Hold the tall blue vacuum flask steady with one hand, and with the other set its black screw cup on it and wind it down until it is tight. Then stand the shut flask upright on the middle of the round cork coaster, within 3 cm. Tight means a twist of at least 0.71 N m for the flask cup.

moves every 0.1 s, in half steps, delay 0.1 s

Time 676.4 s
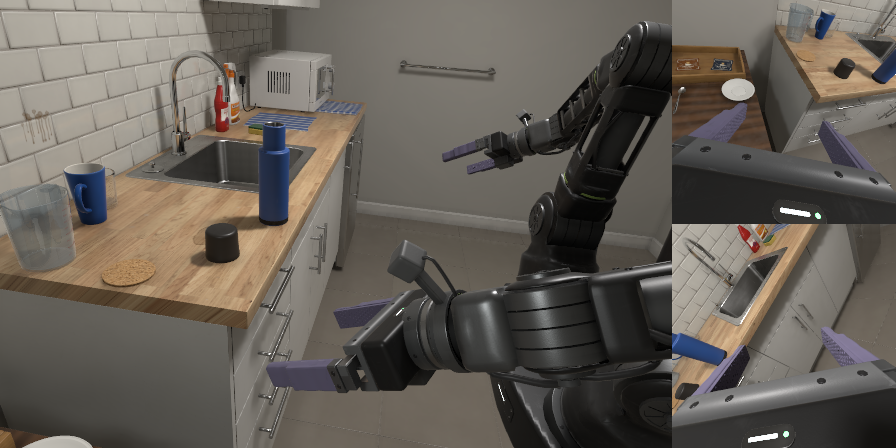C526 R588586532434552555575541552110e619508424 L498586350432555549558499581110e623521302

hold
R487502504499500498500 L496500514499504498500
R466506513497500497500 L490500535498508494500
R440508517496500493500 L482500558498512492500
R421510514495498491500 L477502574496514493500
R409510505495498491500 L472506584496514493500
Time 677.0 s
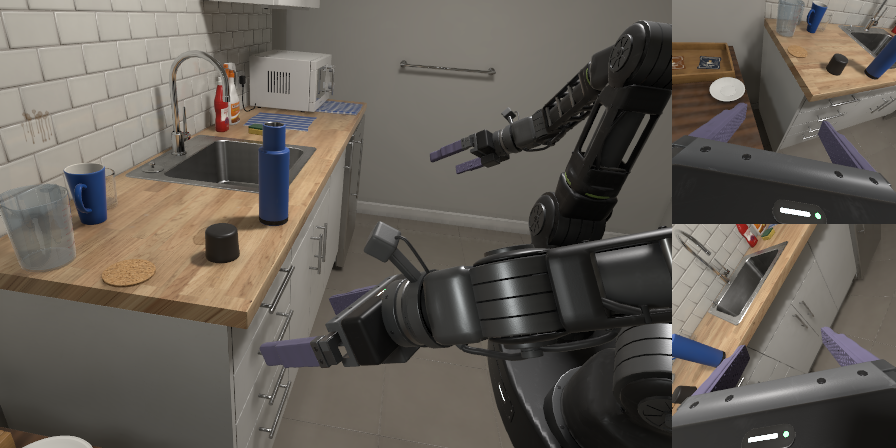C526 R576588535436556553577539551110e620507426 L495587361439559553565498576110e613517305

R405510496495498491500e493498511 L469506589498514494500
R401506485498496492500e490498507 L467508590498512494500
R402504476500494494500e494498506 L465510590499510496500
R404504469503494495500e496498508 L465510589499510496500
R407504464503494495500e497500509 L466510586499510498500
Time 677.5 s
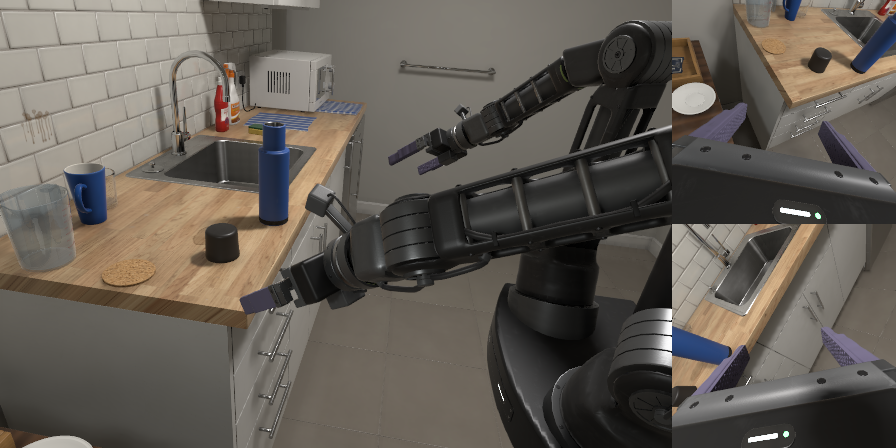C526 R551590532439562550577534553110e618507429 L486589384448563558572496569110e595512313

R408502460503492495500e497500511 L464510587500508500500
R409500457505492496500e495498516 L462510587500506500500
R412502454508490498500e496496522 L462510587502506499500
R414500452508490498500e503496537 L464512585502506499500
R419498454508490500500e525498572 L466512580500506500500
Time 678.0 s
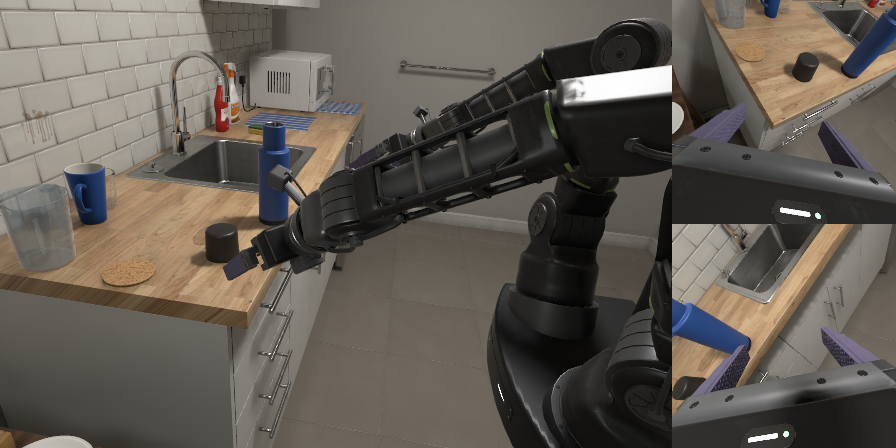C526 R526592520438562548575528560110e617506433 L476593408455565561577494563110e575511329

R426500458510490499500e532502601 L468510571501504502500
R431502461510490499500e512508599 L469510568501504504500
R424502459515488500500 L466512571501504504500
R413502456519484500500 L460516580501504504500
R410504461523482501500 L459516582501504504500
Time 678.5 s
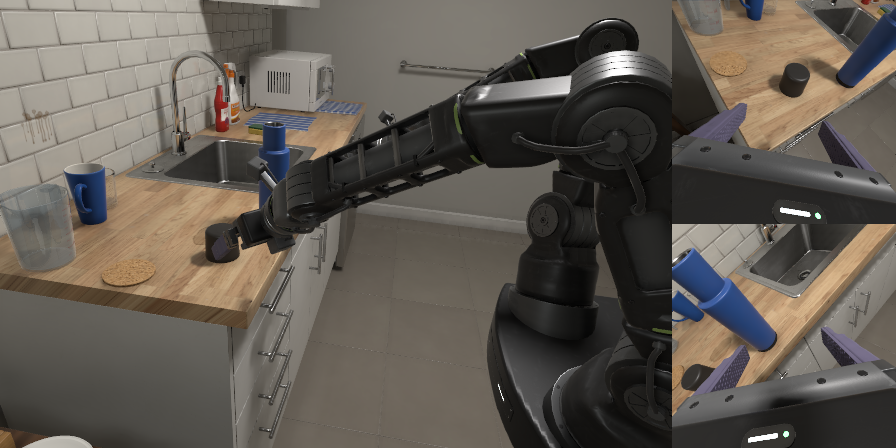C526 R503593508434558548568519570110e619507456 L466598430457564563580495559110e562516345

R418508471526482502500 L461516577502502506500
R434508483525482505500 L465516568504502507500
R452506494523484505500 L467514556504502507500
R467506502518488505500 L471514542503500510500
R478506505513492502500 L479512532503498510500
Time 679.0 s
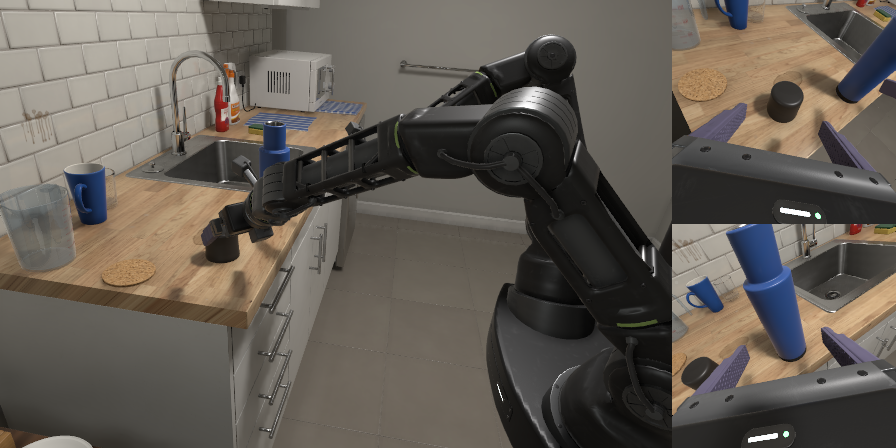C526 R484596504425545549555503583110e605518481 L455604451456561566582498557110e549528361

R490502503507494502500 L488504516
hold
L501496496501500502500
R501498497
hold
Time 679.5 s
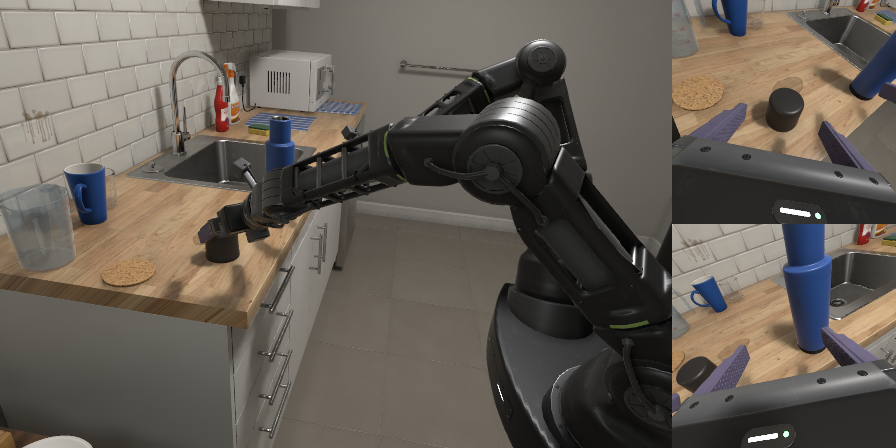C526 R482596504423543548553500585110e604520482 L454605453454559566582500557110e548530362

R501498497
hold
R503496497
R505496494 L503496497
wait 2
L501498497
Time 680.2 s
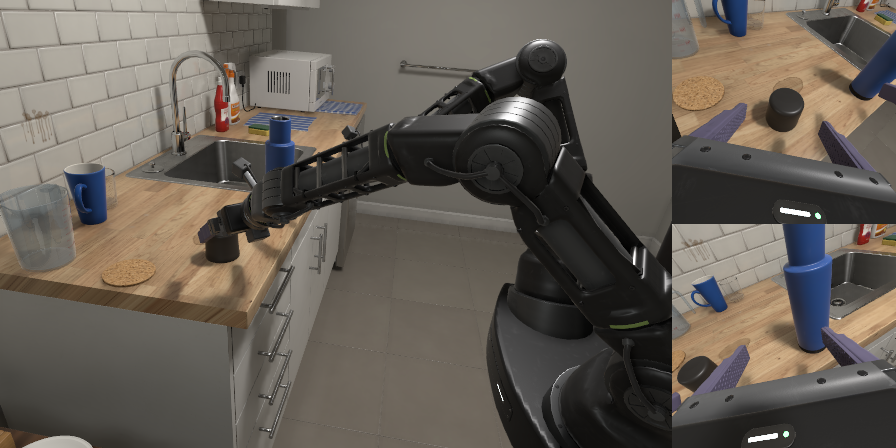C526 R482596504423543548553501585110e604519482 L454604453454559566582500557110e548529362

hold
R506494505502502499500 L500500500
R517488520502506499500 L495508510
R521488540500510500500 L488518523500498500500
R509496562500516500500 L485524532500496500500
R485510572500516500500 L482528535501494502500
R460524567500510500500 L476530537501494502500
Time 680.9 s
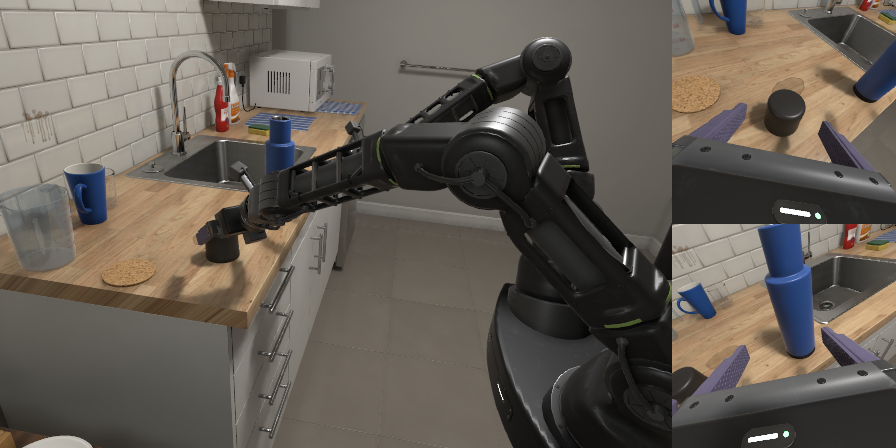C526 R484595515428543555561500579110e603521484 L451609459453560565581500559110e545535369

R447532558e456562560 L475528535
R446532548 L480526531502498499500
R452526540 L482522524
R459520530 L485516519
R470516524 L488512514
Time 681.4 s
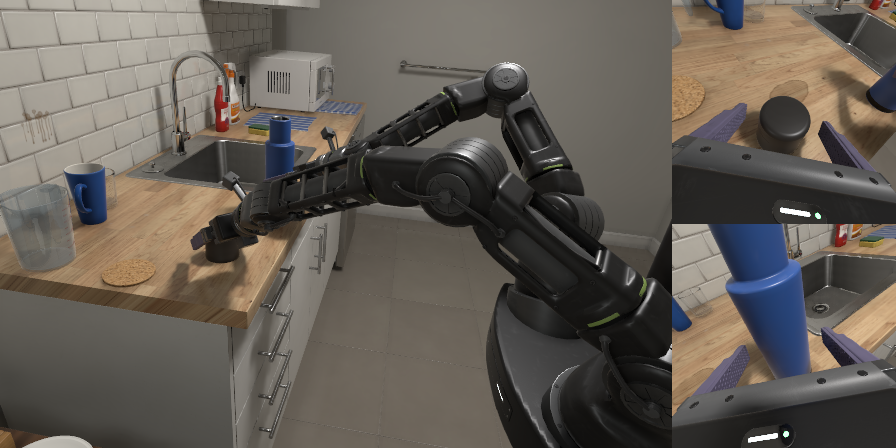C526 R470604530430543557563500577110e592535496 L444617468451559564579499561110e542547379

R478510515 L493510511
R487506510501500502500 L495506506
R495502504
R499498498
hold
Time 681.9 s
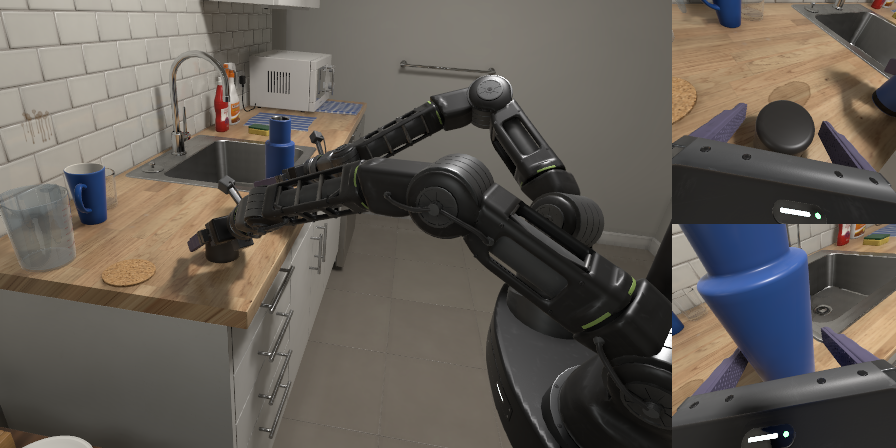C526 R466607534430543557563500577110e589539497 L442619470451559564579500561110e542550381

hold
R501498497500500500460 L502498499501500502460
R501496497500500500460 L502498499501500502460
R501496497500500500460 L501498497500500500460
hold
R501498497500500500460
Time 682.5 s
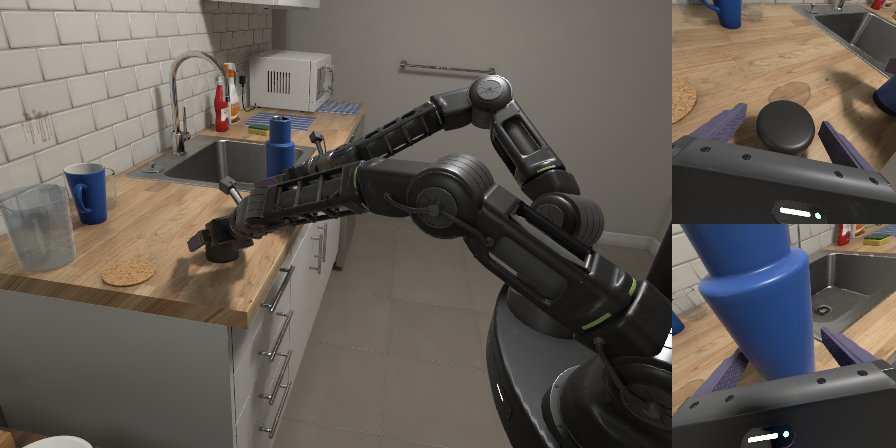C526 R465607534430543557563500577104e589539497 L442619470451559564579500561110e541550381

R501498497500500500460 L503498497500500500460
R501498497500500500460 L503498497500500500460
R503496497503500501460 L501496497500500500460
R503496497503500501490 L501498497500500500460
R501498497500500500490 L503498497500500500490
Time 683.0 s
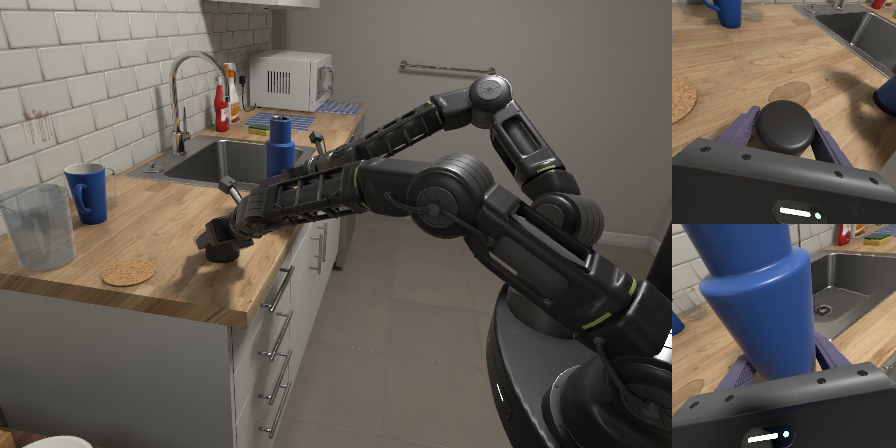C526 R465607534430542557563500577073e589539497 L442619470451559564579500561072e542550381

R501498497500500500490 L503490497500500500490
R501494497 L504472492500500500490
R500492494 L507448487
R498488488500496500500 L512426486
R497484478500492500500 L517410482501500502500
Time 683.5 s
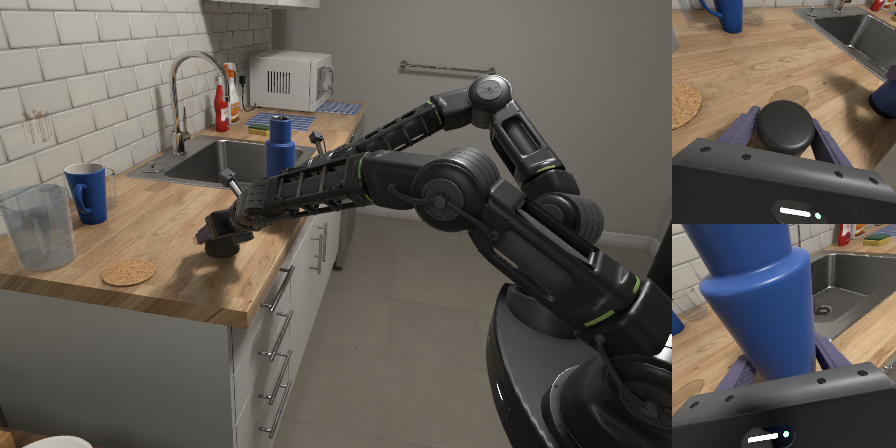C526 R465606533430543557563500578073e589539497 L443612469451559564579500561072e545544380

R494482468500490500500 L517400480503498501500
R490482455501488502500 L517394480503498501500
R486486442500486500500 L516394483503498503500
R482488428500484500500 L516394483503496503500
R476488411500484500500 L516396483505496503500
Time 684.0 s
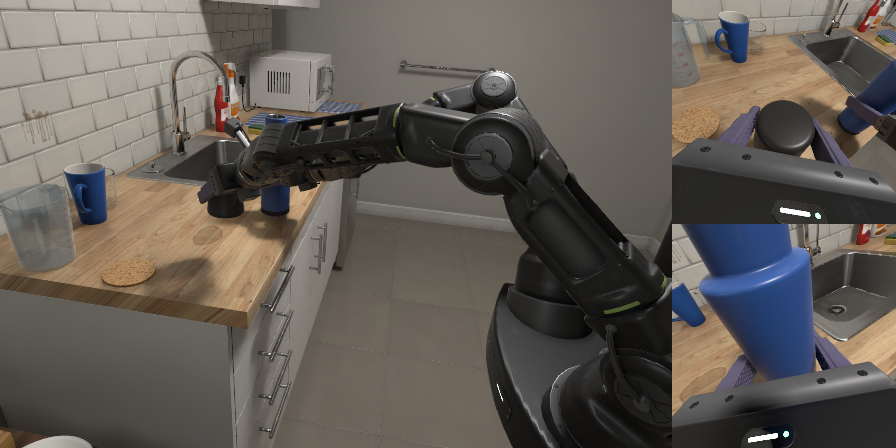C526 R462603522424543548554500584073e590536495 L447584464448556565578500562072e555530376

R473490400500484500500 L516400484506496505500
R473492393500482500500 L513410488504498505500
R473496393500482500500 L512422492504498505500
R472498391500482500500 L511434495506496505500
R474500395501484502500 L508442493506496505500
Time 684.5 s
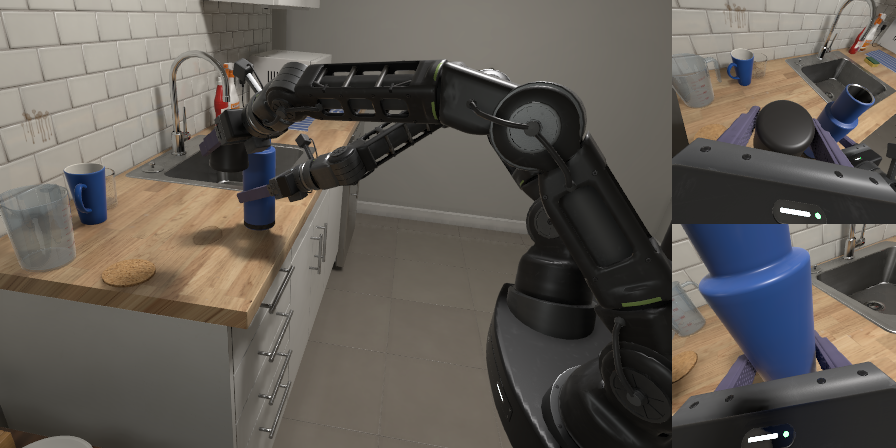C526 R454602494417543535539500592073e583536492 L451560462444551565576500565072e562523373

R476500403501484502500e467520496 L509454495503498503500
R478502410500484500500 L506464498503498503500
R482506424500484500500 L504472501506496505500
R485506433500484500500 L504480499506496505500
R490506447498484501500 L502488499503498503500
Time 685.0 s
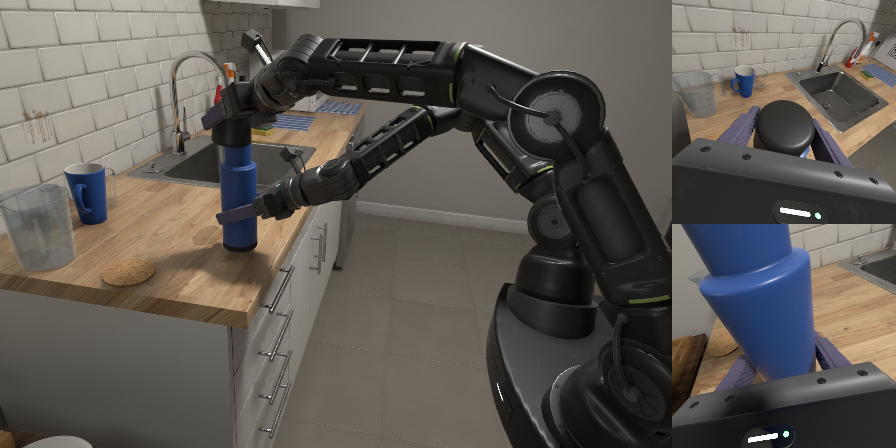C526 R447604470412542523525500597073e575541490 L452549461441547565574500567072e565521372

R492506461498488501500 L501494502503498503500
R497508476500492500500 L501500502503498503500
R500506487 L499504503505498503500
R502502493500498500500 L497514503506496505500
L495516504
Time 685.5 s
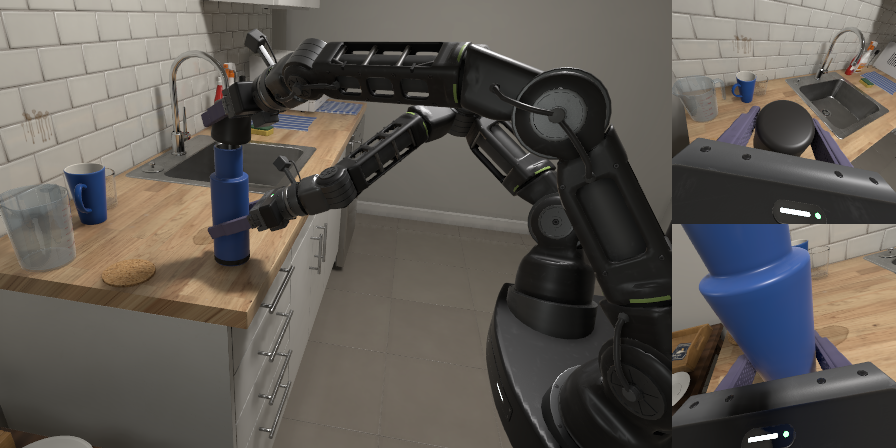C526 R445607463411543515517500599073e574543490 L451550463438543566573500569072e565521372

L498508501
hold
hold
hold
L502502499
L501506502
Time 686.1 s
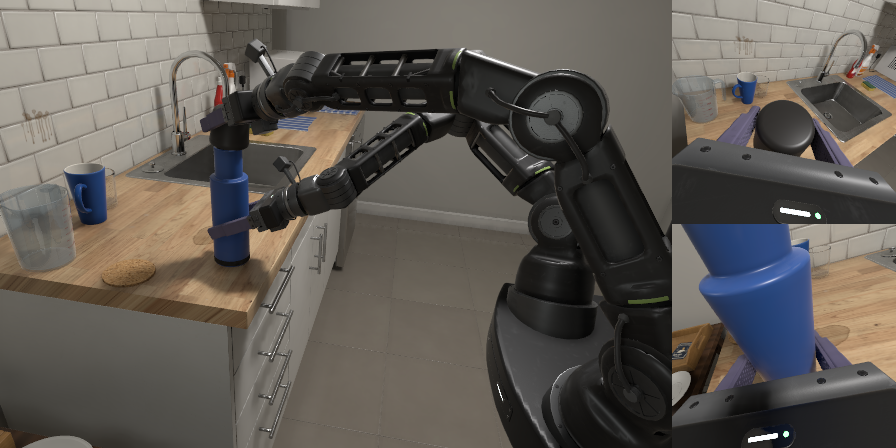C526 R445607462411543515517500599073e574543490 L450552463437542565572500569072e565521373

L501508504
L499506504
L499506503
L498504501
L497504503497500499500
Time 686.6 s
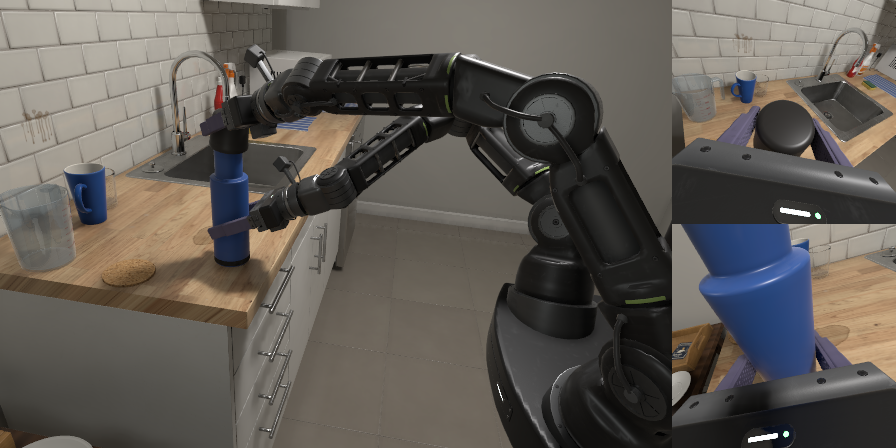C526 R445607463411543515517500599073e574543490 L450554465437542565572500569072e564522374

L497504503495500497500
L499506503494500494500
L499508503493500492500
L499510503491500492500
L498510501491500492500
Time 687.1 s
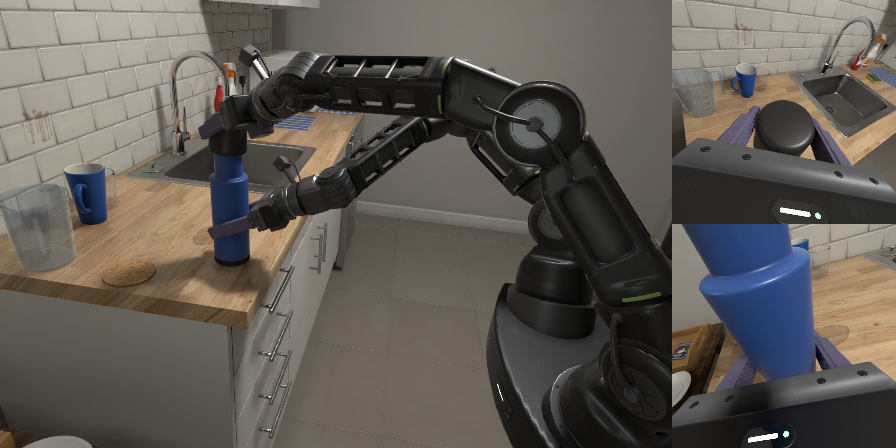C526 R445607463411543515517501599073e574543490 L448557466439548563572500569072e562526378

L499512498493500492500
L501512497494500494500
L503510497494500495500
L503510497496500495500
L501510497497500497500
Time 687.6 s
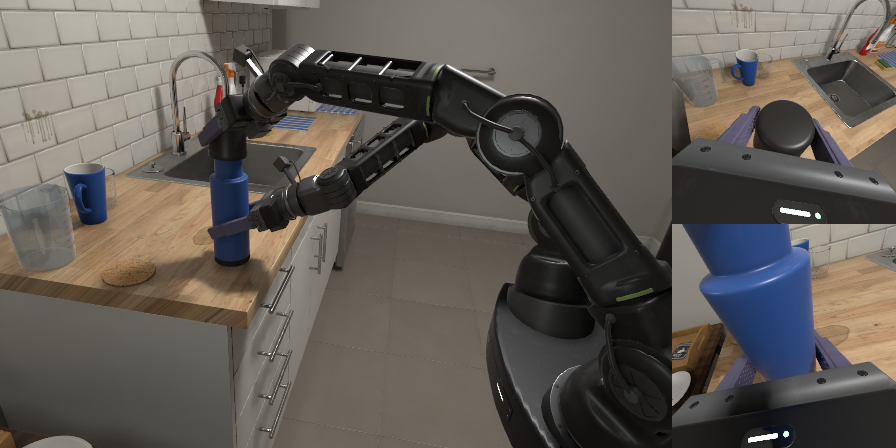C526 R445607463411542515517500599073e574543490 L448560466443557559572501569072e559531382

L501510497497500499500
L503508497
L503510497499500498500
L501508497
L501510497
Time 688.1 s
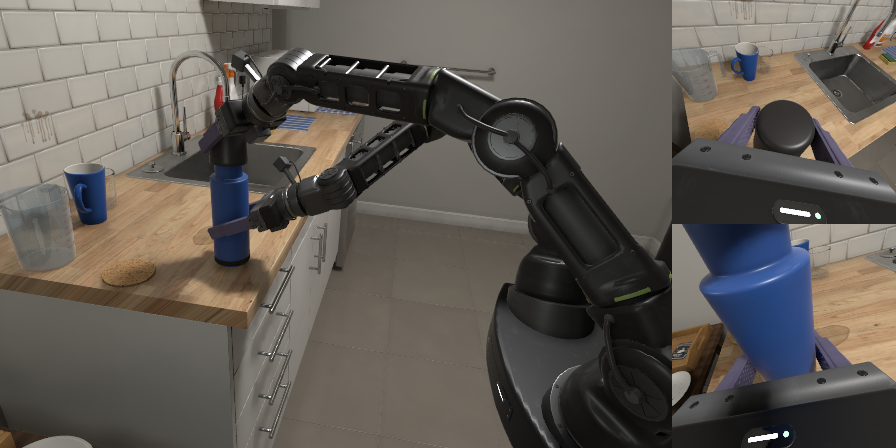C526 R445607463411542515517500599073e574543490 L448564466444560558572500570072e559532383

L503510497
L503508497
L501508497
L501508497
L503508497
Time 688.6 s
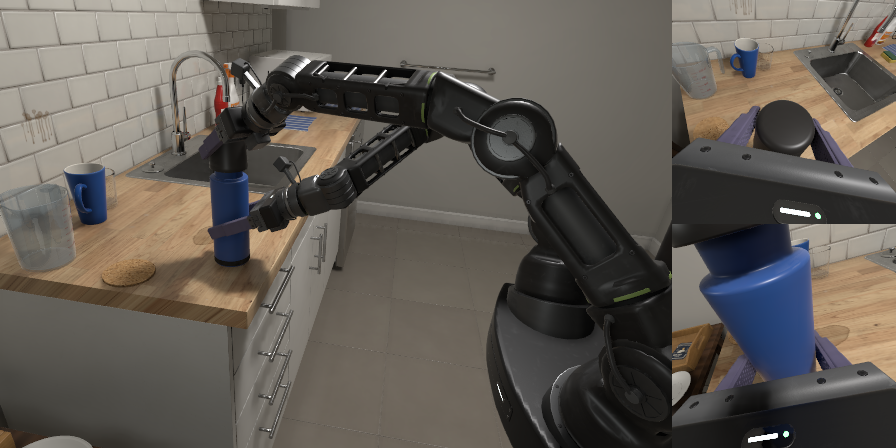C526 R445607463411543515517500599073e574543490 L448567466444560558572500569072e559532383

L503506497
hold
hold
hold
L501498497500500500516
hold
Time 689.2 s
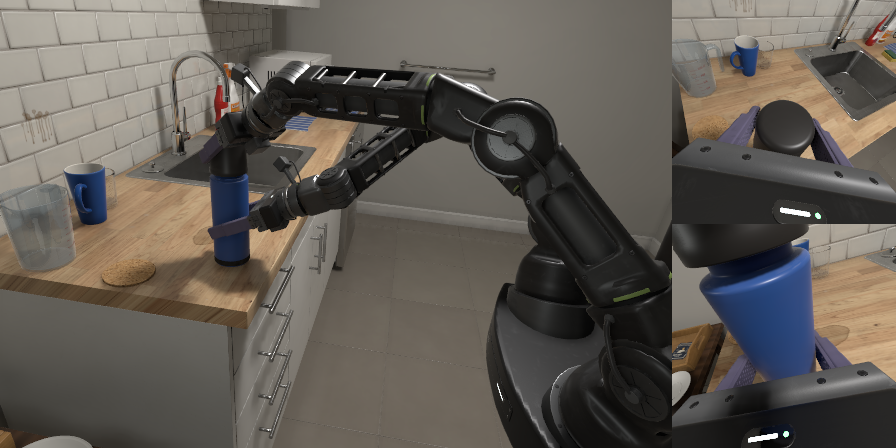C526 R445607463411543515517500599073e574543490 L448568466444560558572500569072e559532383

hold
hold
hold
L503498497
R503494495501498502500 L505496490497498499500
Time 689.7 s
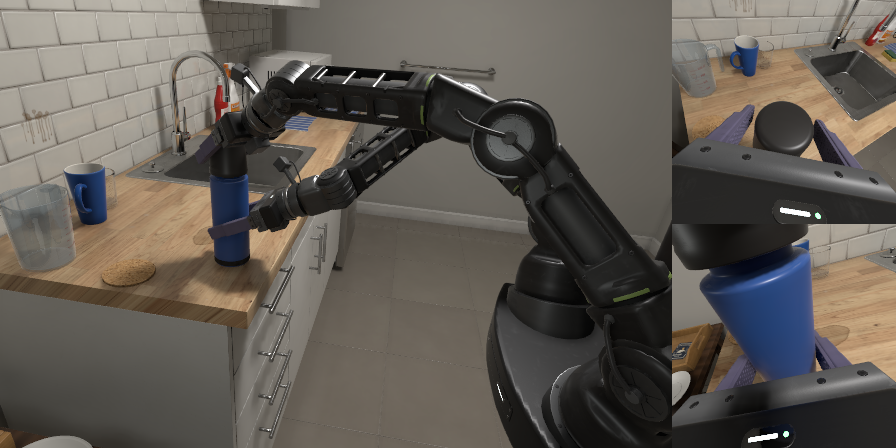C526 R445607463411543515517500599073e574543490 L448568466444560558572500569088e559532383

R503488484504496505500 L512492477492496494500
R504480472507494508500 L519488461488494487500
R506476458512490513500 L529486439484492484500
R508476445516486518500 L536488422482490483500
R508476439517484520500 L540494414482488483500
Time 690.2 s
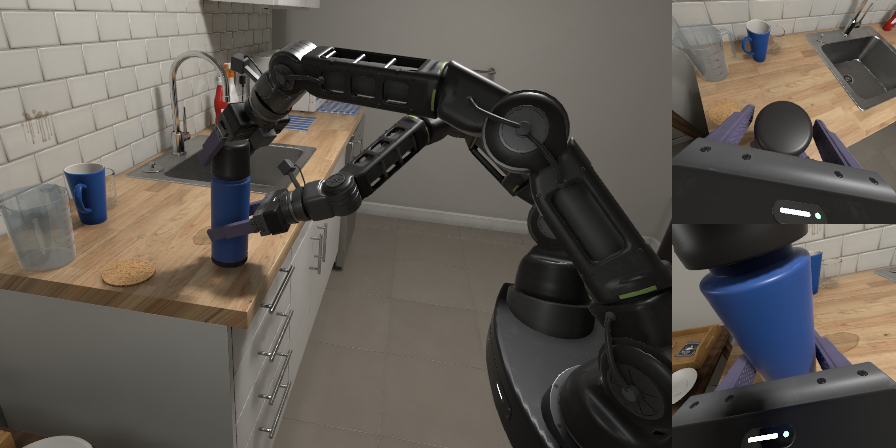C526 R446603456407534512510494599073e573543490 L453566456448570548568501573088e561529382

R509482434519482519500 L542500412484490482500
R509486434520482517500 L542506412486494481500
R508490439517484516500 L541508416485496479500
R509492447515486514500 L537510425483498480500
R508494458514490512500 L530510440484500482500
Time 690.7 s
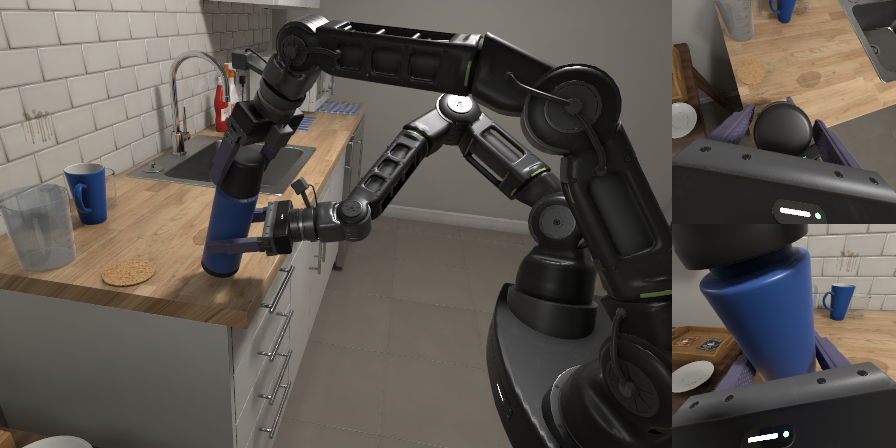C526 R448600437401515500496476597073e568549490 L464567431459585533563501577088e568520375

R505494469511492507500 L524508455485502486500
R504496480506496505500 L516506470493490485500
L508502487507466483500e491514518
L503500497514460485500e498514521
R502496499 L504500499508478493500
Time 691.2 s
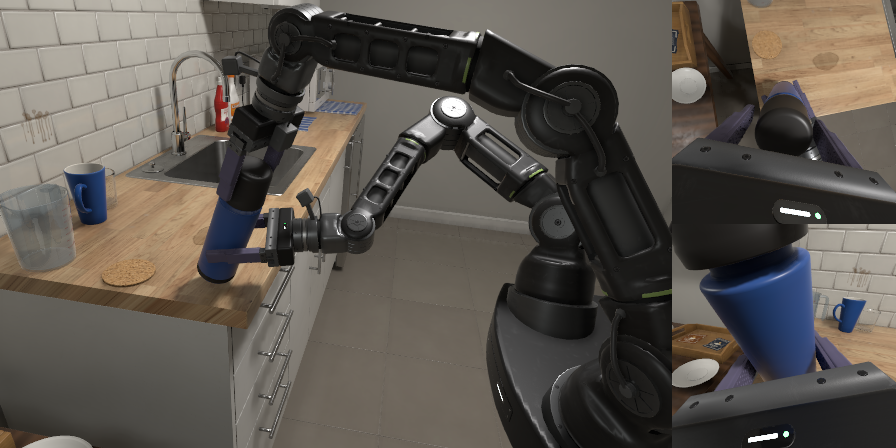C526 R449600433401511497494470595073e566550489 L467569425467591526550494586088e567521375

L503498497
hold
L502498499500500500500
hold
hold
hold
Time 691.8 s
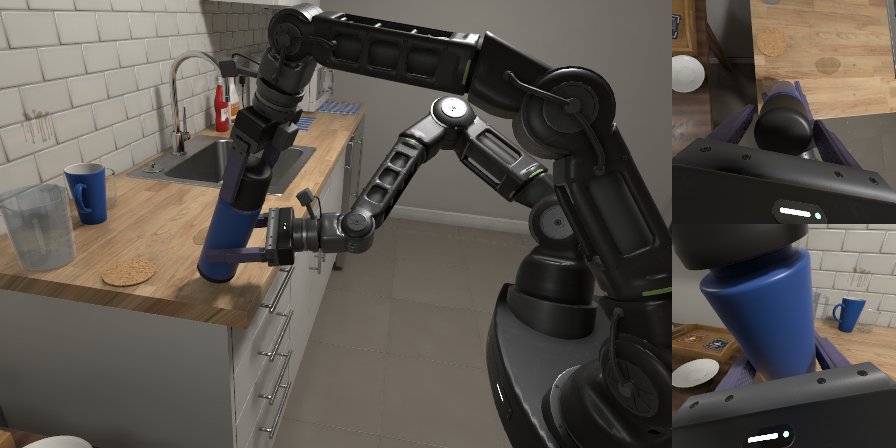C526 R449599433401511497494470595073e567550489 L467569425467591526545491589088e567522377

hold
R502498499
hold
hold
R502496499
hold
L503498497500500500473
L501500497
L501502497501502497500
L502502499
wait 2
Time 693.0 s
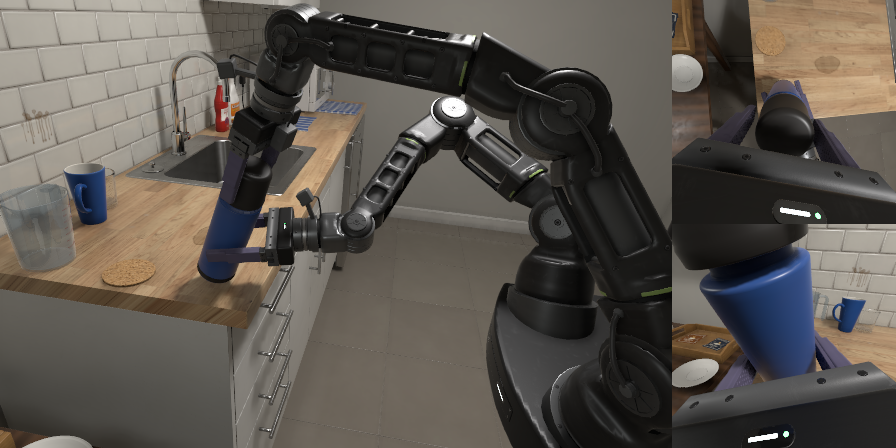C526 R449600433401511497494470595073e567550489 L467569425469591527546490588075e566523377

hold
hold
L503498495498504501500
L503500497487536510500
L503500497474574523500
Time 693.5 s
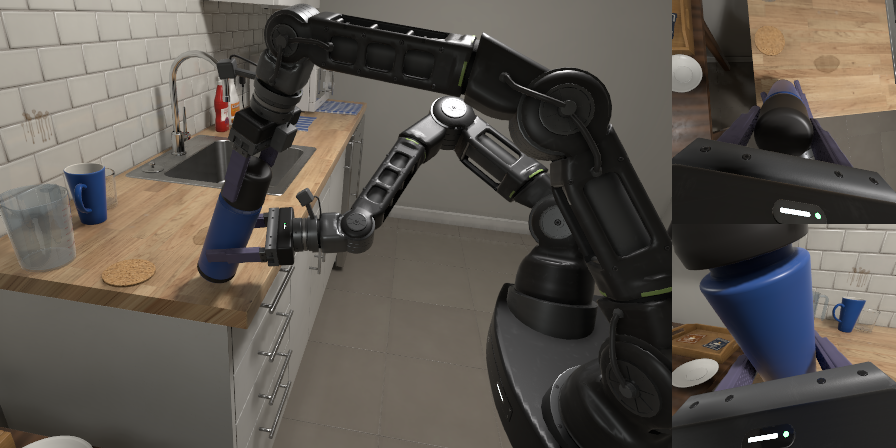C526 R449599433401511498494470595073e566550489 L467569425469591527550492586071e566522376

L501500497468592527500
L501498496467596527500
R501496497 L501498496467596527500
L501500497467596529500
R502496499498498501500 L501498497467596529500
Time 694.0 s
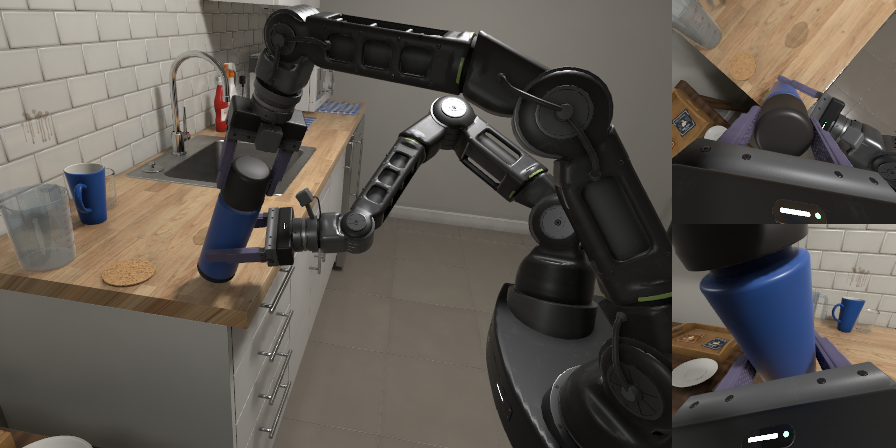C526 R449600433401512498495470595073e566550489 L467570425469591526595529513071e564521372

R503496497 L501498497467598527500
L501498497468598527500
L501500497468596527500
L504498499469596529500
L502498499469598529500
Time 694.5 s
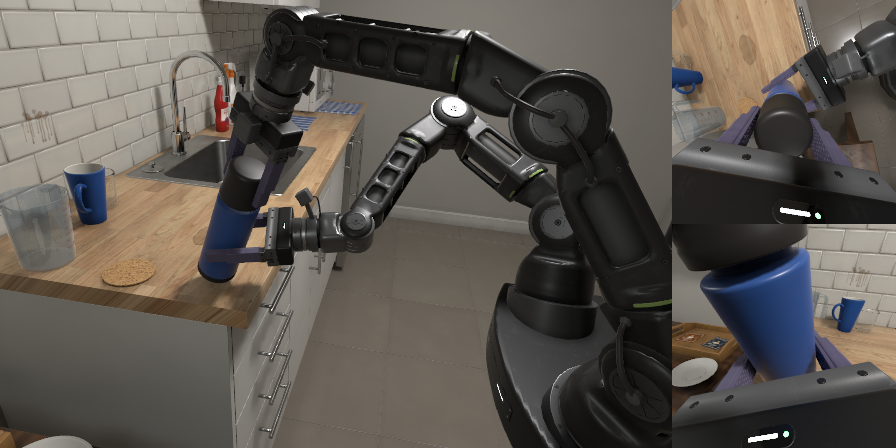C526 R449600433401512498495470595073e567550489 L467570425468591526554540425071e562520367

L502498499468598527500
L502498499468596527500
L504500501468598527500e491502492
L504500499470594526500
L504498499477572520500
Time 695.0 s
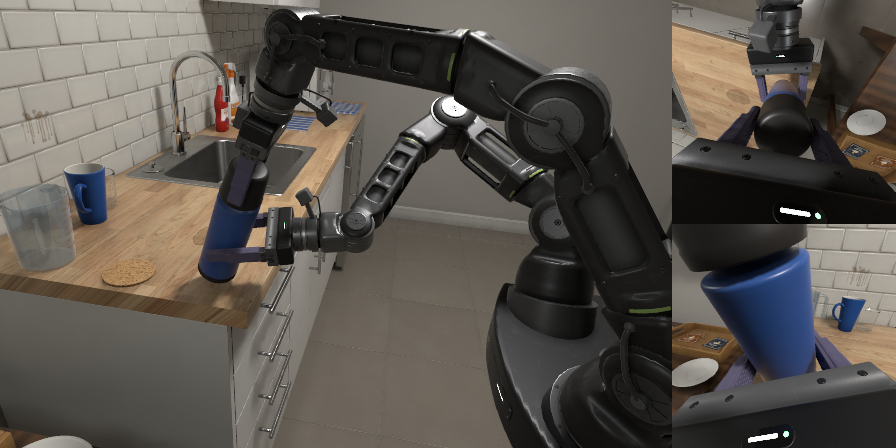C526 R449600433401512498494470595073e567550489 L467570425468591526470516406071e561520365

L504498499485548511500
L504500501490536507500
R501496497501498502500 L504500501490532507500
R501496497 L504498501490532507500
L504498499490536507500
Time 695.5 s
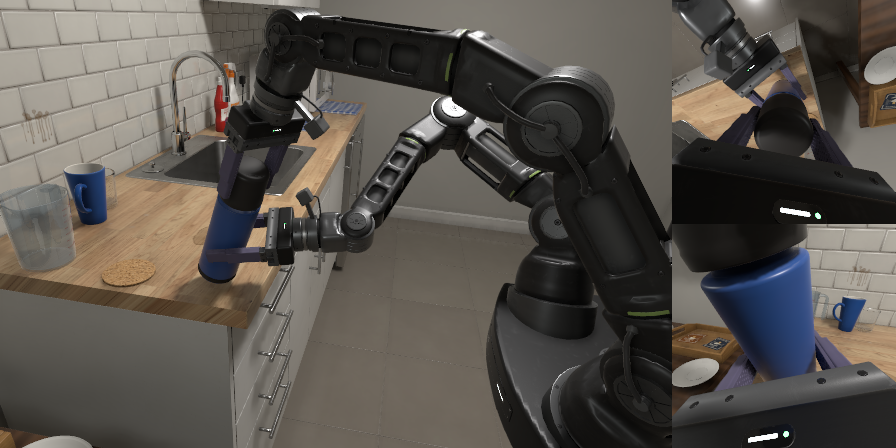C526 R449600433401512497494471595073e567550489 L467570425468591526429495430071e560520363

L504500499481558514500
L504500499471584522500
L504500499468594525500
L504500499468596525500
L506500498466596525500
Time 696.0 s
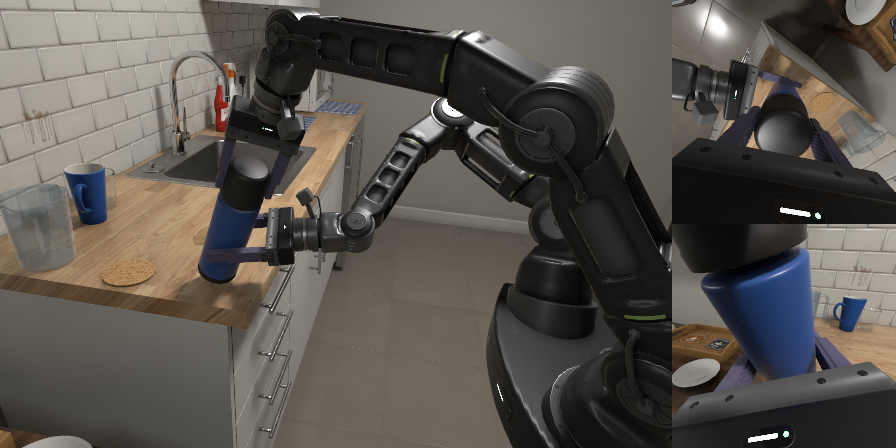C526 R449600433401511497493471596073e567550489 L466570425468591526406467497071e558521360

L506500498467598527500
L504500499467598527500
L504500499466596525500
L504500499466596525500
L504500499467598527500e493506498
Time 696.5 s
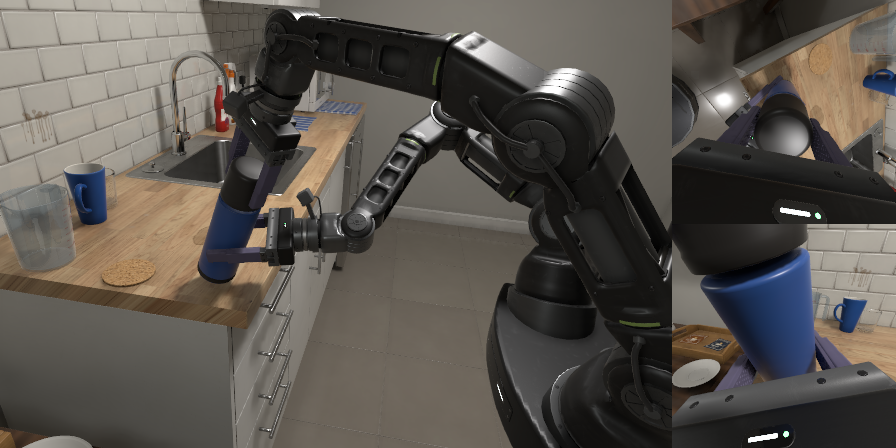C526 R449600433401511496493471596073e567550489 L466570425468591527456461581071e555522357

L503500497467598527500
L504500499467594527500
L504500499470582524500
L503502497475570520500
L501500496482556516500
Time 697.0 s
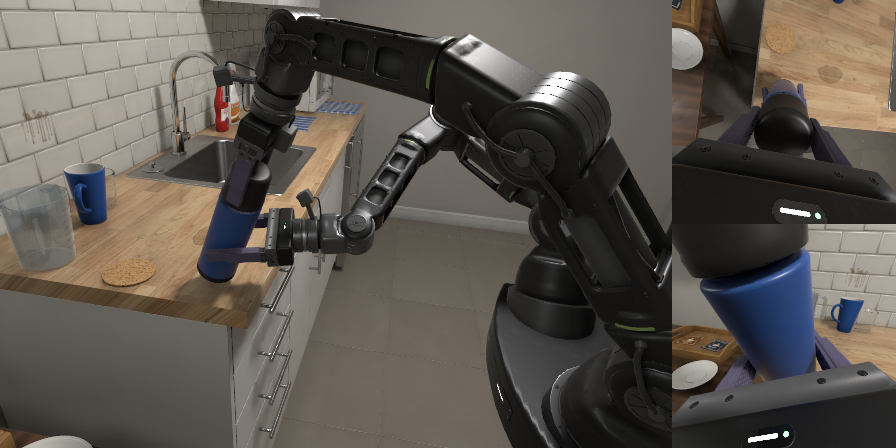C526 R449599434401510499496471596072e566551489 L467570426468591526533485593072e554522356

L501502497485542513500e474516479
L499498498490528509500e466522471
L496496495495516506500
hold
hold
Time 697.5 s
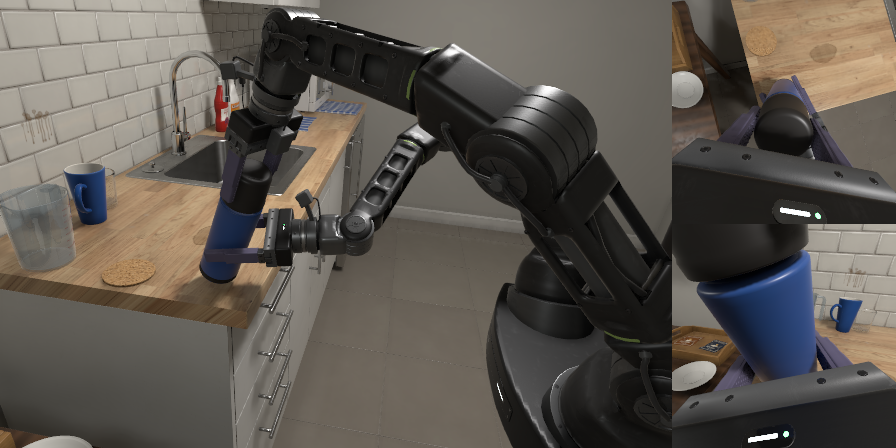C526 R448599434401510500497471595074e566551488 L467571425470592527560496580071e549526352

hold
L500500500494514508500e479518481
L500500500491526511500e456540468
L497498497493528511500e450552467
L494496495497520509500e464540473
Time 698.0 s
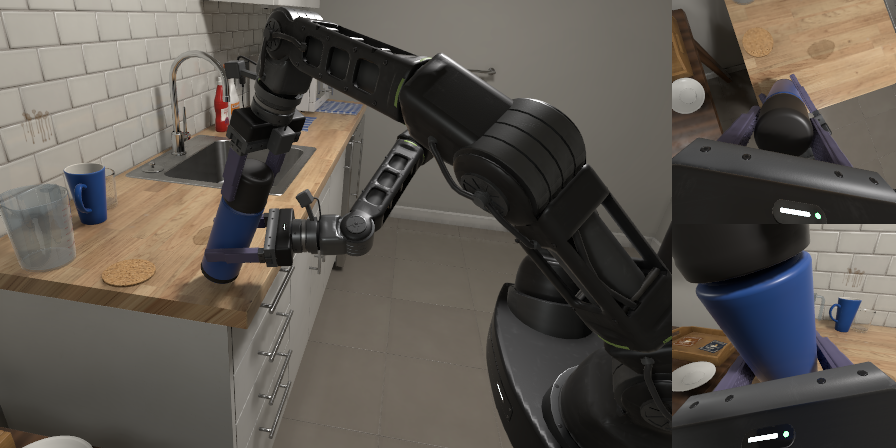C526 R449599434401510500497471596074e566551488 L468571426470592525569502573071e542533347

hold
L495496497500504508500
hold
hold
L502498499500500500500
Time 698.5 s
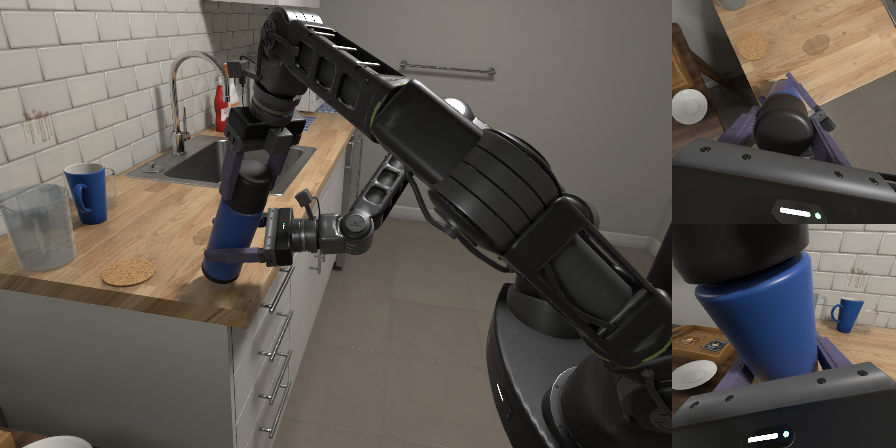C526 R448599433401510499496470595074e566550489 L468571425471592527573503569071e540535346

hold
hold
L501498497
hold
L502498499500500500500
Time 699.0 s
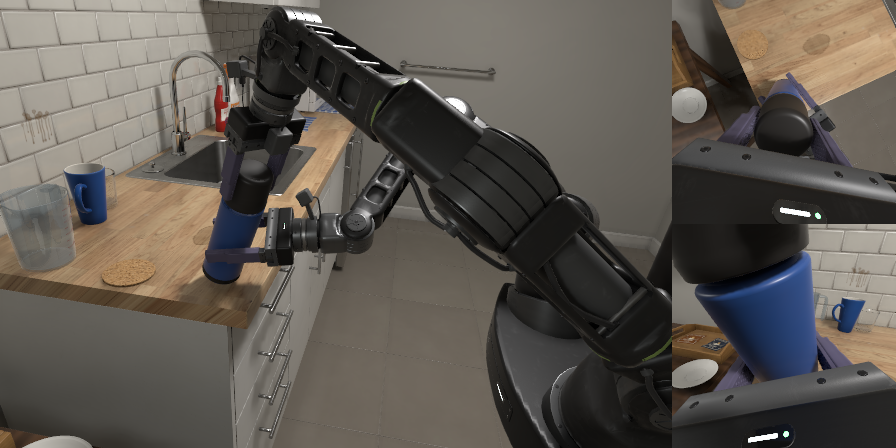C526 R449600433401511498495470595074e566550489 L468571425471592526572503569071e540534346

hold
hold
hold
hold
L503498497500502500526
Le495506497
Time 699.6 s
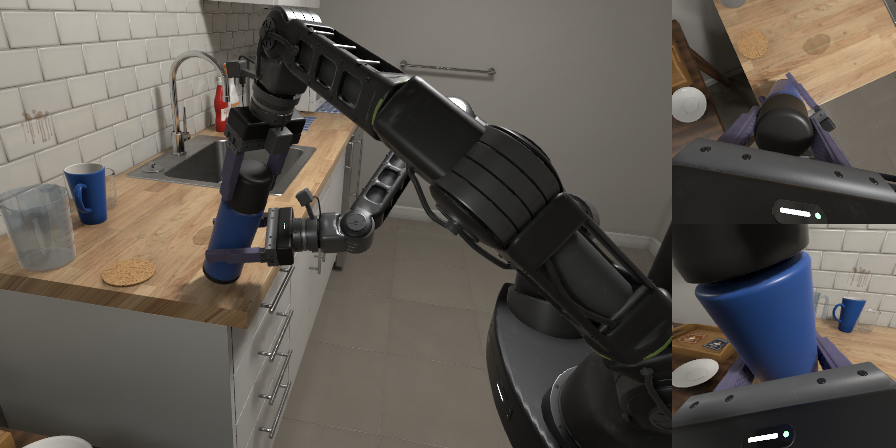C526 R449600433401511497494470595074e566550489 L468571426471592526572503569071e540534347

hold
hold
L502498499
Le494508500
L504498499501500502500
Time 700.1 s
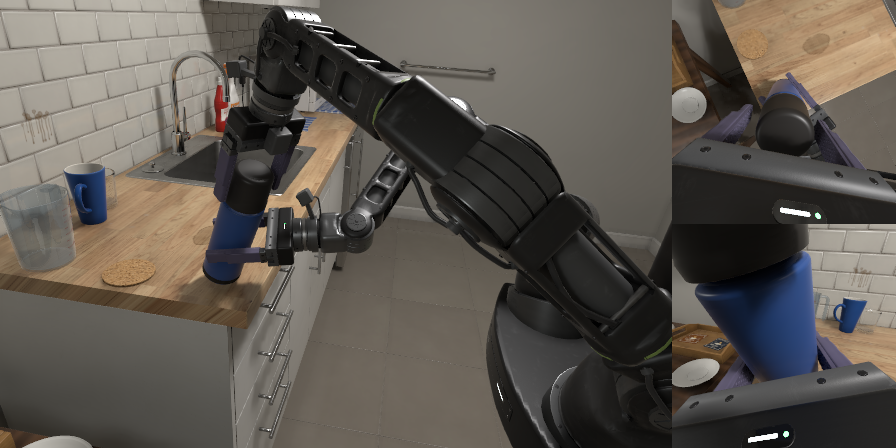C526 R449600433401511497494470595074e567550489 L468571425472592526572503569097e540534347

L506480494504496507500
L510452486508492506500
L519436481515484500500
L524432478519478494500
R490496501499502496500 L524442476521474493500
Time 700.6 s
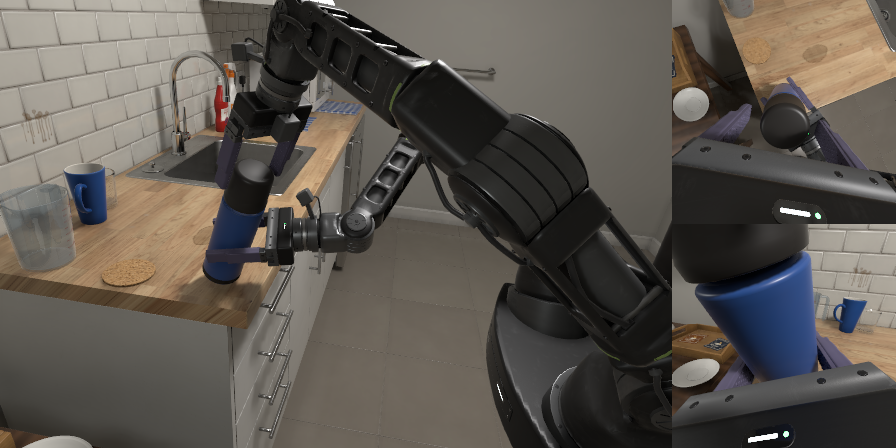C526 R449599433401511497494470595074e567550489 L470561423467589531566498575097e546528340

R474494504494504494500 L521458479521474493500
R454492506491506492500 L514476479517478495500
R434492510489508491500 L511486480515482495500
R418492513486508490500 L509492482513486496500
R411492515486508488500 L508496485510490497500
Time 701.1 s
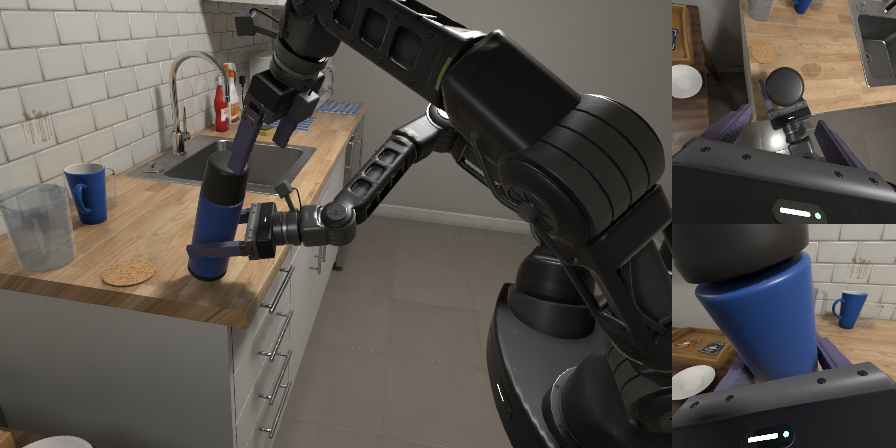C526 R436599435402518501497478598074e561552484 L474552417464585539548481586097e552523331

R407494517485508486500 L505498490504494499500
R404494515486510488500
R407498517486510488500
R412502515486510488500
R424502513486508488500
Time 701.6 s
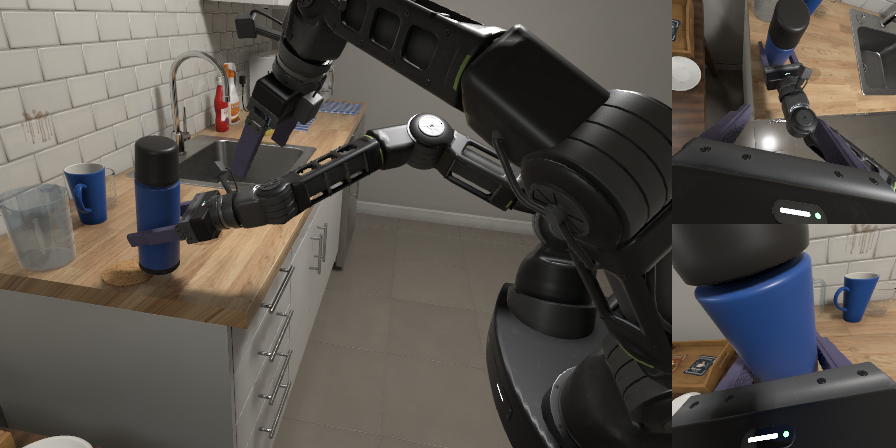C526 R411599440405530506503491600074e550557471 L474552416463584540544478587097e553523329

R440504508486508490500
R456504505490506495500
R470506503495504497500
R485508505
R498510501
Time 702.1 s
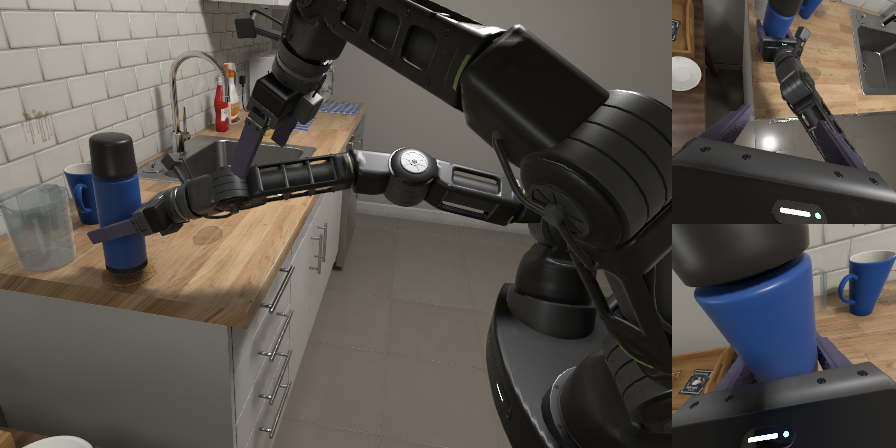C526 R395601442408539508509501600074e541571451 L474552415463584540544478587097e553523329

R504508501
R506506500
R504504501
hold
hold
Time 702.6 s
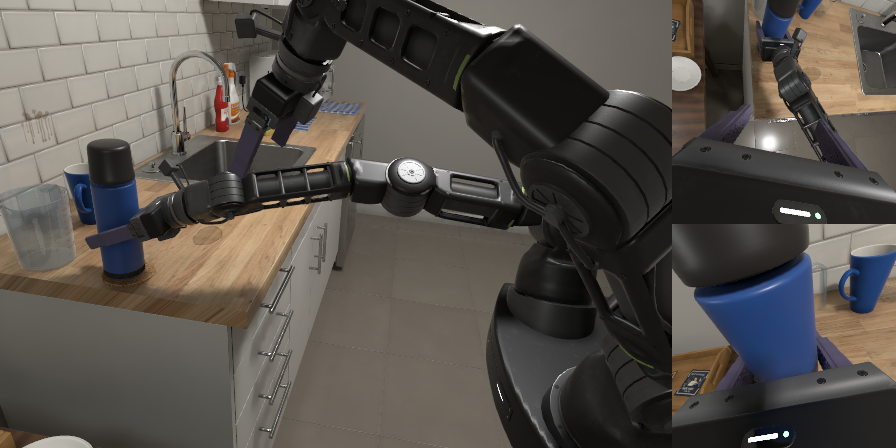C526 R394604443408539508509501600074e540574449 L475552415463584540544478587097e553523329

hold
hold
L504498501
hold
L503498501
hold
hold
R506498498500500500531
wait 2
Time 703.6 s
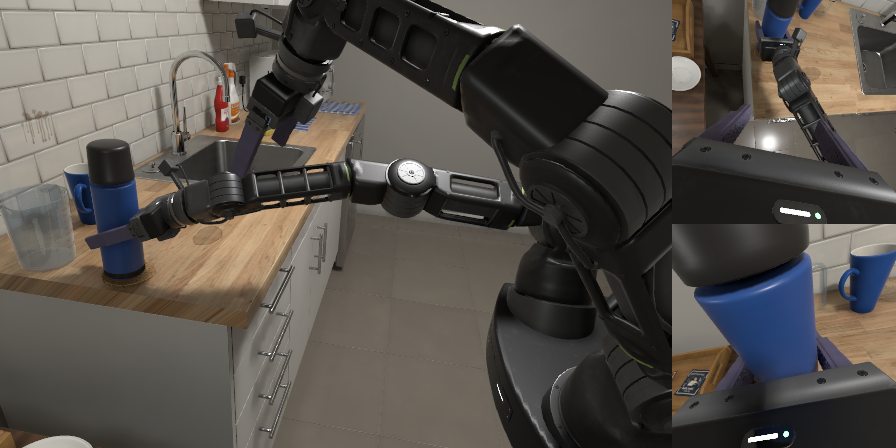C526 R394604442408539508509501600074e540574449 L475552416463584540544478587097e553523329

R504498501
hold
hold
hold
hold
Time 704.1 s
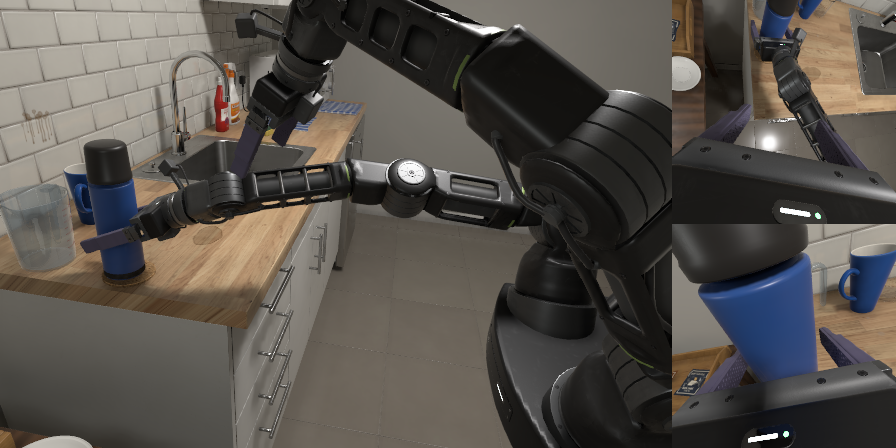C526 R394604442408539508509501600105e540574449 L475552416463584540544478587097e553523329

hold
R518490497
R538482494
R560476498 L504498501
R574472496
R582466493
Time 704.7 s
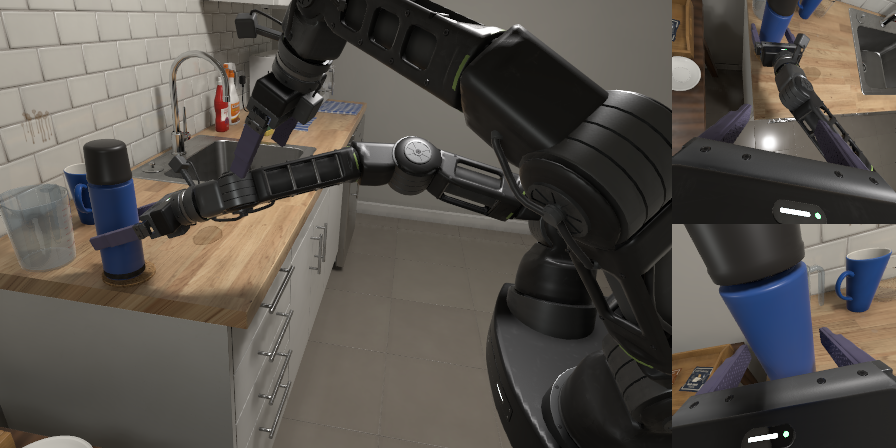C526 R403601442408538509510501600105e547558462 L475552416463584540544478587097e553523329

R586464492
R581466491
R571472493
R559476494
R547480496
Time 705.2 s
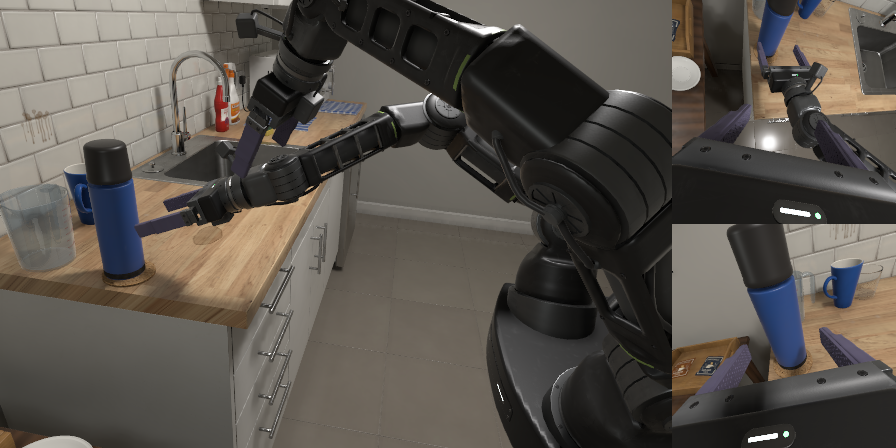C526 R424592440408538508509501600105e560542473 L475552416464584540544478587097e553523329

R528486495
hold
R504498499
hold
hold
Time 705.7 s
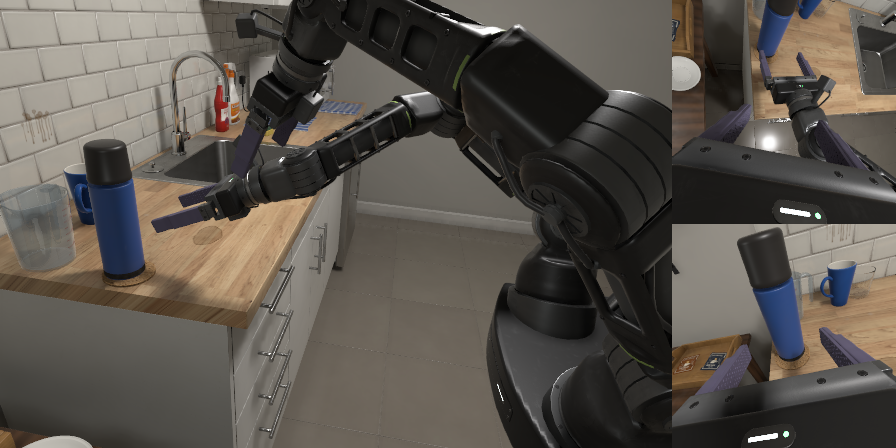C526 R429590439408539508509501600105e562539473 L475552416463584540544478587097e553523329

hold
hold
hold
hold
hold
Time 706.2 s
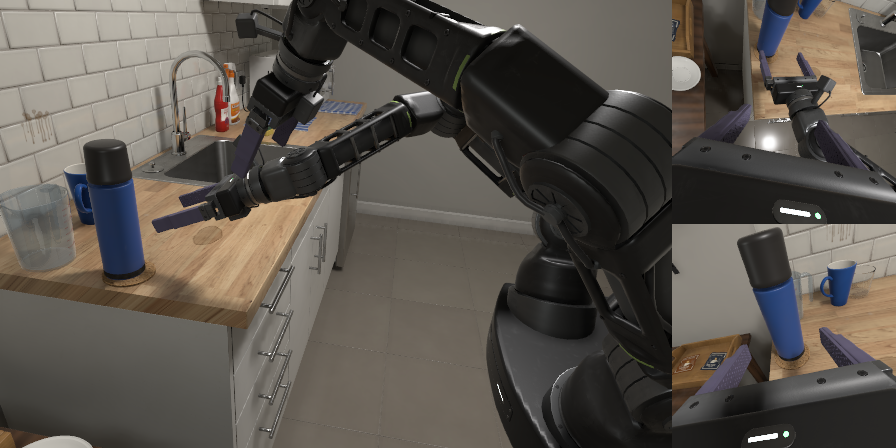C526 R429590439408539508509501600105e562539473 L475552416463584540544478587097e553523329

done
